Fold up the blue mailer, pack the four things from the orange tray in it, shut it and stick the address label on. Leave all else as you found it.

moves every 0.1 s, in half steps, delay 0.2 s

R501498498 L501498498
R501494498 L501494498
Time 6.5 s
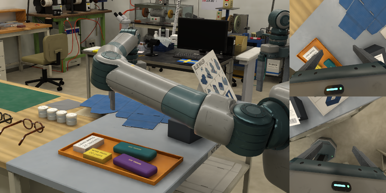C517 R629598615500600500589500546128e713544620 L488617611500600500589500547128e477560527

R501486498e496490502 L501486498e502490504
R501474498e496476502 L501472498e502478504
R499458497e496460502 L501458498e502462504
R501444496e496450502 L501444496e502452504
R499432497e494442501 L501432496e504442505
R501432498e496442502 L501432498e504442505
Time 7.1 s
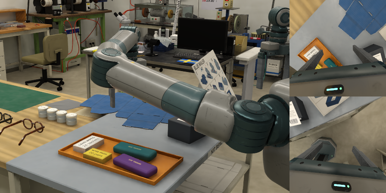C517 R629594615500600500589500546128e713539620 L488613611500600500589500546128e477555527

R501434498e496440502 L501434498e504440505
R501434498e496440502 L501436498e503440507
R499436497e496440502 L501436498e504440505
R499440497e496442502 L501440498e504444505
R499442497e496444502 L501442498e504446505
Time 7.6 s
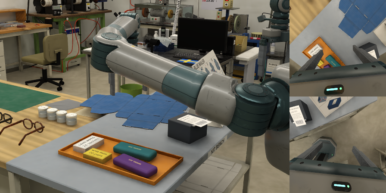C517 R629581616500600500589500546128e713527619 L488600611500600500589500546128e477543527

R501442498e496446502 L501442498e504446505
R501444498e498448503 L501444498e502448504
R501442498e498446503 L499440497e502446504
R502442497e496444502 L499440497e502444504
R501440496e496442502 L499440497e502444504
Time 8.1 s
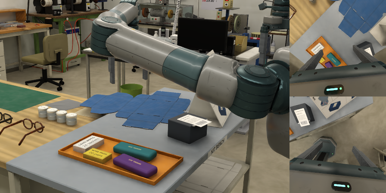C517 R629570616500600500589500547128e713515619 L488589611500600500589500546128e477531527

R501442496e496442502 L501440498e503444507
R499440497e496442502 L501440498e503444507
R501444498e498444503 L501444498e501446506
R501454498e498450503 L502454497e501452506
R501468498e498464503 L502468497e499466504
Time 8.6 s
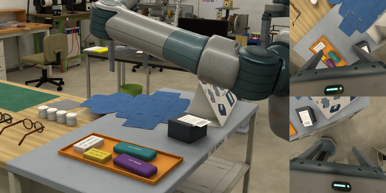C517 R629558615500600500589500546128e713504619 L488577611500600500589500547128e477520527

hold
L499492497
hold
hold
hold
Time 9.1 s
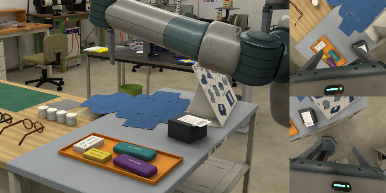C517 R629554615500600500589500547128e713499620 L488572611500600500589500547128e477515527

hold
B501497503
B504490510
B508481519
B512472528
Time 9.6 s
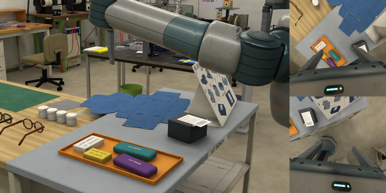C517 R628553616500600500588500548128e713499622 L487572610500600500588500548128e477515526

B515464536
B519457543
B522451549
B524446554
B526442559
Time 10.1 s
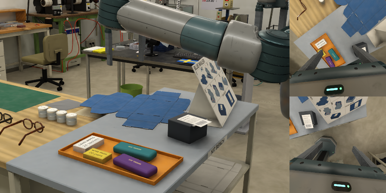C517 R623553633500600500580500559128e705499650 L485572607500600500580500559128e486515522

B528439562
B529437564
B530437565
B530437565
B528438563
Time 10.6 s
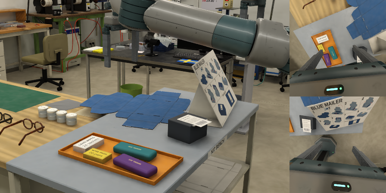C517 R610553658500600500565500576128e686499693 L481572601500600500565500576128e502515518

B527440561
B525445557
B523450552
B520455545
B517461539
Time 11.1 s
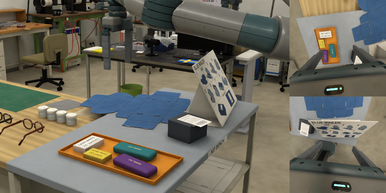C517 R592554678500600500546500589128e658499729 L478572594500600500546500589128e517515518

B513469531
B509478523
B505486514
B502494506
hold
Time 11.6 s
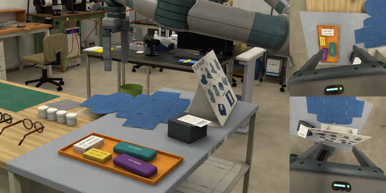C517 R581554686500600500537500593128e642499743 L478572590500600500537500593128e524515518

hold
hold
hold
hold
hold
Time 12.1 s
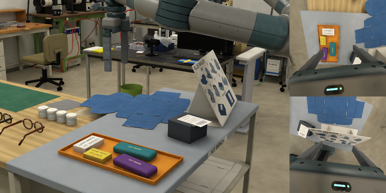C517 R581553686500600500537500593128e642499744 L478572590500600500537500593128e524515519

hold
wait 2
R502500497
R503502492497502498500
R506504484492502497500
R508508474486504496500
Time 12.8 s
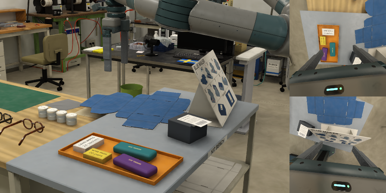C517 R581553686500600500537500593128e642499744 L478572590500600500537500593128e524515519

R510510463480506494500e496512502
R511512452473508489500e495512504
R512512443467510488500e495514504
R511512433462512484500e494518506
R512510424458516484500e494522506
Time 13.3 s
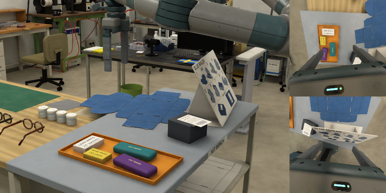C517 R582555680505599488540509591128e642501744 L478572590500600500537500593128e524515519

R510504417453520480500e493526507
R505494410447524479500e494530508
R500484406442528475500e494532508
R493476403440534471500e495538511
R482464406436540469500e496536509
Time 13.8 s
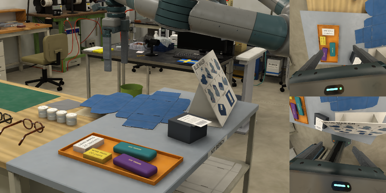C517 R584557664513590458553529579128e641506746 L478572590500600500537500593128e524515519

R467454413434546465500e496538509
R450446423432552461500e498542511
R433440435431556459500e498544511
R413438454430562453500e499546512
R391440475431568449500e502544511
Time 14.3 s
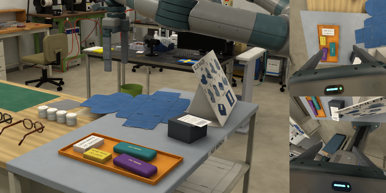C517 R579549647513560421580541544128e641512748 L478572590500600500537500593128e524515519

R372450501433572443500e502548511
R354466527435578439500e505548511
R341488557435582435500e503552509
R335516584439584430500e509550511
R333548612440586424500e506552509
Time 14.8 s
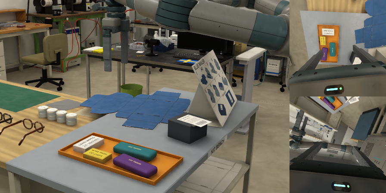C517 R555539644484518403598514486128e642521750 L478572590500600500537500593128e524515519

R336582636443588416500e503552507
R339616657442592408500e501548506
R345644673438594398500e484538499
R355664684432598389500
R372672684427598386500
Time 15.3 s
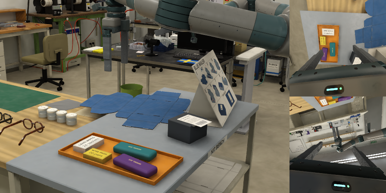C517 R522552668435505424564450442128e643530751 L478572590500600500537500593128e524515519

R394670675425600389500
R422662662425600397500
R451654648427602405500e436502476
R479648635429602412500e439502476
R501638621434604419500e440502474
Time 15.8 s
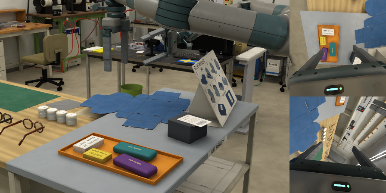C517 R499585703414538466473409468128e633530748 L478572590500600500537500593128e524515519

R522630607438604424500e437502472
R541618590441604429500e440500471
R555604573447602435500e441492470
R566590556452600439500e444492469
R573576542459598443500e442494468
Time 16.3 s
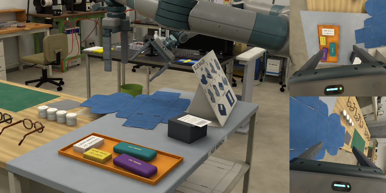C517 R500612725433574496432440542128e623531744 L478572590500600500537500593128e524515519

R576564527462594445500e446498469
R578552516469588450500e448500470
R575540507474582453500e451498469
R569528501477576458500
R562518498480570465500
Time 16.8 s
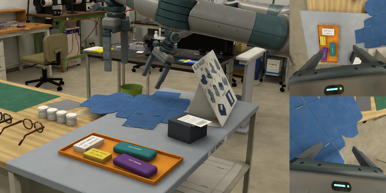C517 R514627733466594506462481590128e614529739 L478572590500600500537500593128e524515519

R553510497484564470500
R544506496487558477500e473502482
R537500496489550481500e475500483
R531498497491544484500e478498485
R526496498493538486500
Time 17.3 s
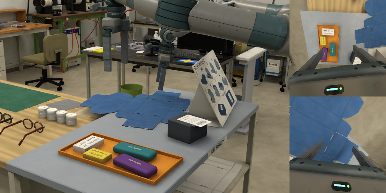C517 R525631733490599503504497600128e610528736 L478572590500600500537500593128e524515519

R520496499495532489500
R514496500496524492500
R513498499499518494500
hold
R506498499499506497500
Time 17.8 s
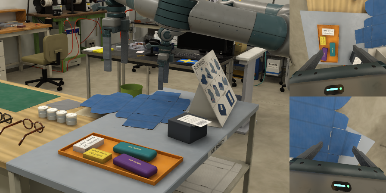C517 R529630733499600500527500596128e609528735 L478572590500600500537500593128e524515519

hold
hold
hold
hold
hold
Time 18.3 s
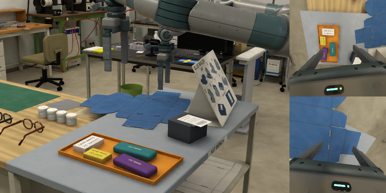C517 R530630733500600500531500595128e608528735 L478572590500600500537500593128e524515519

R502496497
R505496496
hold
R504496498
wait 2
R501502498500500500468 L517520533500500500483
R500508500500500500460 L531540569500498500466
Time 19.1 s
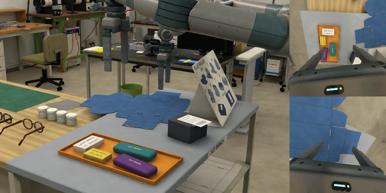C517 R530630733500600500531500595128e609528735 L478572590500600500537500593128e524515519

R500512500500500500460 L544558599
R502516501502500501460 L546564611500496500483e486528585
R502514501501500503460 L549566613e489528589
R503514499501500503460 L551566611502496501483
R503512499500500500468 L551566611
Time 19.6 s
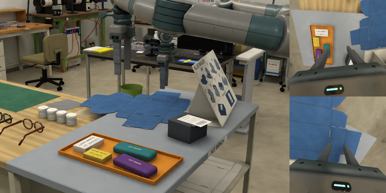C517 R530633733500600500531500595040e608529735 L484582607500600499535500594077e522519530

R501514498500500500488 L551568611502498501483
R501514498 L551566611500498500500
R501514498 L549566613500496500483e507538604
R501514498 L551566611e511538609
R501514498 L549568610502496501483e516538609
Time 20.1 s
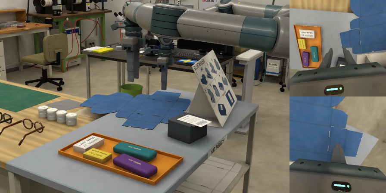C517 R530636733500600500531500595000e608531734 L494596629500600499533501594026e521526549

R501514498 L547572606
R501512498 L545578602502496501492
R501512498 L539592589
R502512497 L535606574
R502514497 L524620550e524576562
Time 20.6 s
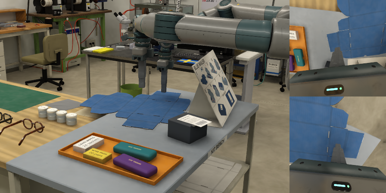C517 R530639733500600500531500595000e607533734 L503611651500600499531501595000e525535569

R502514497 L517628528e520580545
R501514498 L508634513e519582532
R501514498 L503632502e519582525
R501518498 L503604499
R502522497 L502572497
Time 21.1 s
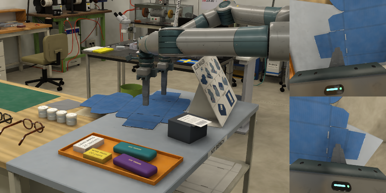C517 R530642733500600500531500595000e606536734 L506636658500600499530500595000e529550578

R502526497 L502544497
R502526497 L502532497
R502520497 L501520498
hold
hold
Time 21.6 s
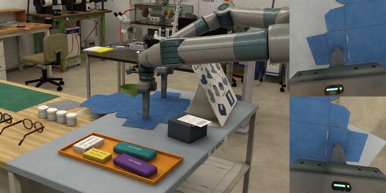C517 R530646733500600500531500595000e606539733 L506646658500600500531500595000e530556579

hold
R498506489 L495508489
R493502478 L489504481500502500500
R488502468500502500500 L480504469
R484502456 L475504459500504500500
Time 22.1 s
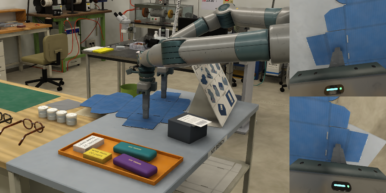C517 R530646733500600500531500595000e605539733 L505646657500600500531500595000e530556579

R483502450500504500500 L472504452
R482502447500504500500 L470504448500504500500
R481502446500504500500 L470504448
R481502446499504502500 L470504448499504502500
R482502447499504502500 L471504449499504502500e490498469
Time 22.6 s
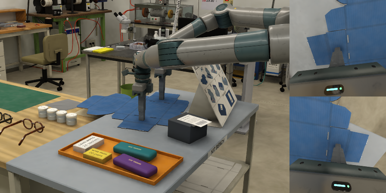C517 R526646725500600500533500594000e601539730 L500646650500600501533499594000e527556572

R483502450500504500500 L472504452e491498474
R485502454500504500500 L474504456498504499500
R487502462e474500478 L477504463
R492502473e481500482 L485504473
Re486502488 L491504482499502502500
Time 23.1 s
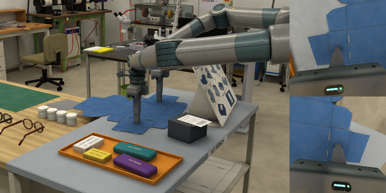C517 R523646716500600500535500594000e597538726 L495646642500600500535500594000e525555566

hold
R501498498500500500510 L498500492500500500510
R505478511499500502508 L501480491500500500509
R511458527499500502540 L500458486500498500540
R519450547496500502535 L494450469504500501535
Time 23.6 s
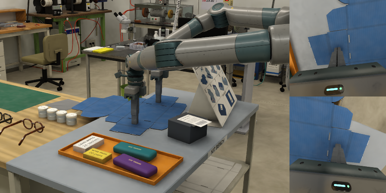C517 R522646714500600500535500593006e597537725 L494646640500600500536500593008e525555564

R528456562493500503540 L487454448507500497540
R534468576493500503533 L479470428508500496531e484486427
R532478577492500504527 L472478423508500496528
R527484567493500503500 L474484432507500497500
R524488554494500501500 L482488444507500497500
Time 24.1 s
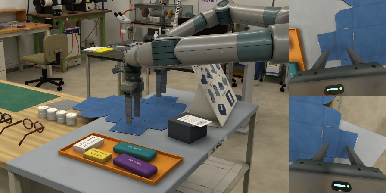C517 R527639726498600496535504593090e606535733 L491639631501600504536496593090e522551551

R515490534 L490492464
hold
hold
hold
hold
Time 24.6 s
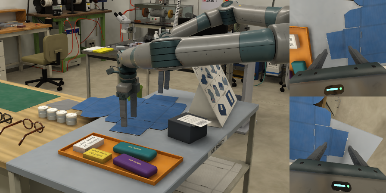C517 R529637734498600494535507593090e610536736 L488638624503600507536493593090e521550543

hold
hold
L502496497
hold
L502496497
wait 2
R505524496499502502500 L499524497
R508548496e488526492 L497548498500502500500
R508558496e485534490 L497558498e507534519
R505548496500502500500e482530488 L500548500
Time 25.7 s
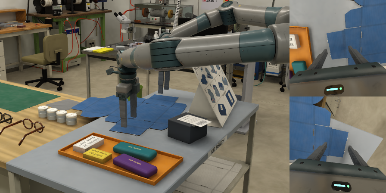C517 R530640734497600493536507593090e610537736 L488640624503600507536493593090e521552544

R502526494e485522490 L501528503
R501510491e487514491 L504512505
R498502484e487512491 L506502509
R496502481 L508500513
R497500483 L508500513
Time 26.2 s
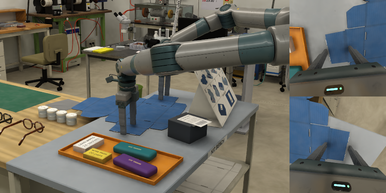C517 R530646733497600494537507593091e608540735 L487646624502600506536493593090e522554546

R497498486 L506498509
R498494489 L505494503
R498488492 L503488502
R498478492 L503476502
R499464490 L505464503
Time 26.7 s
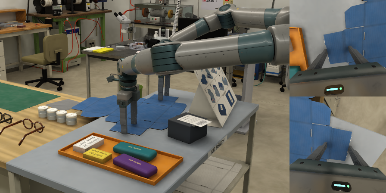C517 R529646732498600494537506593091e608540735 L488646626502600506536494593091e522554547

R498452484 L506452509
R496444481 L510444514
R494448477 L511450519
R490456472 L513458523
R487456462e485476487 L515458534
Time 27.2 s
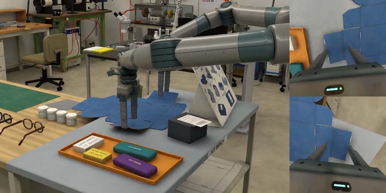C517 R529638730497600494537506593091e609535736 L489638627502600505536494593091e521550547

R485456458496500502500 L516456537506502499500
R500478493486500507500 L503478502515502496500
R515512534473498511500 L485512461528502490500
R525550553464500514500 L479550442536500486500e502560397
R520564545460500516500 L482566452540500484500e509572405
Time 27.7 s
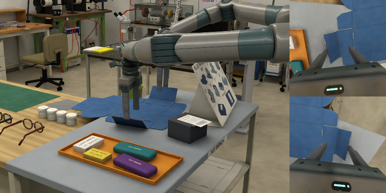C517 R528633728495599489537512592091e611533737 L490633629504599510537489592090e521549545

R514552526 L491552470529500488500
R508530513484500509500 L496530485
L499508494508498498500
hold
hold
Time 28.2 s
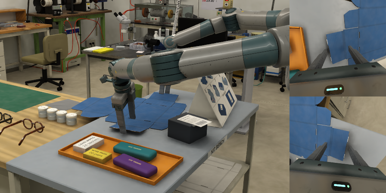C517 R531642734488595472535531589090e617545741 L487642623511595528535470589090e522558532

hold
R494496484500500500500 L508498513
R488492471 L515494527
R486470464 L518470534
R487444465e487466494 L517444533
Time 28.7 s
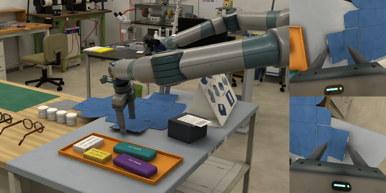C517 R530642733488595471535531589090e617545740 L488642625511595529535469589090e522558533

R482414452 L522416546
R475400430 L530400566
R469396417 L536398579
R468402408 L537402588e497450573
R467412403e463450473 L538412593e502454579
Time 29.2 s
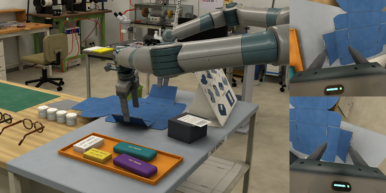C517 R526628723488595472535530589091e615536740 L492628634511595528535470589090e521551539

R463426401e456456468 L539426596e504458584
R462442395e451464462 L541442600
R465458402 L541458593
R486478457 L519480539
R512500525 L492498473
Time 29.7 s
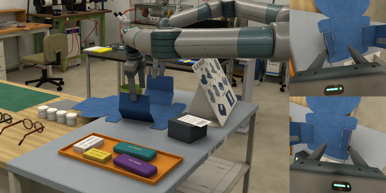C517 R518614704488595472535530589091e608526734 L499614653511595528535470589090e522543554

R533520580 L468520416
R543538604e538536530 L458536390
R547558609e534546528 L459560386
R545572602e527550521 L462572392
R537556585 L469558409
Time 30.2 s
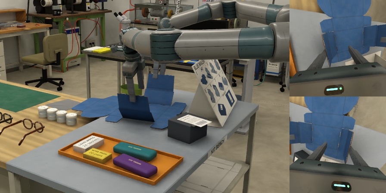C517 R523618716488595471535531589090e613530738 L494618642511595529535469589090e520546544

R523532566 L470532434
R481510553506500502500 L450510471497500505500e502500508
R440502546514502504500 L422502505493498510500
R405502545518502505500 L398504530492498516500
R390508542520502506500 L389508543489498519500
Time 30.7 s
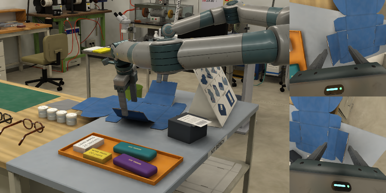C517 R524625730487595473535530589090e614536739 L485625631509596528535471589090e521549538

R388516526524504507500 L400514556487496523500
R395524502528504509500 L424522567488496525500
R418536464529504510500e432510433 L466534579487496527500
R443544435528504512500 L502544583487496527500e533514612
R464544425525504510500 L524546576488496525500
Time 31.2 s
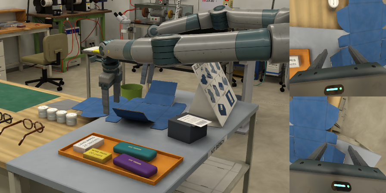C517 R503630734483598488535517592090e596541725 L467629642496598520536483592090e524550562

R478536432520502509500 L528538562491498520500
R490522454 L522524539496498514500
R496512473
R499502487
L504498501
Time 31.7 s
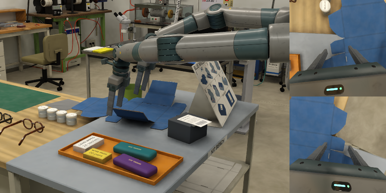C517 R498637723478598501536507593090e592538721 L471637654483598514536493593090e527552573

hold
hold
R503522499 L503524499
R503546499 L503548499
R503556499 L504558498
R501548498 L503546499
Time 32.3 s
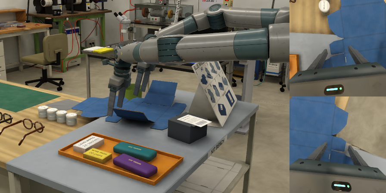C517 R498640723478598501536507593090e592540720 L471640654483598514536493593090e528554575

R501528496 L504526501
R501512491 L505510503
R499502487 L507502507
R496502481 L508500513
R496500481 L508500513500500500500
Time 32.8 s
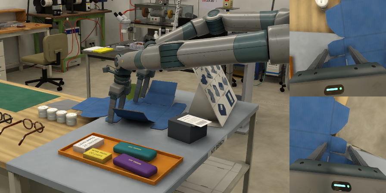C517 R497646723478597502536507593091e591545719 L471646655483598514536493593091e530558577

R497498483 L506498509
R498494489 L505494503
R499490490 L504490501
R499480490 L504480501
R501470488 L507468504
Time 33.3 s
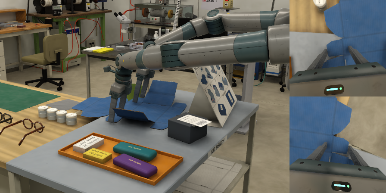C517 R497646721478598502536506593091e590544718 L472646656483598513536494593091e531558579

R498456484 L509456508
R497448479e490472493 L510448514
R491442470 L513442523e505470521
R491444467496500502500 L517444526504500498500e505470521
R498464492487500505500 L505464503516500494500
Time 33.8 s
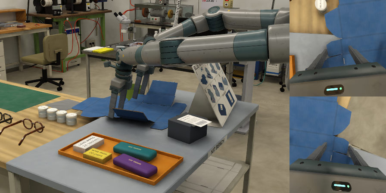C517 R496639720478598502536506593091e590539719 L472638658483598513536494593091e530554578

R511494519473500511500 L495494472527500489500
R518530538464500514500 L484530456536500486500
R516548537461500515500 L486548457539500485500
R512542522471500512500 L492542473529500488500
hold
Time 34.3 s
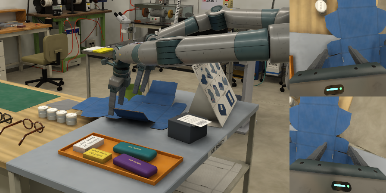C517 R497638722473595486535523591090e596544725 L472638655489595528535477591090e526556566

L500506493508500498500
L502500494
hold
hold
R498498484 L509498516
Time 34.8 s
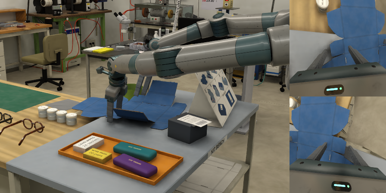C517 R498642724470593479534531589090e598549726 L471641653491593536535469589090e525560561

R493492471 L516492530
R490476464 L519476539
R488456463 L519456537
R488442461499500502500 L519442537503500499500e502472533
R486438452496500502487 L521440541504500498487e505472532
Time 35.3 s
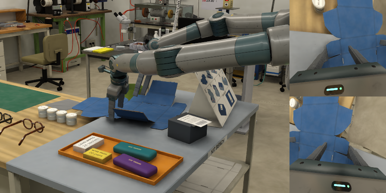C517 R496639720470593480535531589091e598547726 L472639658491593535534470589091e526559564

R484450448493500503500 L521450543508500496500e507480529
R481462446489500505477 L523464549511500495474
R482486444487500505500 L523484552513500495500
R480504443484500506485e482526481 L523506552516500494485
R482526444487500505500 L523526549515500496500
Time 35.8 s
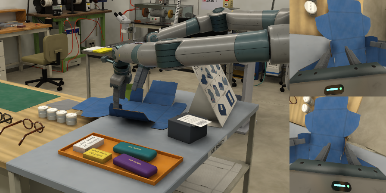C517 R493631711468591476534535587060e597543725 L476631667493592540534465587060e526555569

R484542448489500505493 L522542546512500496492
R486554457 L519552539
R489556466 L516558530
R494544477 L511544519
R497520486 L507522507
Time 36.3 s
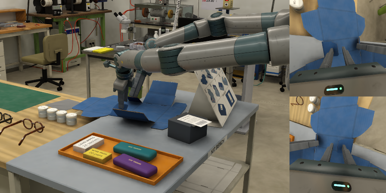C517 R489639702465589469533542584038e594550722 L480639677496589546533458585037e530562576

R500480493 L504480501
R502446494 L506446499
R501410496e500446507 L504410498e483450489
R509392497501500498505 L507390493498500499505e482438488
R543414493504498486500 L536414471487504494500e482436488
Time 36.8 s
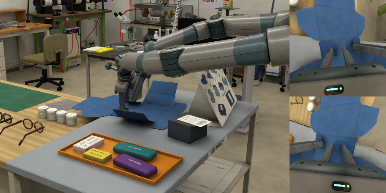C517 R489636700465589469533542584038e594548722 L480636678496589546533458585038e530561576

R584454489512494472506 L567454446475506488509e487452484
R615488486516492462500 L591490426462508484500
R629506488517490456511 L602506417457508481511
R635512492516492458500 L604512411459508482500
R639516497517492461513e515466510 L605516404462508482513
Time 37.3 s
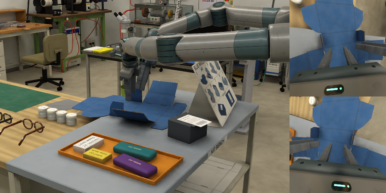C517 R503626699481595475536531588059e597534726 L492626669503595531533470589059e526550571

R641518501513494466500e522468517 L603518401465508484500e490492464
R644520505512494467514 L599520396470506484514e487496458
R643524509511494469500 L595524391471506485500e487500458
R637530515511494473504e534502528 L588530391473506487504e490508450
R615536522508496481500e536518532 L569538402e490516450
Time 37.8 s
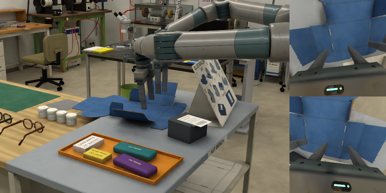C517 R530630699504599484537513592086e602527730 L511630650514599509535487593086e524548563

R588540528 L544540416
R554530524502498494500 L525532442
hold
L504506486
hold
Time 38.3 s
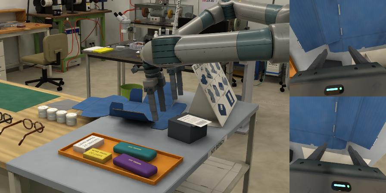C517 R546637704513598487536507593090e609529736 L520636636518598501536493593090e522550553

hold
hold
R503524499 L503524499
R503548499 L503548499
R504556498 L503558499
R502548497 L503548499
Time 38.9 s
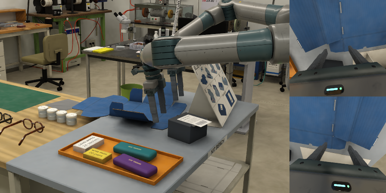C517 R547640704513598487536507593090e609532736 L521640636518598500536493593090e522552554

R501528496 L504528501500500500500
R499512490 L505512503
R497502486 L506504509
R496500481 L505500513
L507498512
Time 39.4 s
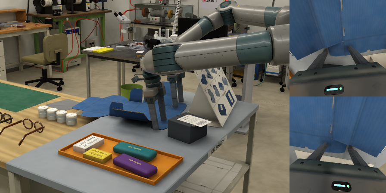C517 R547646704513598488536506593090e608535735 L521646636518598500536493593090e523556555

R497498486
R499494490 L504494505
R498490492 L503490502
R498480492e495492497 L503480502
R498468489e495486497 L505470503
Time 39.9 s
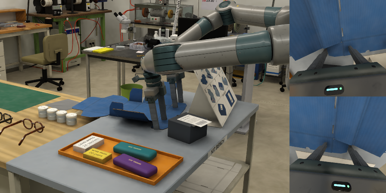C517 R546646703514598488536506593091e607535734 L521646638518598499536494593091e523556557

R497458486e499474497 L508458510
R495450479 L510450514
R491444470 L512444525e500472522
R490442469496500502500 L513442528504500498500e500470522
R498464492484500506500 L505464503516500494500
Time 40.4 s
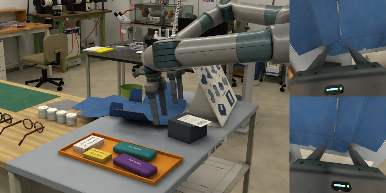C517 R546639701514598488536506593091e607530734 L522638639518598499536494593091e523552557

R512494522473500511500 L492494473527500489500
R518528538464500514500 L486528457536500486500
R517548536461500515500 L486548459539500485500
R512542522471500512500 L493544474529500488500
R507526512
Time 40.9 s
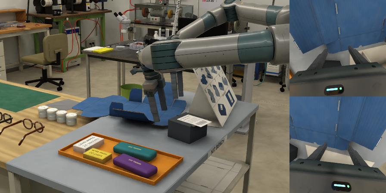C517 R547638704508596472535523591090e616535740 L521638636524596515535477591090e522556544

hold
L501502496503500499500
hold
hold
L501498498
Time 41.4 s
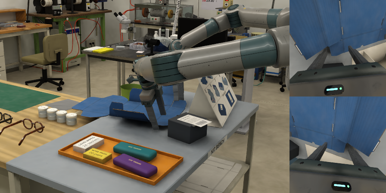C517 R547642705505594465535531589090e620540742 L520642635527594522534469589090e522560539

hold
hold
R501498496
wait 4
R494496484 L507496514
R487492472500498500500 L514492529
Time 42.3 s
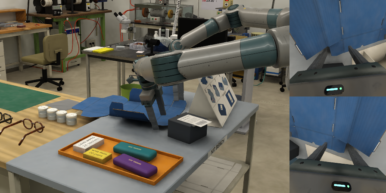C517 R547642705505594465535531589090e619540742 L520642635527594522534469589090e522560539

R484476463e476486486 L516476537
R486458464e477478487 L516458537
R486444459499500502500e487470491 L516444537503498499500
R486440457496500502488e488474492 L519440539506500499488
R485450451493500503500e487482491 L520450545509500497500
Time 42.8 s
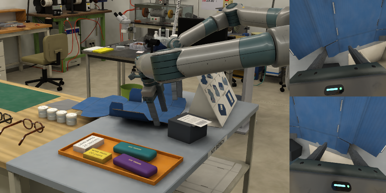C517 R544637700505594466534531589090e617537741 L523637641527594522534470589090e522558544

R482464447491500503474 L523464549511500495477
R480486443487500505500 L521486551513500495500e505510525
R480506443484500506485 L523506552515500496485e508524524
R482528447487500505500 L521528551513500495500e511532527
R483540450489500505493 L521542548511500495493
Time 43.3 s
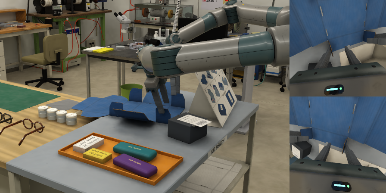C517 R541631690503591460533537587045e615536739 L526631651529591528533463587045e522557548

R486554457493500503500 L516554540507500497500
R488558463 L515558532
R494544477 L509546518
R497520486 L506522509
R500480493 L503482502
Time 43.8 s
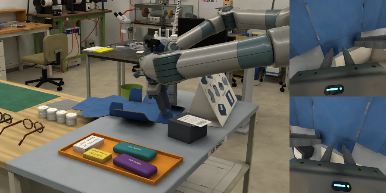C517 R538641682501589455532542585038e610543737 L529641659531589532533458585038e525564554

R502446494 L503446499
R501410496e506452506 L501410498e494482498
R501392498e510440507 L501392498e487440494
R501412498 L502412497
L502444497
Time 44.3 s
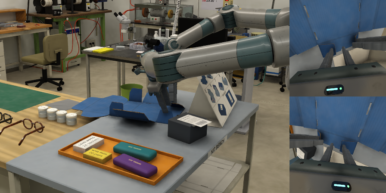C517 R538631681501589455532542585038e612537738 L530631659531589532533458585038e524561554

hold
hold
hold
R502496497
hold
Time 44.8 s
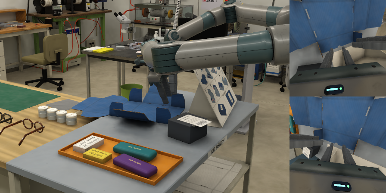C517 R537625682501589455532542585038e613534738 L530625659531589532533458585038e523555553

hold
hold
R508494517502492501503 L501500503506512506509
R515490534502484504508 L500502507508526513519
R518488538504472505500 L502504511512538518500
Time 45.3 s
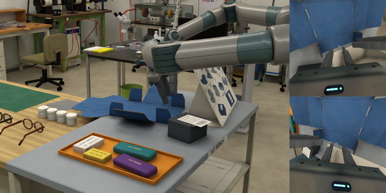C517 R538625682501589455532542585041e613534738 L530624659531589532534458584047e523555553

R514492529504462508505 L504504512513544521509
R509496518506456509500 L504504512513546521500
R507498512506452509505e477500484 L502506511514546522510
R507498512506452509500 L499506512514544522500
R508498513506452509505 L501504513514544522509
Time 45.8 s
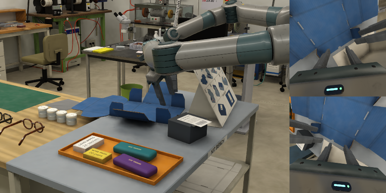C517 R540623688507591459508541591056e613534738 L530626662528591532561458567076e523556556

R508498513507452507500 L503504514514544522500
R508498513506454509506 L503504514513546521509e505502518
R508498513506454509500 L504506512514546519500e505504518
R510500514508452510505 L503506514513546521510
R508498513508452510500 L503508514514544522500
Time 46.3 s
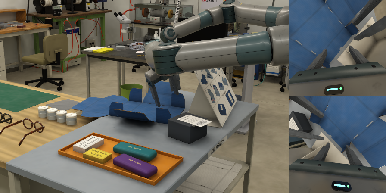C517 R541624691514593466476537590067e610534736 L530627665525591532583463540094e524557559

R508500513508452510505 L504510515514544522508
R507500514506452509500 L508512517515544520500
R508500513507452507505e488496489 L507516522515544520505
R508502513507454507500e483498489 L512522529514544522500
R507502512506454509505e485496490 L513530538513544521506
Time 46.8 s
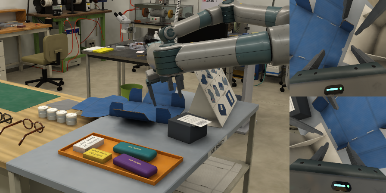C517 R543624694518595475446531578082e609534735 L531629669523592533596473509117e525559562

R507502512506452509500 L517538543513546521500
R508506510506452509505 L521546548513546521505
R508508510506452509500 L521548551514544522500
R508518510506454509500 L520548549515542520500
R508548510506454509500 L516552537512530515500
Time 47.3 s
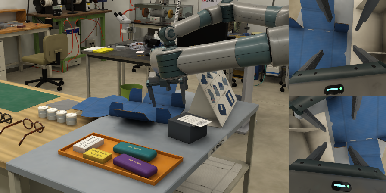C517 R544625697519597485422524557092e608533735 L534637677520592535596487477128e528564570

R506576509506456509500e487536491 L510550521e518530527
R504578505506466506500 L506536509
R502560501 L503520502
R500534500
hold
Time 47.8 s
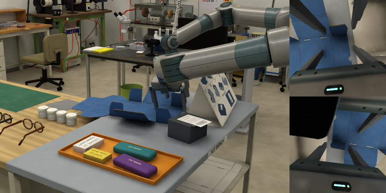C517 R545637698517598493408518535092e606538734 L535645683518591537593496464127e531568574

hold
hold
R501498498
hold
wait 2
R500498500
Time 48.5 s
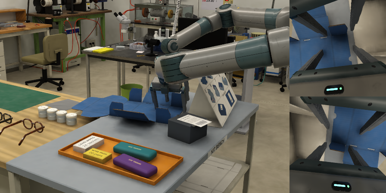C517 R545639698516598494408518535092e606539733 L535645683517591538593498465127e531568574

R499498502
hold
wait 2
R493504503
R486506507
R482502509501500503500
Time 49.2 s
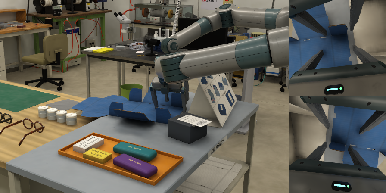C517 R544639699516598494408518535092e606539733 L535645683517591538593498465127e531568574

R483494508
R484482506503500507500
R479472505503500509500
R473464508505500513500
R466458511505500513500
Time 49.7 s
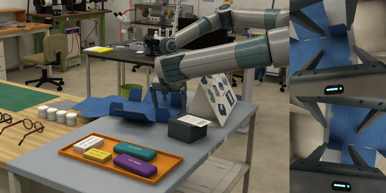C517 R541638701514599494407515535093e605539733 L535645683517591538593498464127e531568574

R458456515506500516500
R450456517508500517500e496472495
R443462520507500519500
R438472521506500516500
R432484522
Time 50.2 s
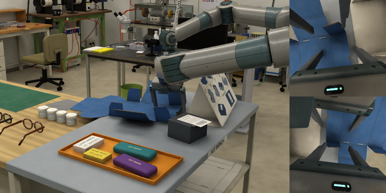C517 R534630703506600498406506535094e606534733 L535645683516591538593498464128e531568574

R435496521503500509500
R451506515
hold
hold
hold
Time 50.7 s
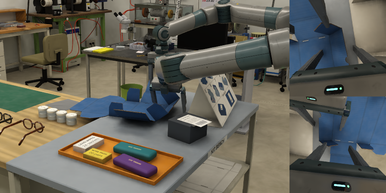C517 R524626706503600498406503535093e601534729 L535645683516591538593498464128e531569574

hold
R489510505503502507495
R483506508503502507481
R474508509
R472510510502500504490
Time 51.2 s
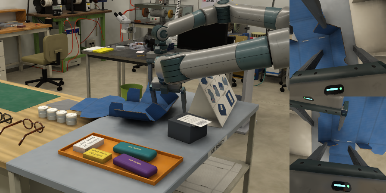C517 R523626707502600499406502535074e601534729 L535645683516591538593498464128e531569574

R466514511
R461516512
R458520513
R461522512
R470518509
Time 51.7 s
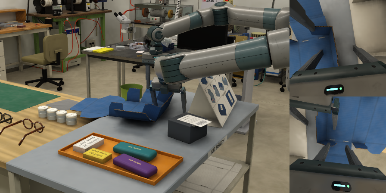C517 R516628709502600499406502535065e596537725 L535645683516591538593498464128e531569574

hold
hold
hold
hold
R501502498501500503500 L506496494
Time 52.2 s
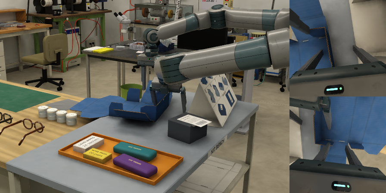C517 R513630710501600499406501535065e594539722 L535645683516591538593498464128e531568574

R501504498 L502484497496500495485
L476482508498498496500
L444484523500494500484
L417492534502490504500
L412502537503490507500
L433516527
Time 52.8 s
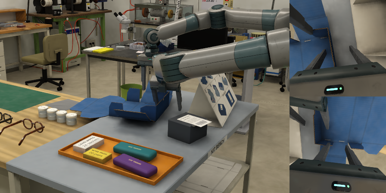C517 R513630710501600499406501535064e594539723 L530643685517591537594497465097e532568577

R500500500 L461526515
R495480504 L483524503
R486462510501500503509 L496516499501498503500
R464460517503498509500e486486486
R447470522505496513508e483490479 L498514496498498499491
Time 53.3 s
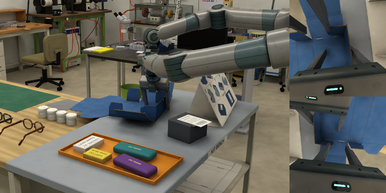C517 R512629711500600499406501535069e594538723 L520645690513591539595500469097e535569582

R434484523507494519500e478500476 L495512497e507502512
R427492523508494520509 L497512498498500496500
R425498522509496523500 L497512498
R426508520509496523500
R438526516507496519500
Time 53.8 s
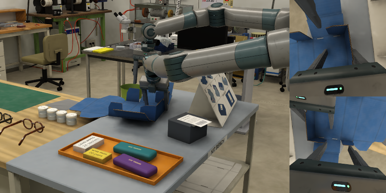C517 R501624715490600502406490532090e590538719 L519645690511591540595501469088e535568583

R456548511505496513500
R477564506 L501512496
R491572503
R497562501e489538481
R501548498
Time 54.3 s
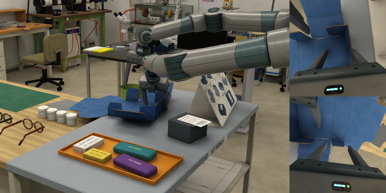C517 R491631718481598506407480530090e587545715 L519645690511591540595502470088e535568583

R501528498
hold
hold
hold
hold
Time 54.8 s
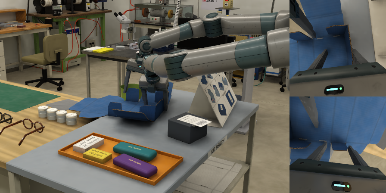C517 R491639718480598506407479530090e587548714 L519645690511591540595502470088e535568583

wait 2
R504502498
R507504497500502500500
R511502495
R513496495
R518486495
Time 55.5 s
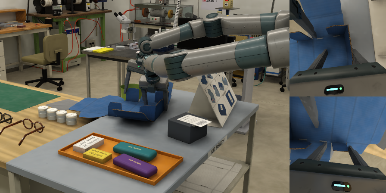C517 R492640718480598506407479530091e587548714 L519645690511591540595502470088e535568583

R523478491
R531468490497500493500
R538462487495500487500
R547456484493500478500
R555460479492500473500
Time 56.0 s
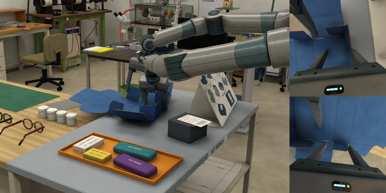C517 R495635717481598506407480531092e590544718 L519645690511591540595502470088e535568583

R562464476491500470500
R563470477491500470500
R551482481
R532494488496498485500
hold
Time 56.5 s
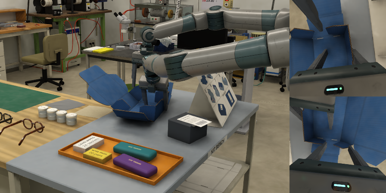C517 R505627713496600501405496531091e590540719 L519645690511591540595502470088e535568583

hold
hold
hold
R519502493497500493500e494500494 Le508510513
R529500488497500491500
R542502485496500488500
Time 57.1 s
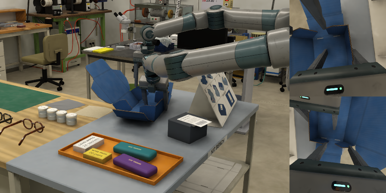C517 R506627713498600500405498531091e591539719 L519645690511591540595502469088e535568583

R547504484496500485494
R547510484496500485500
R542516485496500488483
R529520488499500494500
R517524492501500503497
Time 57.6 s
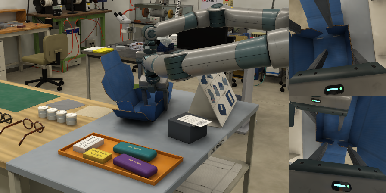C517 R513627710504600498405504531073e593538722 L519645690511591540595502469088e535568583

R508524496503500507500
R502524494503500509500
R495522482
R490520472e486508486
R491520470e479510481
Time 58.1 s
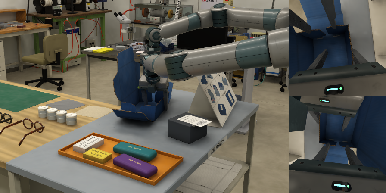C517 R516628709500600500405500531067e596538725 L519645690511591540595502469088e535568583

Re484510484
hold
hold
hold
L509500494
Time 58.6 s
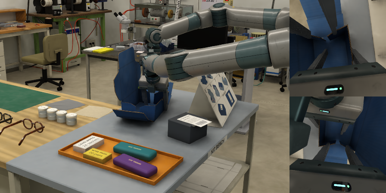C517 R514629705499600500405499531067e594538723 L519645690511591540595502469087e535568583

L514484490
L517446482
L512404475
L499376458e461430447
L487376443498498499494
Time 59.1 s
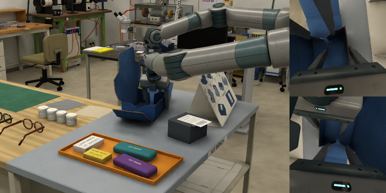C517 R514629705499600500405499531067e595537723 L521639688512591539595500470088e533565580

L479396431498492496500
L473422426494482494490
L468448423492470490500
L465468423491462489490
L463482422489456488500e482478444
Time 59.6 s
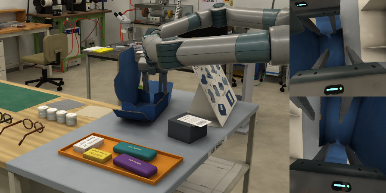C517 R514629705499600500405499531067e595537723 L517620676511592538597498478072e525554567

L463488422487454487490e485480447
L461490421487452487500e486476449
L461492421487452487490
L461492421487452487500
L461492421487454487490
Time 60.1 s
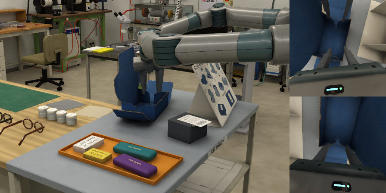C517 R514629705499600500405499531067e595538723 L509617660507594534599489509042e522549555

L461492421487454487500
L461492421487454487490
L461492421487452487500
L461492421486452488490
L461492421486452488500e499484456
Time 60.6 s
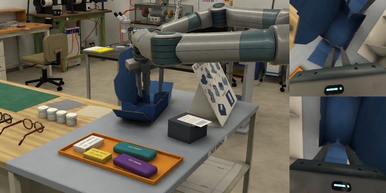C517 R514629705499600500405499531067e595538723 L502616645506596528589482541022e520546544

L461494421486452488488e499484458
L462496424489452488500e498486463
L462500424489454488500e499492466
L464504428493454486500e501502460
L463512429500454483500e503512449
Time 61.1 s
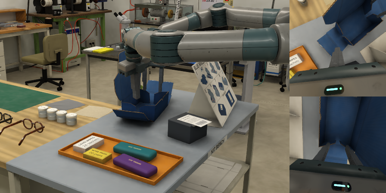C517 R514629705499600500405499531067e595537723 L494614630506597522569480569000e520543535

L467520434507456483500e505520438
L466526439512456482500
L471532447515456481500
L477540458515458481500
L487564479521470483500
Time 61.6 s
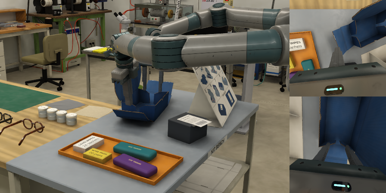C517 R514629705499600500405499531067e595538723 L487618617510595528543470585000e521547523

L498588503524482485500
L507584529524492490500
L513560545522498493500
L511530541
hold
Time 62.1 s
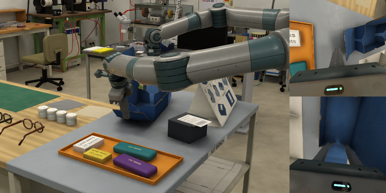C517 R514629705499600500405499531067e595538723 L486632617514589543527454585000e524560518

L505504511
hold
hold
hold
hold
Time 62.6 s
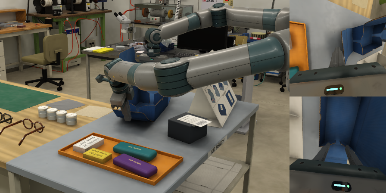C517 R514629705499600500405499531067e595538723 L487634620515587546527451583000e524562519

hold
L499500502
L499500504
L499500504
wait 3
L512484532501500498500e496492524
L521466562504500498500e491484542
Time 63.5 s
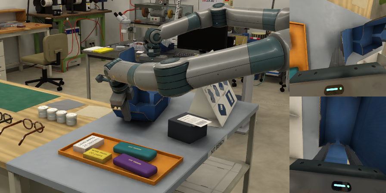C517 R514629705499600500405499531067e595538723 L487634621515587546527452583000e524562519

L529446587506500499500
L531438593506500499500
L533444594507500497500
L531458593509498497515
L533480594512500496500
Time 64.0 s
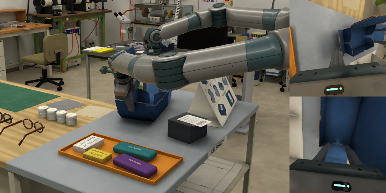C517 R514629705499600500405499531067e595538723 L492625635516586549527449582000e522558528

L532500596511500498532
L528524584503500499500e503518574
L525542570493500503510e504508577
L518548548481500507500
L512544532472500510504
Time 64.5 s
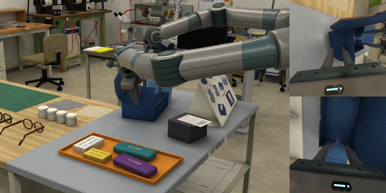C517 R514629705499600500405499531067e595538723 L497625652517584552526445580042e522560540

L508538520464500510500
L505532511461500512500
L502530504459500514500
L500530500459500514495
L498530499459500514500
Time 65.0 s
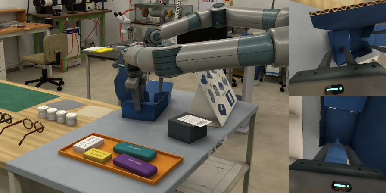C517 R514629705499600500405499531067e595538723 L499632656511594533529465589046e523556556

L498532499459500514491
L499532497459500514500
L499532497462500513500
L499524497472500510500
hold
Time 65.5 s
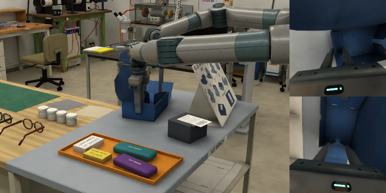C517 R514629705499600499405499531067e595538723 L499638657503600507531492595036e528553574

hold
hold
hold
hold
R503516502501500498486 L498512496499500502496
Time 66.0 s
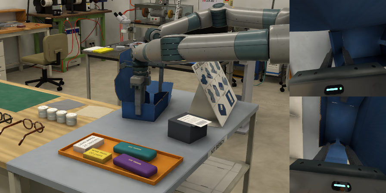C517 R514629705499600499405499531067e595538723 L499640657500600500531500595036e530553579

L496520495499502502482
L497520491
L497518491500500500490
L495516487500500500490e499504497
L496514485497500501490
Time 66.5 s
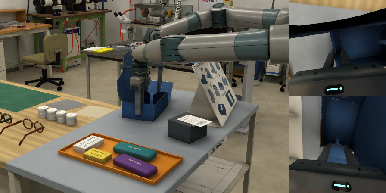C517 R514629706499600500405499531053e594538723 L498640656500600501532499595023e530554579

L496514485497500501500
hold
hold
hold
L499510497494500501515
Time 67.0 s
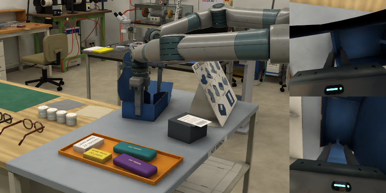C517 R514629706499600500405499531052e594538723 L498640656500600502532498595021e529553577

L502506504
L505506513
L505506511
L502510504
R502512497 L501508498500500500495
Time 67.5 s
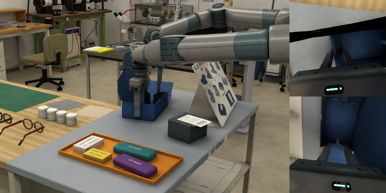C517 R514629706499600500405499531052e595538723 L498642656500600500531500595036e530554580

L500504493
L499500490500500500481
L499498487
L497498486499500502490
L496496488497500501490
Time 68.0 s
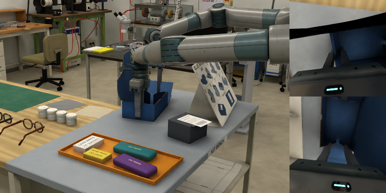C517 R514629706499600500405499531052e594538723 L498643656500600501531499595022e530554579

L498494489497500501491
L498496492497500501492
L499496494499500502494
L501496498499500502495
hold
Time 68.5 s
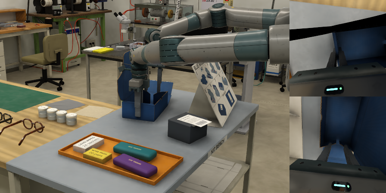C517 R514629706499600500405499531052e595538723 L498642654500600500531500595009e529554578

hold
hold
L501498498500500500507
hold
L501504498
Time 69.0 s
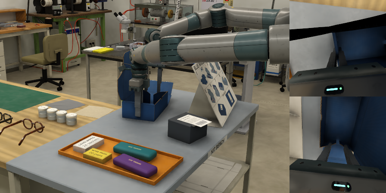C517 R514629706499600500405499531052e595538723 L498642654500600500531500595009e529554578

L501510498
L501516498
L501520498
L501522498
R504506501 L501518498500500500507
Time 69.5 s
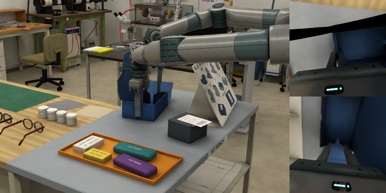C517 R514629706499600500405499531053e594538723 L498643654500600500531500595009e529554578

R508472513 L501514498
R514440526498502499497 L501506498
R515430534497514498500e520464516
R517442533494530498497 L502500497
R516464530492540497500
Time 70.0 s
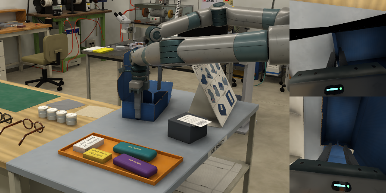C517 R515623709500600499405500533049e597535726 L497644654500600500531500595009e529555578

R516478530492546497497
R517484533492548497500
R518488534492548497497
R519490537492550497500
R519492537492550497497
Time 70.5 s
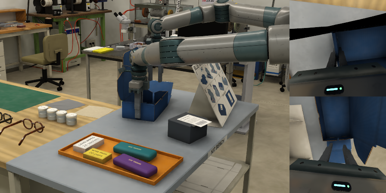C517 R518618716501600494419504559041e601533729 L497644654500600500531500595009e529555578

R519492537492548497500e514500512
R520492538492548497497
R520490538492548497500
R519490537492548497497
R518490538491550499500
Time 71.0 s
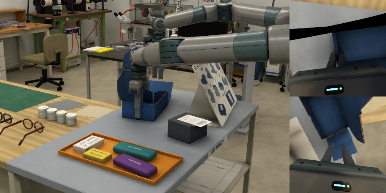C517 R522617723499599488443509582035e606532733 L497644654500600500531500595009e529555578

R518490538491548499497
R518492538492548497500
R519494537492548497497
R517496536492548497500
R516498537492548497497e519506511
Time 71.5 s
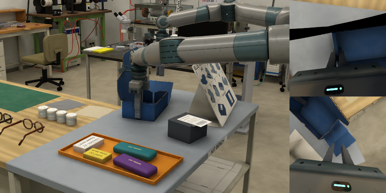C517 R525616731496598483473515595026e612533737 L497644654500600500531500595009e529555578

R516504544488548497500e512512508
R517510550483546496497e508520506
R517518557480546494500
R514524558479544495497
R512528554477542494500
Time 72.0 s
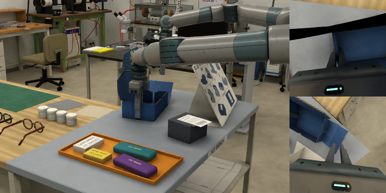C517 R528617741492597476505524597020e616535740 L497644654500600500531500595009e529555578

R510538543476540496497
R502562518474528499500
R496584495473516504497
R490580469477508506500
R485558454481504507497
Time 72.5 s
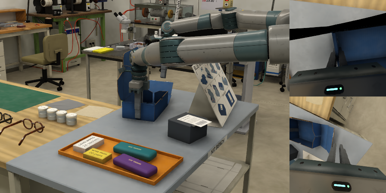C517 R529627748487592462528540587011e613547738 L498644654500600500531500595009e529555578

R489528459
R495510472493500503497
hold
hold
hold
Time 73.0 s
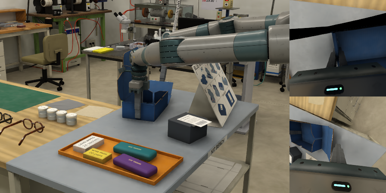C517 R527635742484587454528549583000e612554736 L498644654500600500531500595009e529555578

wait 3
R503496495
hold
R503496495
hold
hold
R492478466499500502500e497482501
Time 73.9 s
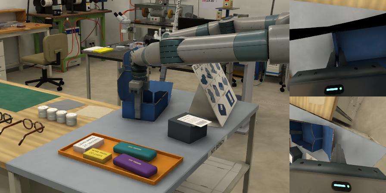C517 R527635742484587454528549583000e612554736 L498644654500600500531500595009e529555578

R480458436
R473438414496500502500
R472430406494500501500
R472440406492500502500
R473454404489500502515
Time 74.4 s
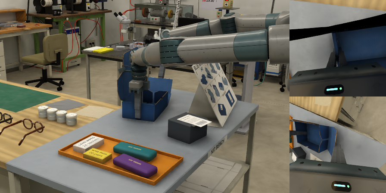C517 R523627732483586453527550582000e614548738 L498644654500600500531500595009e529555578

R471478403488500504500e486502488
R469498402489500505526e477508484
R473522412496500502500
R477538427506500499511
R486546449519500493500
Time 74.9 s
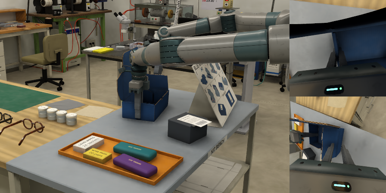C517 R517623714482583447526556579032e612546737 L498644654500600500531500595009e529555578

R490540464528500490504
R496534478535500487500
R498530484538500487500
R500528493539500488497
R501528498541500486495
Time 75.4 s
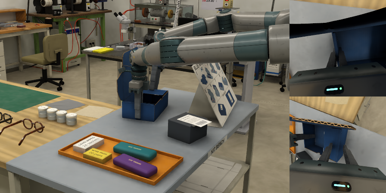C517 R515631707487592462529540587046e605544733 L497644654500600500531500595009e530555578

R503528499541500486500e446470454
R502530501541500486495
R502532501541500486500
R502530501538500487500
R502522501528500490500
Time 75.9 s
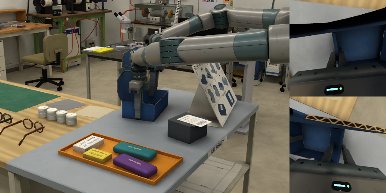C517 R514637706495599487532513594037e596538725 L497644654500600500531500595009e530555578

hold
R502504501508500498500
hold
hold
hold
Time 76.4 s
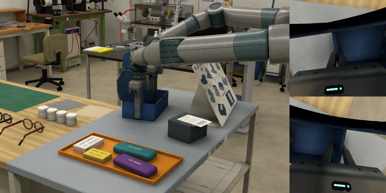C517 R514640706499600500532501595037e592537721 L498644654500600500531500595009e530555578

R503510499
R503520499501498498500
R502520501
R502514501500498500495
R502504504
R504500508502500501485
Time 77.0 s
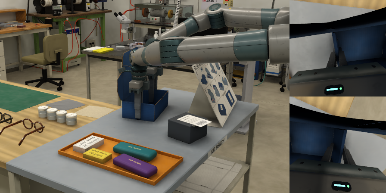C517 R515642707500600500531500595037e591539720 L498644654500600500531500595009e530555578

R506498509
R505496511503500499490
R505496511503500499490
R504494508503500499490
R504496505503500499491
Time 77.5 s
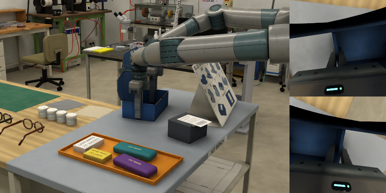C517 R515642708499600499531501595019e593539721 L498644654500600500531500595009e530555578

R502496501503500499493
R501496498503500499495
R501496498503500499495
hold
hold
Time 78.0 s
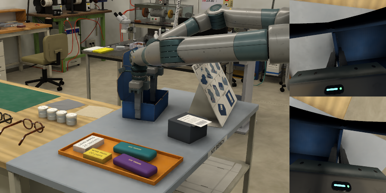C517 R515642709500600500531500595009e593539721 L498644655500600500531500595009e530555578

hold
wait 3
R501496498500500500507
R501498498
R501504498
R501510498
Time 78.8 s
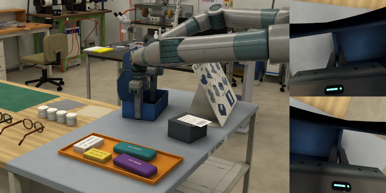C517 R515642709500600500531500595009e592539721 L498644655500600500531500595009e530555578

R501516498
R501520498e491518489
R501520498e491516489
R501518498500500500507e491510489
R504512498e493510493
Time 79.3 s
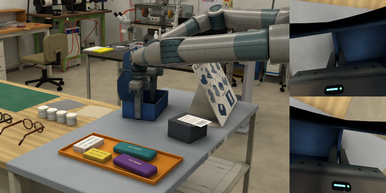C517 R515643709499600500531500595010e592539721 L498644654500600500531500595009e530555578

R504506498
R504502498
hold
hold
hold
hold
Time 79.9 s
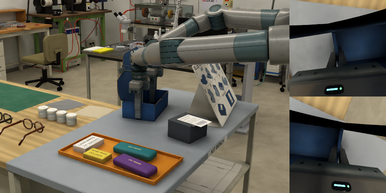C517 R515644709499600500531500595009e592539721 L498644654500600500531500595009e529555578

R502482472500504500490 L493480474500504500490
R499466444500508500500 L484464448500508500500
R495464410500512500500 L471462418500512500500e471470425
R497472387501514498500 L465472397500516500500
R495486374501516498500 L463486386500516500500
R493494370501516498500e452494439 L460494384500518500500
R493498370500516500500e451496436 L460498384500518500500
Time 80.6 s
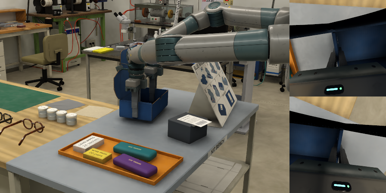C517 R514639696499600500538500593009e588534716 L493640642500600500538500593009e524551563

R493500367500516500500e454498433 L460498384500518500500
R494500366500518500500e454498428 L460498384500518500500
R496502370500516500500e452504424 L462500388500518500500
R497510394500514500500e461512436 L469508409500514500500
R498520424e471518449 L480518433
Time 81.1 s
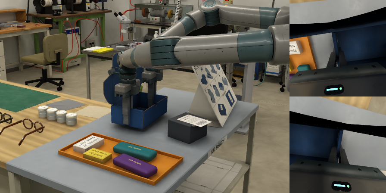C517 R512640670500600501549500587009e579532703 L485640620500600500549500587009e521550543

R499528458 L490526464500504500500
R501528481 L497526483
L501518496
hold
R503504499
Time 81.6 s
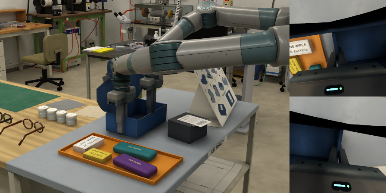C517 R511644658500600500553500585009e576535697 L481644609500600500553500584009e521552537

hold
hold
R503504499500500500535 L502502501500500500535
hold
hold
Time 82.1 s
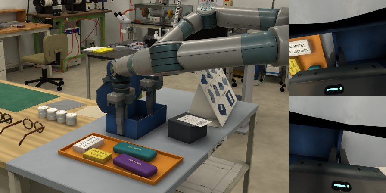C517 R511644658500600500553500585009e576535697 L481644609500600500553500585009e521552537

hold
hold
hold
hold
L503498499
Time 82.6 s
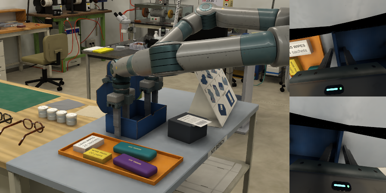C517 R511645658500600500553500585044e576536697 L481645609500600500553500585044e521552537

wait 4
R503498502 L503496499
hold
hold
R503498502 L503496499
hold
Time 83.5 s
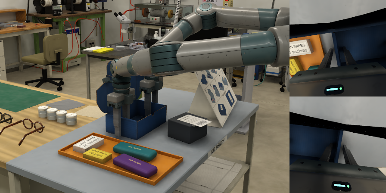C517 R512645658500600500553500585044e576536697 L481645609500600500553500585044e521552537

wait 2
R501456498 L503456502e498474503
R498414499 L504414505e496450499
R498380499 L503378507
R503376499e513432509 L505376503
R503406499e509450504 L504406501
R503444499500500500460e504472501 L503444499498500499460
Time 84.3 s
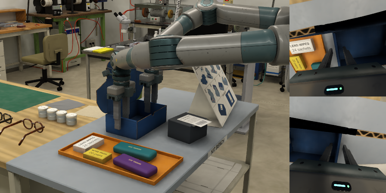C517 R511633658500600500553500585044e578526699 L481632609500600500553500585044e520543535

R503480499500500500460e498494496 L502478501500500500460
R502500501500500500467 L502498501500500500464
R502514501 L502512501
R503524499 L503524499
R503536499 L503536499
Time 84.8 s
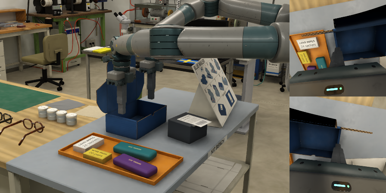C517 R511624658500600500553500585000e578522699 L481624610500600500553500585000e520540535

R503542499 L503542499
R503534499 L503534499
hold
hold
hold
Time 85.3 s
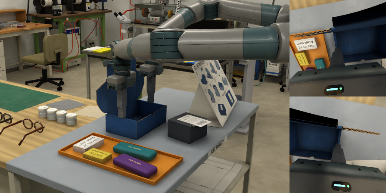C517 R511628658499600500553500585000e577526699 L482628610499600501553500585000e520543536

R503526502
hold
hold
R503496502 L501494498
R507466504e507474504 L502464494498500499517
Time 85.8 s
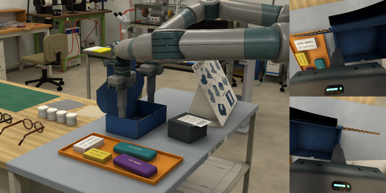C517 R511628658499600500553500585000e577526699 L482628610499600501553500585000e520543536

R524440518e520454523 L506440473
R543422536500500500500e538440545 L515426445500502500540
R571428555e555444568 L528440412502504501532
R589450572e566456581 L534470388500506500524
R596470584e575464586 L532496374500508500500
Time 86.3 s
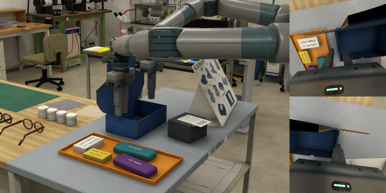C517 R514620661500600500553500585000e583517705 L482621605500600500554500584049e520537527

R593480584 L529510370498508499500
R570488561 L529512368498508499500
R543492533 L532512367498508499500e537504380
L533512365500508500500e542502384
L533514365501508498500e548504385
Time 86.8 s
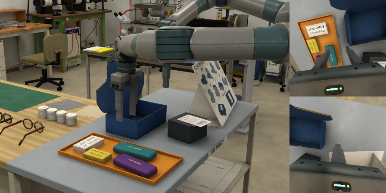C517 R530615676499600500553500585000e596511719 L488620581499600500558500582069e526537502

L532516367501508498500e553508389
L533514368498508499500e557508394
L533512368498508499500e561506399
L532510374
L525508399500506500500
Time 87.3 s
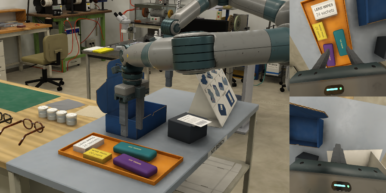C517 R532615676500600500553500585000e596511720 L494623554500600500562500578069e537538479

L518504430
L513502463
hold
hold
hold
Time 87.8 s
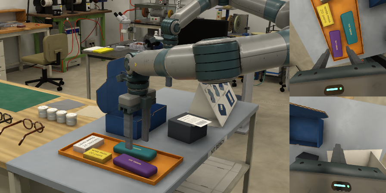C517 R532614676500600500553500585000e596511720 L498624538500600501565500576069e545538468

L503498499
hold
L502502501
L499522502
L496546502500500500503
L495564504
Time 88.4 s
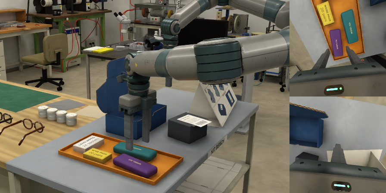C517 R532614676500600500553500585000e596511720 L498625537500600500565500576069e545539468

L495574504
L497572505
R503498502 L499566502e487524520
L502546501
hold
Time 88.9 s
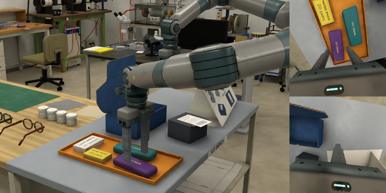C517 R531614676500600500553500585000e596511720 L496638538500600500565500576072e543544471

hold
L502500501500500500494
hold
L502498501500500500496
hold
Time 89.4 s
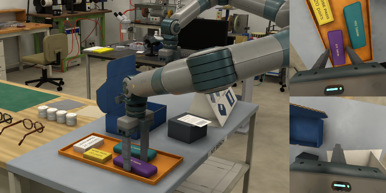C517 R532614676500600500553500585000e596511720 L496642538500600500565500576066e542545472

L503498502499500502494
hold
L504496501500500500494
hold
L502490501
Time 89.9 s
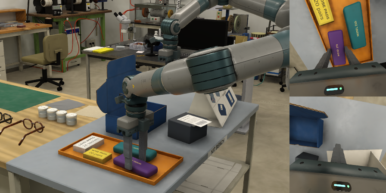C517 R532614676500600500553500585000e596511720 L496642538500600500565500576057e542545472

L501454506
L502414516499502502500
L503400536499514502500
L503408557500526500500
L505430578498538499500e461472551
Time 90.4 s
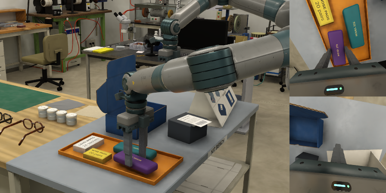C517 R531614676500600500553500585000e596511720 L496635539500600501565500576057e542542471

L502444593498546499500e455474566
L503452603500550500500e451478576
L503454610500550500500e453478581
L505454612500550500500
L505452612500550500500
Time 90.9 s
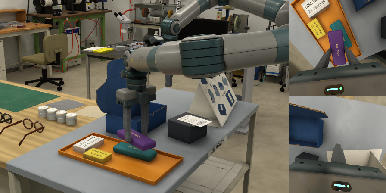C517 R531615676500600500553500585000e596511720 L496623555500600500583500555057e535537483

L505450614500552500500
L505450614502552501500
L505452614502552501500e465476599
L505454614502550501500
L503460613502550501500
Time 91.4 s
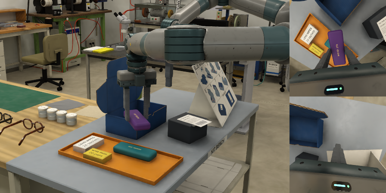C517 R532614676500600500553500585000e596511720 L496614577500600500597500523057e527533500

L503472613500550500500
L505490612500552500500
L503508613500552500500
L503526613502552501500e485520613
L503540613501550503500e488528618
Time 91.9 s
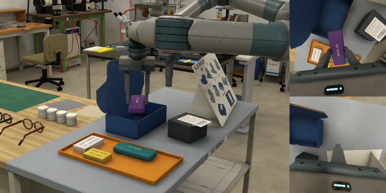C517 R532614676500600500553500585000e596511720 L497608599501600500599499489057e521531521

L505548612501550503500e494530616
L505548607502550501500
L505540585502540501500
L503526560502528501500
L502512533
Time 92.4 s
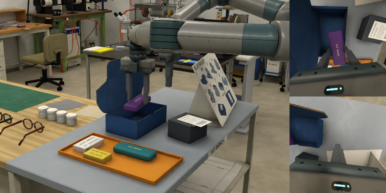C517 R532615677500600500553500585000e596511720 L497617621501600500589499455057e520536542

hold
hold
hold
hold
hold
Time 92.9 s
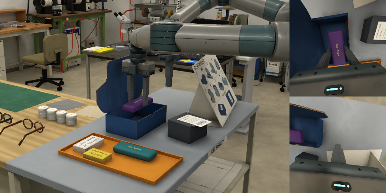C517 R532614677500600500553500585000e596511720 L497619627500600500585500447057e520538546

L496534502
L489570505
L489602505
L493610503e505566528
L499598502
L501574498
L503546499
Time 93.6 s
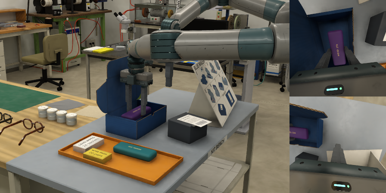C517 R532615677500600500553500585000e596511720 L495634628501600500585499447057e521548549

L503522499500502500510
L503508499500502500509
hold
hold
L501494498
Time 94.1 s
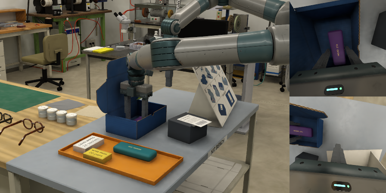C517 R532614677500600500553500585000e596511720 L495642628500600500585500447066e522552550

L502472497
L501446498
L501426498
L504416498e496454495
L508402484e494444484
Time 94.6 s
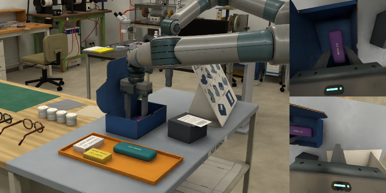C517 R532614677500600500553500585000e596511720 L495636628500600500585500447066e521548549

L515392471500496500500e494438469
L512410460500484500500e495450461
L508440455500470500500e497468457
L500474450500458500500e499486456
L494490448500452500503e498498460
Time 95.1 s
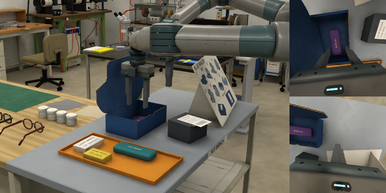C517 R532614676500600500553500585000e596511720 L497619623500600500588500453066e520538542

L490500443498448499500e500500457
L491504438498448499500e501504452
L490506436500448500500e501506452
R498498492 L490506436500448500500e503502449
R484502460 L489508435500448500500
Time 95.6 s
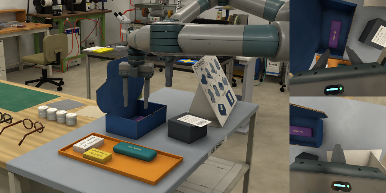C517 R532614677500600500553500585000e596511720 L495619612500600500599500485069e520537532

R463504422e444514440 L490506436500448500500
R448504391e424514415 L487506436500448500500
R439506375e417520401 L489506435500450500500
R440508371e420522393 L490508436500450500500
R438508369 L490506436500450500500
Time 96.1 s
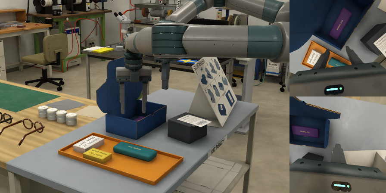C517 R525615662500600500553500585000e587513709 L492620600500600500598500520069e521536521

R440508371 L489506437500448500500
R440508371 L491506438500448500500
R439508372e440538378 L489506437500448500500
R441516376e447540375 L489506437500448500500
R452544396 L489506437500448500500
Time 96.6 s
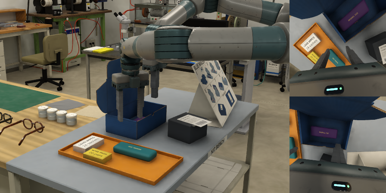C517 R512617637501600501553499585000e573518687 L490622587500600500585500553069e523537510

R465578423 L492506437500448500500
R481610456 L491506438500450500500
R492624480 L491506441498452499500
R499608494e491578474 L492504454498460499500
R503580499e493558481 L497502469500472500500
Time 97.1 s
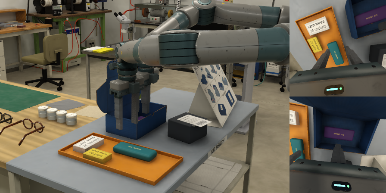C517 R505633622501600500553499585000e567532671 L487624575500600500561500579069e526538501

R503544499 L500500483
L501498491
hold
hold
hold
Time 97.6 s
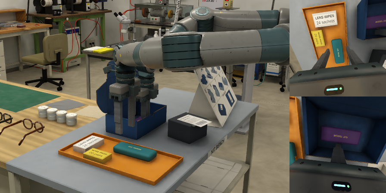C517 R505643622500600500553500585000e566538669 L486625570500600501551500586069e527539497

R488498511 L499526502
R472498520 L496554502500498500503
R459498528 L494578501e493538522
R456500530 L493584503
R454498532 L496580502
R457498531 L500570500
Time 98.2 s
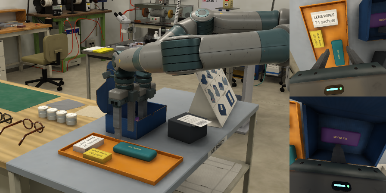C517 R500643624500600500553500585000e566542667 L485633570500600500551500586072e527543499

R470498523 L503546499
L502524501
hold
L503500502499500502494
hold
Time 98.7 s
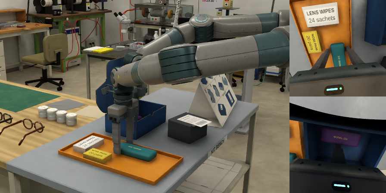C517 R493643629500600500553500585000e565546664 L485644570500600500550500586072e526548501

hold
L503498499500500500496
hold
hold
hold
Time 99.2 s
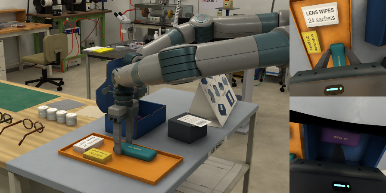C517 R493643629500600500553500585000e565546664 L485644570500600500551500586062e526548501

L502498501500500500494
hold
L503498502500500500494
hold
R511476498 L504472505500500500494
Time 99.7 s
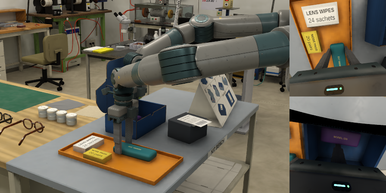C517 R493643629500600500553500585000e565546664 L485644570500600500550500586057e526548501

R524436492e502448523 L504430508
R534396492e503416531 L509396518500506500500
R533368498e510400536 L515388534500520500500e490446515
R534370511500494500500e513408538 L521400551498532499500
R534392528500484500500 L526414566498544499500
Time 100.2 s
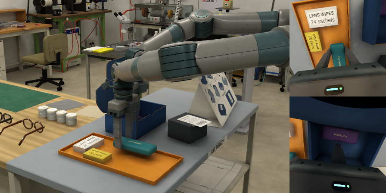C517 R496634628499600500553500585000e566534669 L485635572500600501552500586057e526543500

R539424543498472499500 L528424577498548499500
R544452556498462499500 L531428583500552500500
R549470564499454497500 L533434587500552500500
R551480568501450498500e530482573 L533444590500552500500e486474570
R552484569500448500500e533482573 L533460590500552500500e483480575
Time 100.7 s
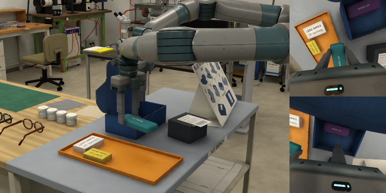C517 R503616634499600500540500592000e571522683 L490619585500600500575500566057e523535510

R551484571500448500500 L533476587500552500500
R551486571500448500500 L533490587500552500500
R551486571500450500500 L534502586500552500500
R552486569500450500500 L533512587500552500500
R551486571501450498500 L531516586502552501500
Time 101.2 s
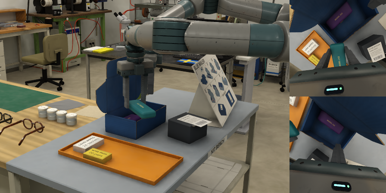C517 R512614648499600500505500600000e579518698 L496612603500600500593500536057e521533524

R551486571501448498500e543496565 L533518587502554501500e495514583
R551486571501448498500e546498565 L533518587502554501500
R552486569500450500500e547498563 L533516587500552500500
R552486569500450500500e550500562 L533516587500552500500
R552486569500450500500e550496558 L531514586500552500500
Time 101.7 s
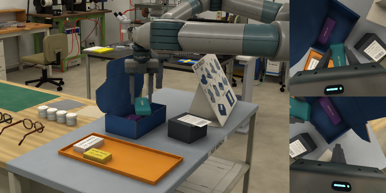C517 R521611662499600500471500596000e588516712 L502616620500600500600500500057e520535539

R550486570501448498500 L533514587502552501500
R543488558501458498500 L532514584502552501500
R529492536501472498500 L532514584502552501500
L529512575502546501500
L523508556502534501500
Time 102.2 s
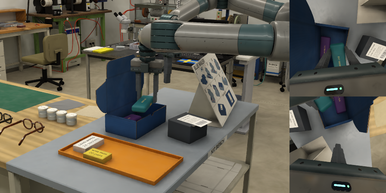C517 R531609675499600500441500581000e598515723 L508620637501600500594500465057e522539555

L514504533500522500500
R501498498500500500500
hold
hold
hold
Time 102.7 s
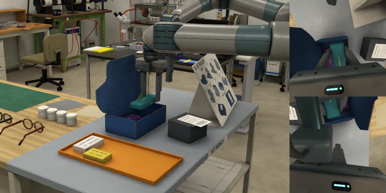C517 R532609676500600500438500579000e598515723 L511621647501600500585500447057e523540563

hold
hold
R502498497 L502498497
hold
L501498496
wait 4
L501534498e503518507
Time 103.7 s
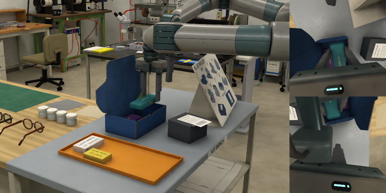C517 R532609676500600500438500579000e598515723 L511621646501600500585500447057e523540563

L500570500e505540513
L500602500e508560517
L500608500
L501598498
L501574498501500503500
L501544498
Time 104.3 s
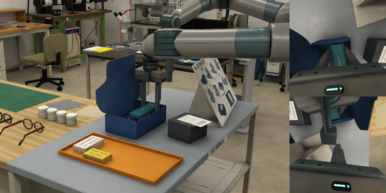C517 R532609676500600500438500579000e598516723 L510637647501600500585499447057e524550565

L502522497501500503510
L502506497500500500507
hold
hold
L501494498
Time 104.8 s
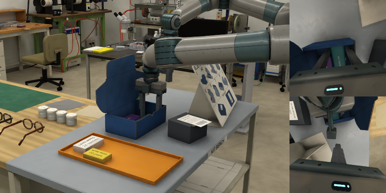C517 R532609676500600500438500579000e598515723 L510644646500600500585500447064e525554565

L501470498
L501440498
L501418498e494452494
L501404498e494444494
L499394490e493436488
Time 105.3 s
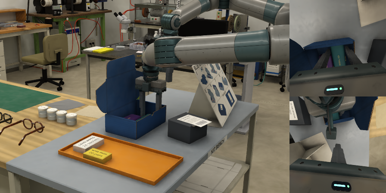C517 R532609676500600500438500579000e598515723 L510640646500600500585500447064e524550564

L496388478500500500503
L485410444
L475440408
L466472383
L459492371500500500504e487494387
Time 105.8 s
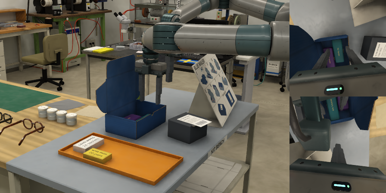C517 R532609676500600500438500579000e598515723 L509620642500600500585500447067e522538556

L451504368e491500388
L444508371e495504396
L436508377e501506402
L428510382e503508417
L418510389
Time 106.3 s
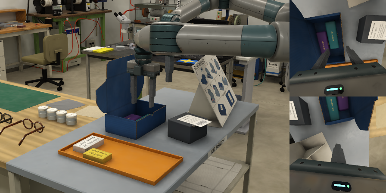C517 R532609676500600500438500579000e598515723 L499619617500600500585500447071e520538533

L412510395
L404510402
L397510409
L389510418e502514494
L385510427e497512519
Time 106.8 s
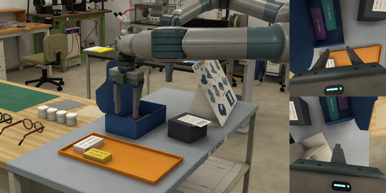C517 R532609676500600500438500579000e598515723 L482622596500600500585500447071e521540521

L382510432
L384508439
L407506452
L436502466
L466500482
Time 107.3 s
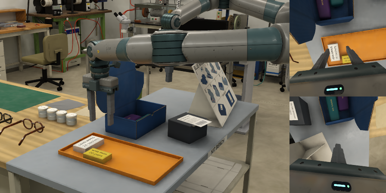C517 R532609676500600500438500579000e598515723 L459624582501600500585499447071e521543525

hold
hold
hold
hold
hold
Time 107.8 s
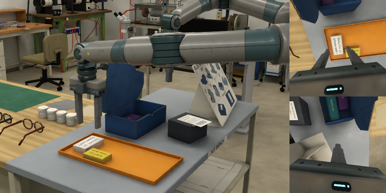C517 R532609676500600500438500579000e598515723 L453625579500600500585500447071e520544528

hold
L503496502
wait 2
L503522502
L503546499
L504568498
L502574497
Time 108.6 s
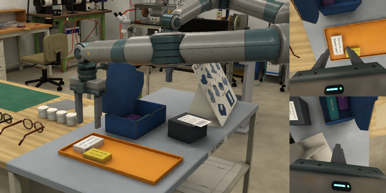C517 R532609676500600500438500579000e598515723 L453626580500600500585500447071e520545529

L504572498
L506566499
L504544501
L504524501
hold
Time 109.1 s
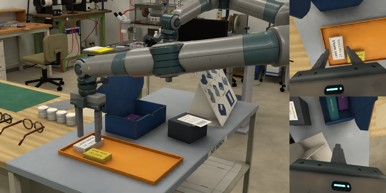C517 R531609676500600500438500579000e598515723 L453640579500600500585500447071e521553531

L503500499500500500496
hold
L503498499500500500496
hold
L503498499500500500496
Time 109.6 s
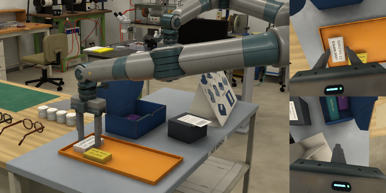C517 R532609676500600500438500579000e598515723 L453642579500600500585500447063e521554531

hold
L503498499500500500496
hold
L504490501500500500496
L509452501e498470496
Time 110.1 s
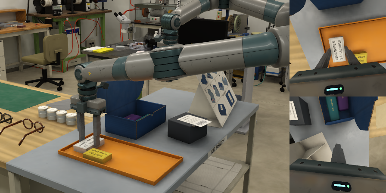C517 R532609676500600500438500579000e598515723 L453642579500600500585500447057e521554532

L514410504e497444483
L528390512499488502500
L548394522500476500500
R503498499 L565410532500462500500
L576418541501456498500
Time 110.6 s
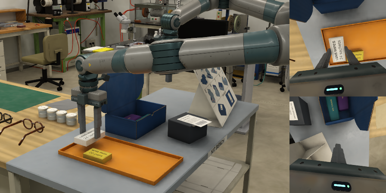C517 R532609676500600500438500579000e598515723 L455630580500600500586500450057e521545526

L582424546501450498500
L587428549501450498500e501454491
L590438553501448498500e501458498
L586450558499448497500e500468514
L580468561499448497500
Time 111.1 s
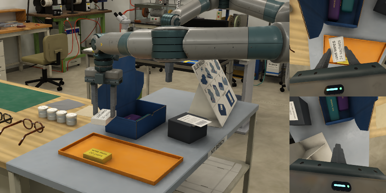C517 R531609676500600500438500579000e598516723 L469615589499600501598501478057e521535520

L571484562498448499500
L564498567500448500500
L560508569500448500500
L557516572501448498500
L554518575501448498500e495508562
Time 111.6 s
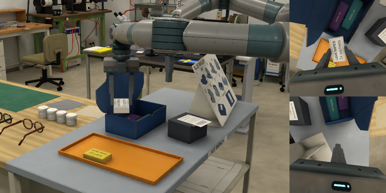C517 R531609676500600500438500579000e598516723 L484611601499600500599501514057e521533525

L549518578501448498500e495506572
L544518582500448500500
L539518589500448500500
L534516593502448501500
L527514596502448501500
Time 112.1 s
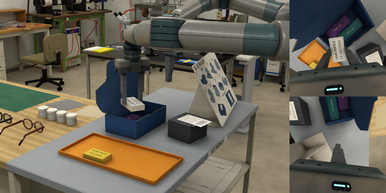C517 R531609676500600500438500579000e598515723 L493615616500600500588500547057e520534538

L525514596502450501500
L523512598500450500500
L521512594500450500500e517512603
L518510577502460501500
L513506552502472501500
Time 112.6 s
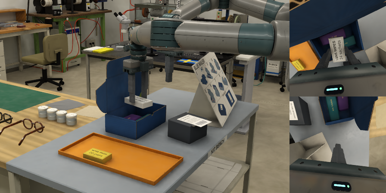C517 R532609676500600500438500579000e598515723 L498618635500600500566500575057e522537556

L508502527
hold
hold
hold
hold
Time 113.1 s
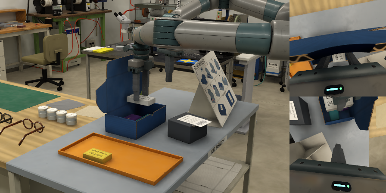C517 R532609676500600500438500579000e598515723 L500619644500600500554500584057e523537563

hold
hold
L501498496
L501498496499498502500
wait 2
L501496498500500500500
hold
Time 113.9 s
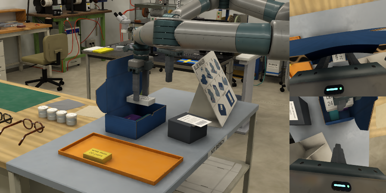C517 R532609676500600500438500579000e598515723 L500619644500600500553500585057e523537563

hold
L504522498
L504546498
L502568497
L501572498
L501568498
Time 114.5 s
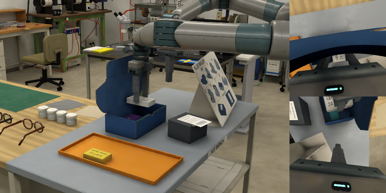C517 R532609676500600500438500579000e598515723 L500623644500600500553500585057e523541564

L501558498
L501538498
L502520497500500500513
hold
hold
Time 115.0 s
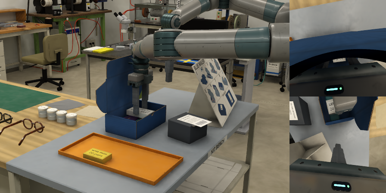C517 R532609676500600500438500579000e598515723 L500635644500600500553500585059e524547565

hold
L501494498e502494508
L501472498
L504446498
L518416483
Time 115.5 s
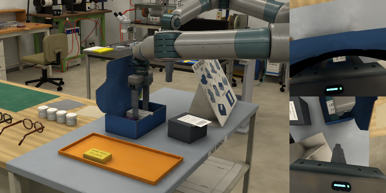C517 R532609676500600500438500579000e598515723 L500636644500600500553500585070e524546565

L529400464500500500497
Re493506496 L516412429e484444424
L493438399e484456405
L468468380
L451492373
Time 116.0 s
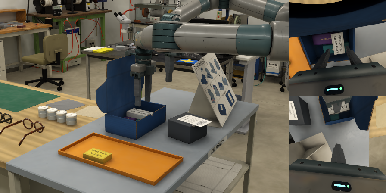C517 R532609676500600500438500579000e598515723 L502621638499600500553500585067e521536554

L442502372
L438508369
L438510369e502510400
L438510369e506506405
L437510371e509508412
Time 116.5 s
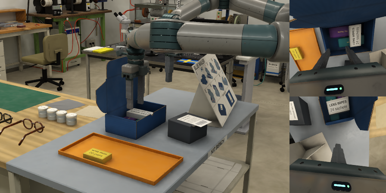C517 R531609676500600500438500579000e598516723 L492619613500600500553500585067e520536532

L437510371e510508420
L437510371e513512420
Re495498497 L439508372e513510427
L439508372e515510435
L439510372e514514440
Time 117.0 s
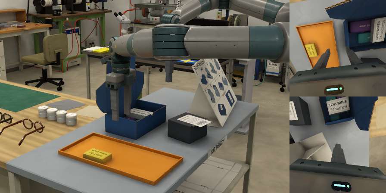C517 R531609676500600500438500579000e598515723 L479622588500600500553500585067e522537514

L437510371e514514444
L440508378e515512452
L453506401e511508466
L469502431
L484500463
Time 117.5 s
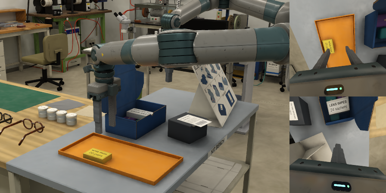C517 R531609676500600500438500579000e598515723 L467624563501600500553499585067e526539502

hold
hold
hold
hold
hold
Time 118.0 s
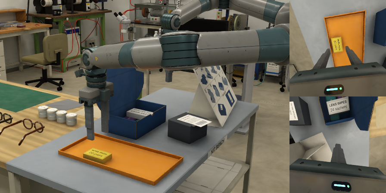C517 R531609676500600500438500579000e598515723 L464625556500600500553500585067e526539501

hold
L503496502
L502496504
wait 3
L503522499
L503546499
L502568501
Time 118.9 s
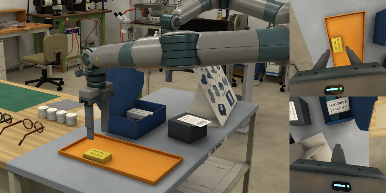C517 R531609676500600500438500579000e598515723 L463625557500600500553500585067e526539501

L500574500
L502572501
L503564499
L503544499
hold
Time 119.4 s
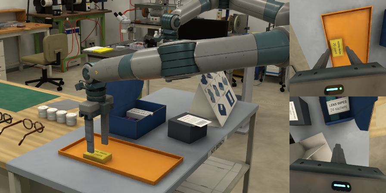C517 R531609676500600500438500579000e598515723 L463639557501600500553500585067e526547503

hold
L503502502502500501496
hold
L503498499500498500496
hold
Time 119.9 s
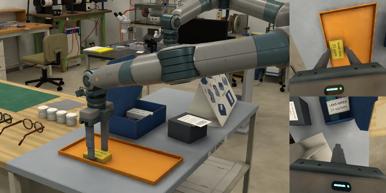C517 R531609676500600500438500579000e598515723 L463642557500600500553500585063e526549504

L503496499499500502496
hold
L502496501500500500496
L502496501500500500500
R497494498500498500512 L503490502e494496513
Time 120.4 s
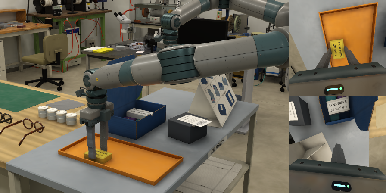C517 R531609676500600500438500579000e598515723 L463642557500600500553500585054e526549503

R473470482500492500500 L506454509500500500506e496474507
R444440465498484499518 L510414521e499454502
R423418450498476499500 L520402552e491452518
R411408443498472499514 L534416586e486458539
R405410448498470499500 L546442615
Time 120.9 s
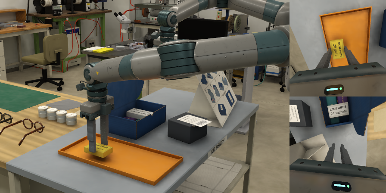C517 R524602672500600499433501574024e594513718 L464633560500600500553500585054e525543503

R399410461498470499500 L551454633
R394432496497470501500e437506412 L553456637
R398458530499470502500 L553454637
R418480546499476502500 L553450637
R447496544500484500500 L554454638
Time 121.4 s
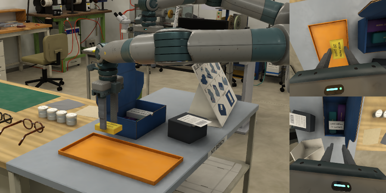C517 R504587667502600498419503559037e582512701 L473623584500600500553500585053e522538516

R474500528 L553464639e490486609
R490500515502496501500 L554478642e493492618
L555494641e497504623
L553508637e502512622
L543514608
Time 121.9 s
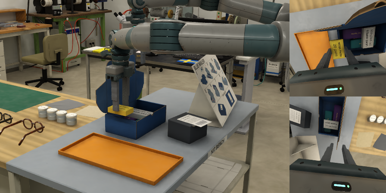C517 R497586672503600498415503553037e578515696 L482617611500600500553500585053e520535536

L529510575
L516504540
hold
hold
L504498501
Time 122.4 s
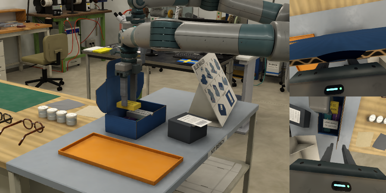C517 R497586672502600499415503553037e578516696 L488619626500600500553500585053e521536549

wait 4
L501498498
hold
hold
L502522497
L502546497500502500500
L502568497
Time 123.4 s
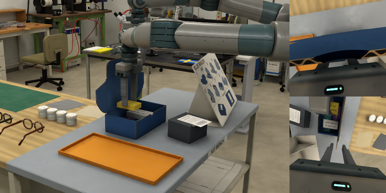C517 R497586672502600499415503553037e578516696 L488620627500600500553500585053e521537549

L503574499
L502568501
L503558499
L503538499e503524514
L503520499501500503512
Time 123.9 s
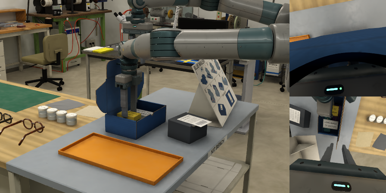C517 R496587672502600499415503553037e578516696 L488633626501600500553500585053e521545550

hold
hold
L503498499500500500500
L501494498
L501472498
L505446496
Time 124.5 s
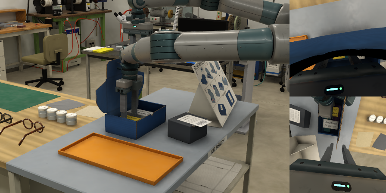C517 R497586672502600499415503553037e578516696 L488636626500600500553500585065e521546550

L519412486
Re493508493 L534392475500502500497e495438461
L530394470500512500500e497436457
L517408471498524499497
L501426474499536497500
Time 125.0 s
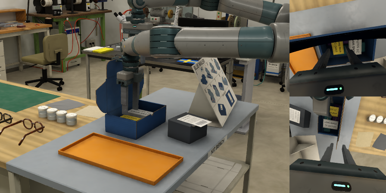C517 R497586672502600499415503553037e578515696 L491623624499600500554500584063e520537544

L488438478499544497496
L482444481499550497500
L478446483500552500497
L475446480500552500500
L475446480500552500496
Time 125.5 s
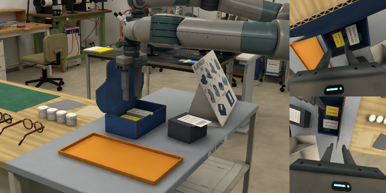C517 R496587672502600499415503553037e578516696 L490609620501600500574499567052e520531540

L472446481498552499500
L472446481500552500496
L472446481500552500500e503476507
L472444481500552500497
L472448481500552500500
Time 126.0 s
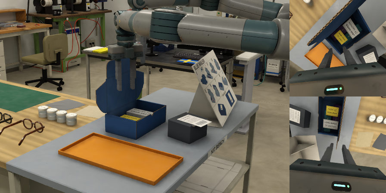C517 R497586672502600499415503553037e578516696 L484599616501600500593499537044e521527539

L471450485500552500497
L469456489500550500500
L468462493498552499500
L463470497500552500500
L460476502500552500500
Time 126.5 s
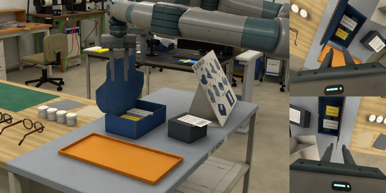C517 R497586672502600499415503553037e578516696 L477589613502600500600498503038e521523540

L457484507500552500500
L454492510500552500500
L453498516500552500500
L453500516500550500500
L462500513499540502500
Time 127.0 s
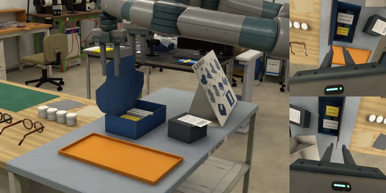C517 R497586672502600499415503553037e578516696 L469586614503600499594497467038e522524549

L474500509499528502500
hold
hold
hold
hold
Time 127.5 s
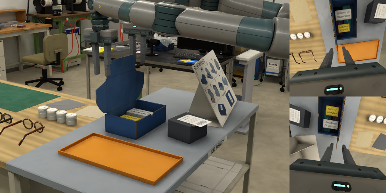C517 R497586672502600499415503553037e578516696 L462586616503600498585497447038e523525559

hold
R504520498 L503518499
R504540498498502499496 L504538498500500500495e498520513
R505558496e491534496 L504556498
R504562498500500500496 L504564498500500500492
R505564496500500500500 L504566498
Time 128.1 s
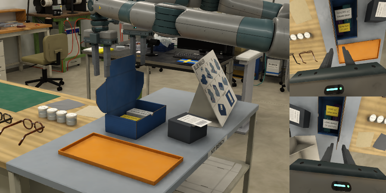C517 R497590672502600498416503553033e578518696 L462590616502600498585497447033e523527558

R507562497 L507562497
R506544499 L507544497
R504526501
hold
R503500499499500502490 L504500498500500500490
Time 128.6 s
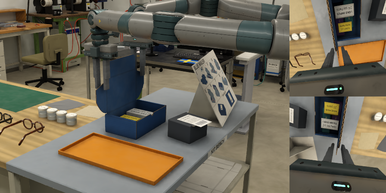C517 R497602672503600498416503554029e577524697 L462602616502600498585497447030e522533557

hold
R503498499
L504500501
hold
R503498499500500500480 L504498501500500500480
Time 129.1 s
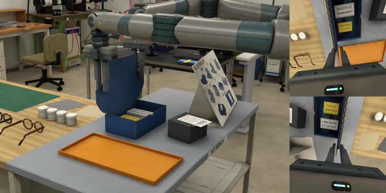C517 R497602672502600498416503554019e577524698 L462602616502600498585497447020e522533557

hold
hold
hold
R507498497502508501500 L507496497502492501500
R512498493503522502500 L512496493502478504500
R516498491504536505500 L517496492504464505500
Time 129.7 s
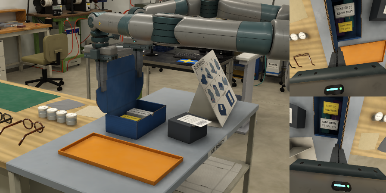C517 R497602672502600498416503554002e577524698 L462602616503600498585497447002e522533557

R518498488504546505500e506486506 L520496492504456505500
R518498488504550505500e505484503 L520496492506452506500
R516498487504552505500e506484502 L520498492506450506500
R516498487503552507500e503482499 L522498493506448506500
R516498487503550507500e504484501 L522498493507448504500
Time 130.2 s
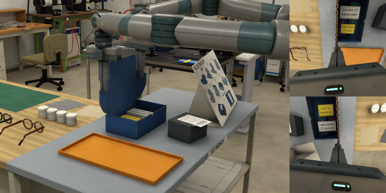C517 R499603670498600500432499573002e580520701 L464602614499600501595501470002e521532547

R514500486503550507500 L521498495507448504500
R514500486502550508500 L522498496507448504500e500494471
R513500485502552508500 L521498497508448506500e499496473
R513500485502552508500 L521498497509450504500e498494477
R513500485500552507500 L520500499509450504500
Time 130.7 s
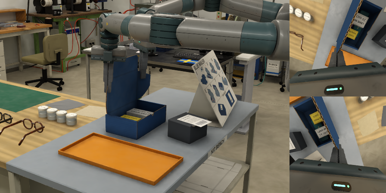C517 R501603667493600503461494592002e581515702 L468603613494600503600506504002e520531539

R511500483499550509500 L520500499509450504500
R510502485499550509500 L521500502511450502500
R508502484499550509500 L521500502511450502500
R508502484499550509500e496486485 L521500502512450503500
R508502484498550511500 L519500503512450503500
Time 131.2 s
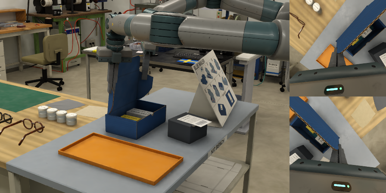C517 R503603665489599507495493600002e582512702 L471603613489599506592507538002e520530534

R507502483498550511500 L519500503512450503500
R506502484498550511500 L518500505513450502500
R506502484495550511500 L518502505513450502500e501500488
R504502486495550511500 L517502507513450502500
R503502485495550511500 L517500507513450502500
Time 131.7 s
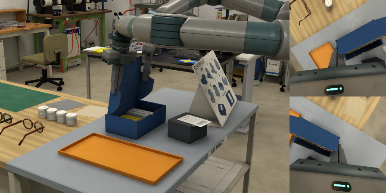C517 R504604662484598510529495595002e582509700 L474604613485598509574505568002e521530529

R503502485495550511500 L517500507514450500500
R506504484499544516500e495484479 L517504504517458507500
R514510483506530523500 L521510497520470516500
R524516482515516532500 L527516489523484527500
R531522480521504536500e493488478 L530522484524496536500
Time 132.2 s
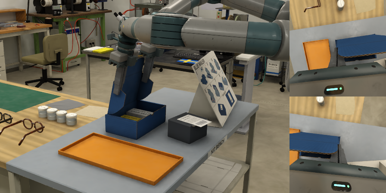C517 R504605659479597514559502581002e582505697 L477605614479597513548499588002e521530524

R535526480526496537500e487506479 L532524481524504540500
R534530482529492536500e480534487 L532528481523510542500
R528524487526492529500e480542491 L527522485517510536500
R518516491517494518500 L520514492512508522500
hold
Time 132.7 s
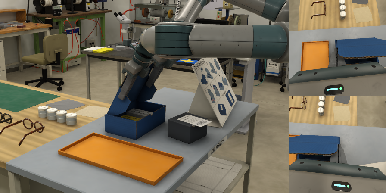C517 R510609655455585528559504581002e580505694 L482609611455585528547496588002e524537508

hold
hold
hold
hold
R502500501500500500516
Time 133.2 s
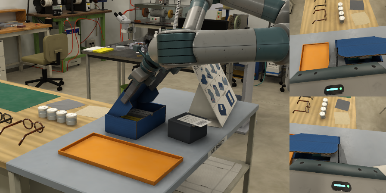C517 R511611655450581532557503582002e579507694 L483611610450581531549497587002e525539506

hold
R502498501
hold
R515478496
R536446483
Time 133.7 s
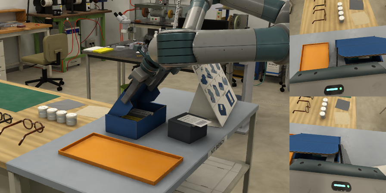C517 R511611654450581532557503582018e579507694 L484611610450581531550497587002e524538506

R553424482496498492496
R559422491490498483500
R558432503483498472496e549446545
R554438510479500464500
R541432493477498463497
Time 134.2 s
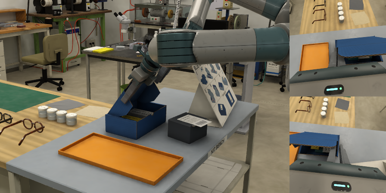C517 R519600652455585528556502583010e585498698 L484611610450581531550497587002e524538506

R520418463480494465500
R494414433485492473495
R469422414488492478500
R443444406493494486500e454502418
R420468408e442518403
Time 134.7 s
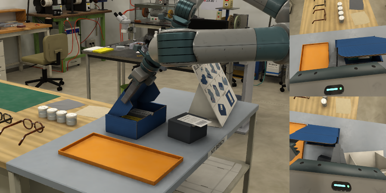C517 R522585645475595516554500584000e588492698 L484611610451581531550497587002e524538506

R423494424e445528410
R449516451e458532440
R476524479e476526472
R493518496
L502498501500500500516
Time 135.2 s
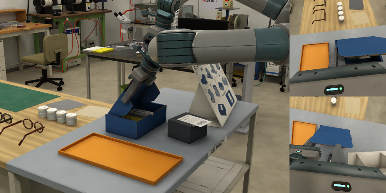C517 R510584632478597514553499585000e580496684 L484611610451581532550497586002e524538506

hold
hold
hold
L514480490500498500500
L533444472
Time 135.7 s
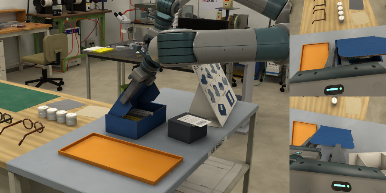C517 R509585632478596514553500585000e579496683 L484611610451581532550497586018e524538506

L529424450497498493509e518450452
L502432429492502483500e523446441
L472456438495510475507
L450480471503522471500
R504504501 L441494509512532472507
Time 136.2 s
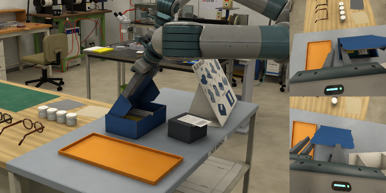C517 R509585632478596514553500585000e579496683 L485601600456585530550496586034e528531497

R508508498501500503500 L437502532519536472500
R512510496502500504500 L435506546522538474508
R513512495504500505500 L435506550524538475500
R514514493504500505500 L434506552526540476507
R516514494503500507500 L435506553526540476500
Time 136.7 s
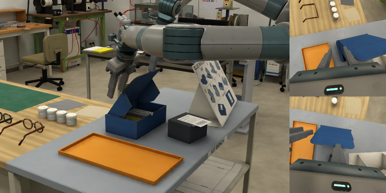C517 R511586631476596515553500585000e580496683 L473601605483587546566476571049e527536500

R516514494503500507500 L448508559524538475513
R513514495504500508500 L469512571524536475500
R513514495504500508500 L504516587520534477517
R513514495504500508500 L541520604516530480500e489538628
R512514496503500507500 L569520616512526482517
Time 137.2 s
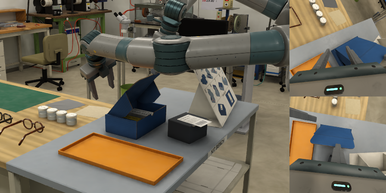C517 R513588629472594518553500585000e580494682 L463604617512579560575453547086e521547522

R512514496503500507500 L583520621511524483500
R511510498504500505500 L587522621509522482517
R508508498 L588528620509522482500
L589542611508518484500e513542605
L589564596
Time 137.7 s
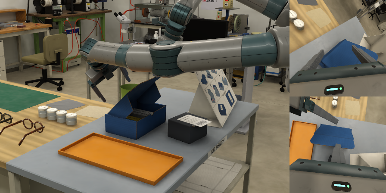C517 R515590628468593520553500585000e580494680 L478608640532571562575441530120e521554543

L577572569503506495500
L558562536
L533538512
L518518502
hold
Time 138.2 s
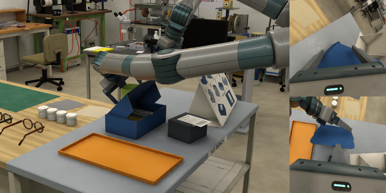C517 R515590628468593520553500585000e579494680 L491620653539568562573436524120e523562550

hold
hold
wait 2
R510516499502500504500
R517530497504500508500 L504496501
R521546495507500512500e487512479
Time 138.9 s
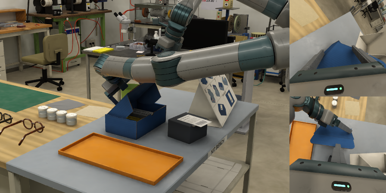C517 R515591628468592520553500585000e579494680 L492621653539568562573436524120e523563549

R518556495508500513500e483516472
R513566499508500513500e480524469 L504496501
R505572503508500513500
R493574510
R486570514
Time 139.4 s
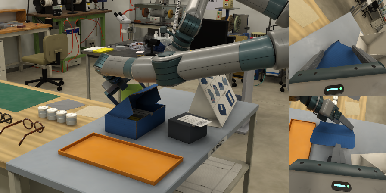C517 R519600626461589524552500585000e577496675 L491621653538568563574437523121e523563549

R482560517500500500500 L507498500
R478550519498500496500 L507500500
R477542520493500488500 L508504498497500501500
R477538520491502484500 L508508498494500501500
R477536520488502482500 L507514497
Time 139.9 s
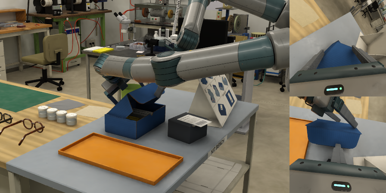C517 R515612628461589524552500585000e573504675 L491621653538568563574437524120e523563549

R478534519487500479500 L507520497492500502500
R486534514486500478500e495546525 L505524496491502503500
R493534510486500478500 L506528494489502505500
R501534503488500482500 L506530494486502507500
R506536499490500483500 L504528493481502511500
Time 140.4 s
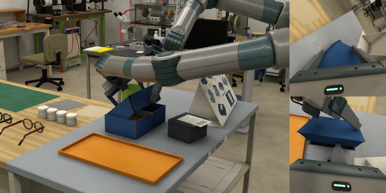C517 R512619631475595516553499585000e572513680 L491624653536571560575439526120e523563550

R511532495490500486500 L504528493477502513500
R513528495491500489500 L503524492477500513500
R512518496 L504520493483500510500
R512508496 L504516493488500507500
R519500489
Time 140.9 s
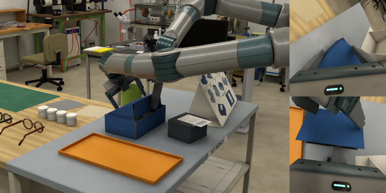C517 R514626630485598510552500585000e571520682 L491628652531580551579448533120e523560552

R530492484500500500500 L504512493491500503500
R543482486e504478501 L503514495489500505500
R550476490 L502518494488500507500
R544478496 L502520494487500508500e502490523
R527486499 L502524494486500510500
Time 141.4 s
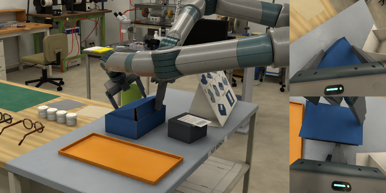C517 R519624627485598509552500585000e572517683 L491629652530583548580451534120e523559553

L502524494483500510500
L502526494483500510500
L501522496484498509500
L501520496488498507500
L502514497
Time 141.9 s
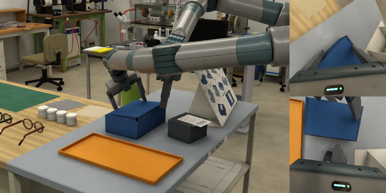C517 R523623627485598509552500585000e573515684 L490633651525588540583459538120e523556556

hold
hold
L504508498
hold
hold
R502500501
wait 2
R502494501 L504504498
R502484501e498490499 L504492498e502488511
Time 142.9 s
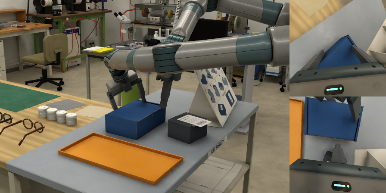C517 R523623627485598509552500585000e573515684 L490633651524589538583461539121e523556557

R502466501e498472499 L504476498e502470511
R502446501e498454499 L504452498e502450511
R503430499e500442500 L503430499e501438510
R504426501e500440500 L503424499e501436510
R503432499e500444500 L503432499e502442511
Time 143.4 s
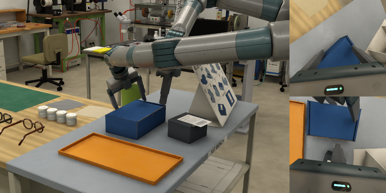C517 R522616627485598509552500585000e573508684 L490628651524590538583461540120e523549557

R502438501e498448499 L503438499e504446512
R502438501e498448499 L503438499e504446512
R503438499e498446499 L503436499e504444512
R503442499e497448498 L503442499e504446512
R503456499e495460497 L503456499e504456515
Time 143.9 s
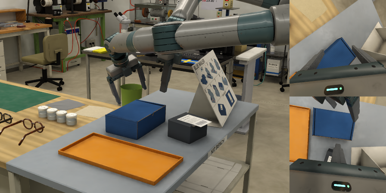C517 R522603627485598509552500585000e573496684 L490615651523590537583462540120e523537557

hold
L504488501
hold
hold
hold
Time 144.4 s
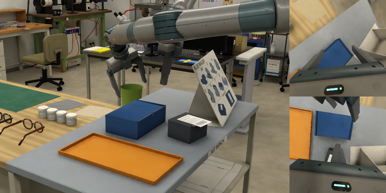C517 R522598627485598509552500585000e573490684 L490610651523590537583462540120e523531557

R504496501
L503496499
R504500508500496500500 L504496486
R503508528501482498500 L511496447
R504518551502468497500 L519494404
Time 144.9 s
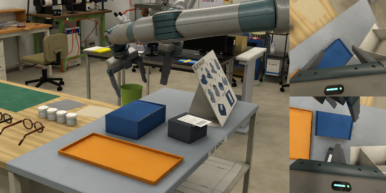C517 R522598627485598509552500585000e573490684 L490610650523590538583462540120e523531557

R506524567503456495500 L525492370
R507526572503452495500 L533490361501500498494e493488353
R506526574503450495500 L543492368501496496500
R506526577503448495500 L552496383502490489483
R506528577502448494500e524526554 L561500406507480483500
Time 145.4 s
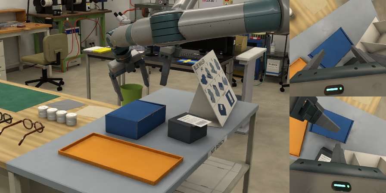C517 R523603639486599507528497596000e576494694 L495609628523590538583462541114e521528530

R506528577503448492500 L564502427510470475483
R505528575504450493500 L568504442513464470500
R503526572503450495500 L572504450514462468483
R498522564503450495500 L575502454514462468500e533526409
R490518554503450495500 L577500458514462468497e536518406
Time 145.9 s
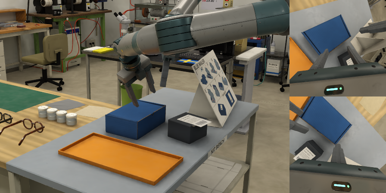C517 R523608654488599504493495600000e582498705 L507610613527583549567447552063e526531507

R482512538503448495500 L577496458514462468500
R472508524503448495500 L577494458514462468500
R464504514503448495500 L577490458514462468500
R463504509503450495500e483524479 L577488458514462468500
R461504508503450495500 L576486459514462468500
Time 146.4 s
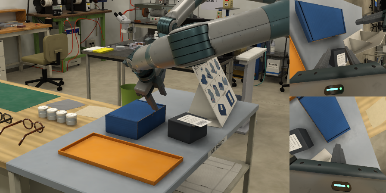C517 R519611661491600502459494591000e583503708 L521610604529572563539431561060e534534487

R459502507503450495500 L576488459514462468500
R461502508503448495500 L576492459514462468500
R459502507502448494500 L577496460514462468500
R459502507503448495500 L576504459514462468500
R462502506502452497500 L577512458514462468500
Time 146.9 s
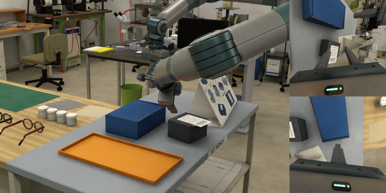C517 R511612662495600502430495571000e579508703 L536608596524559577507420560060e546536470

R472502505502464497500 L577520458514460468500
R483498503501476498500 L577524460516462470500
R493498503 L571528466516462470500
R499498502500494500500 L566532474515464471500
L559542494510468475500
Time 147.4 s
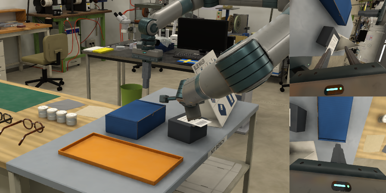C517 R505613663497600502415496553000e577512699 L550612588513547587475416548060e561541457

L552548513508476481500
L537542527
L522532529
R502498501 L510516521
hold
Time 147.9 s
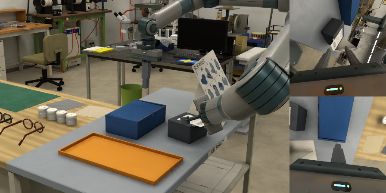C517 R505613663497600502414497552000e577513699 L559620590505540591458418539060e568552455

hold
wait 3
L503500502
R503498502
L503500502
hold
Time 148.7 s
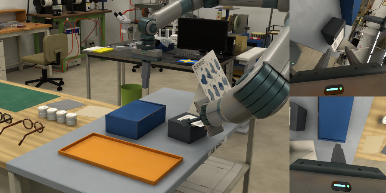C517 R505613663497600502415497552000e577512699 L559621591505540591458418539060e568553456

hold
L503506517
L506512531
L507518543
R503498502 L504518544
L504512534
L504506519
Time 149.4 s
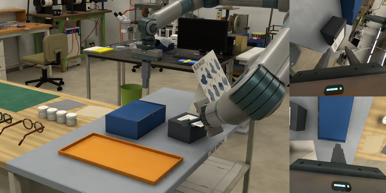C517 R505613663497600502415497552000e577512699 L560624596505540591458418539060e564556461

hold
L503500502500500500496
hold
L502498501500500500460
L502498501499500502460
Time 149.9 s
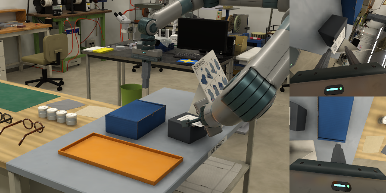C517 R505613663497600502415497552000e577512699 L560625599505540591457418539056e563557463

L502498501499500502473
hold
hold
hold
L502496501
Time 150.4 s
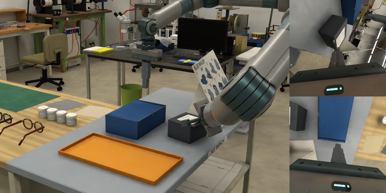C517 R505613663497600502415497552000e577512699 L560625599505541591458418539000e562557463

L502482501
L499462504
L494434508
L488414514
L476404522
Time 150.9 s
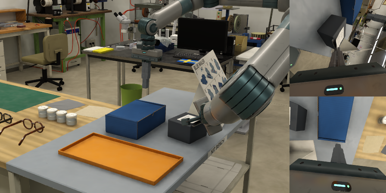C517 R505613663497600502415497552000e577512699 L559622599505541591458418539000e559553463

L453408538500498500500
L427426552500494500500
L406454565500492500500
L392474572500488500500
L385478574500488500500e438480579
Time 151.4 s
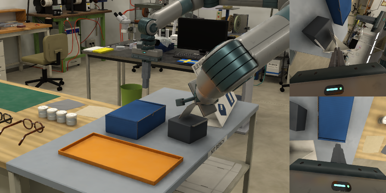C517 R505613663497600502415497552000e577512699 L551606605503541591457418538000e547539470

L385472574500486500500
L385466574500486500500
L385470574500486500500
L385486574500486500500
L386506573499486502500
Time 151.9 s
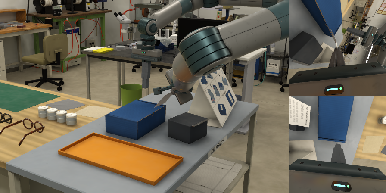C517 R505613663497600502415497552000e577512699 L528601619496541591454418534000e536534484

L386526573499486502500
L399532565499486502500
L426530549
L454520529500492500500
L478510514
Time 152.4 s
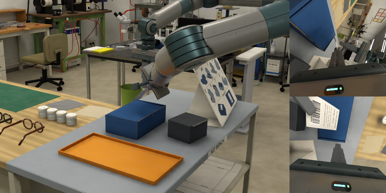C517 R505613663497600502415497552000e577512699 L506604633489541591451418531000e530538499

hold
hold
hold
hold
L502516501
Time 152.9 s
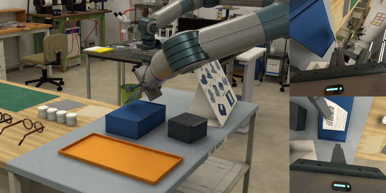C517 R505613663497600502415496552000e577512699 L501606636486541590450418529000e530540501

L503532499
L511544495
R501498496 L518544491
R485506473e481512463 L525542488
R466516446e466526432 L526542486e515532496
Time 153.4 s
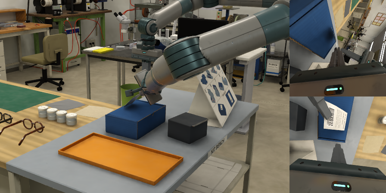C517 R505613663497600502415497552000e577512699 L502611635486541590450418529000e531546501

R452526424e457540406 L522542488e522550493
R446530415502498501500e457550392 L518542491e523552494
R444530412e460556384 L514538493e524552497
R446530415e465560380 L511530495e522546500
R461540440e477560402 L508520498e515532503
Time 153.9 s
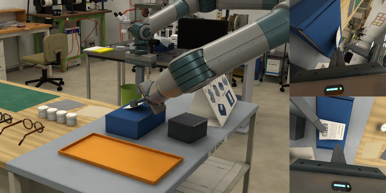C517 R496617650497600502414497551000e570518683 L506620633486541590450419529000e535554499

R479548467 Le509518501
R495550489 L503502502
R501544498
hold
R503514499 L503496502500500500514
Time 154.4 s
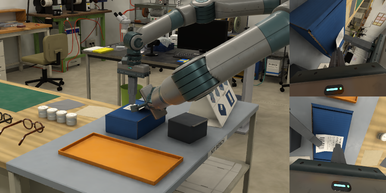C517 R490626642497600502414496551000e567528671 L506623633486541590450418529000e537557499

hold
hold
hold
L504498501
L511496495
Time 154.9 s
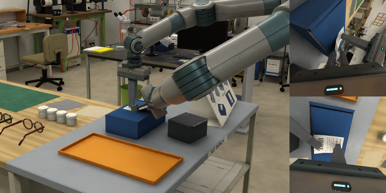C517 R490628642497600502414496551000e567529670 L506623633486541590450418529014e537557499

L521490487
L539482471
R506498499 L552470451
R509484497 L549452424
R518466491500500500526 L527434402499502502507
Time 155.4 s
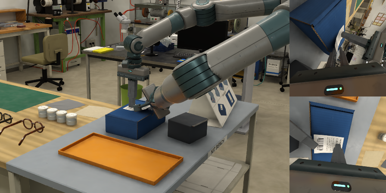C517 R490628642497600502414496551000e567529670 L511621629486541590450418529014e537554495

R546456475 L505426392495506504500
R572458461e508440546 L489428391488512507514
R573486463 L471434396480520508500e519412433
R558514471 L458440402472526513515
R533536486498500499500 L448444405467530514500
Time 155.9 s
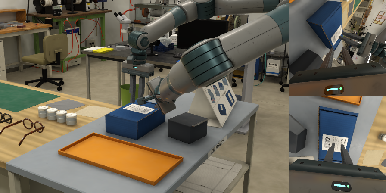C517 R498622637496600503414495551026e568520677 L512609609489545589454419536035e542539477

R516544494 L443448406466532515515
R508534498 L441448405463534516500
R507514500 L439448404463534516514
R504478501 L440448402463534516500e494442501
R506452502500500500503 L443452409464530514500e489444509
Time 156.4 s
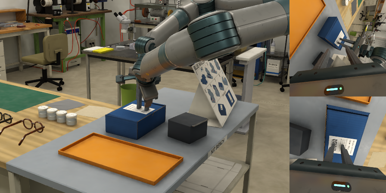C517 R502628635497600502414496551026e568523678 L501598590501563577473426561079e543522471

R508422510 L458464433473522511500
R514404522500500500520
R527402542e516432552 L495488487
R537410559500500500516e526430566
R547420573e535432577
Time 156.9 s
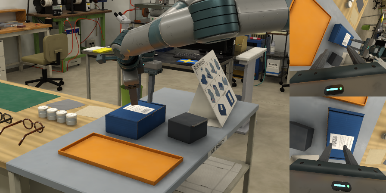C517 R504615638496600502414496551047e570514683 L493592577507575566487436575079e542515472

R552426581498500499517e542440584 L502498501
R553426582e546442582
R550430580
R539450557
R524472533
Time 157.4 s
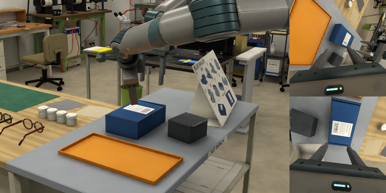C517 R513600653496600502414496551080e578500700 L493592577507576565487436576079e542515472

hold
hold
hold
hold
hold
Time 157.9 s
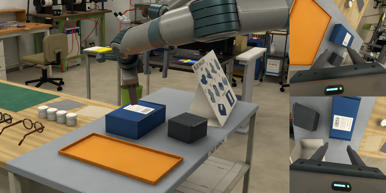C517 R515597657497600502414496551080e581498704 L493592577507576565487436576079e542515472

hold
hold
L503496502
hold
hold
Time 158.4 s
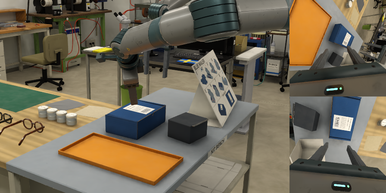C517 R515597657497600502414497551080e581498704 L493592577507576565487436576079e542515472

hold
hold
hold
hold
hold
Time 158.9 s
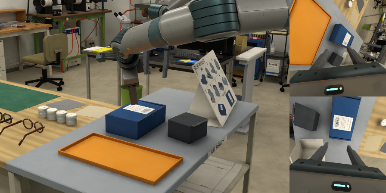C517 R515597657497600502414497551080e581498704 L493592577507576565487436576079e542514472

done
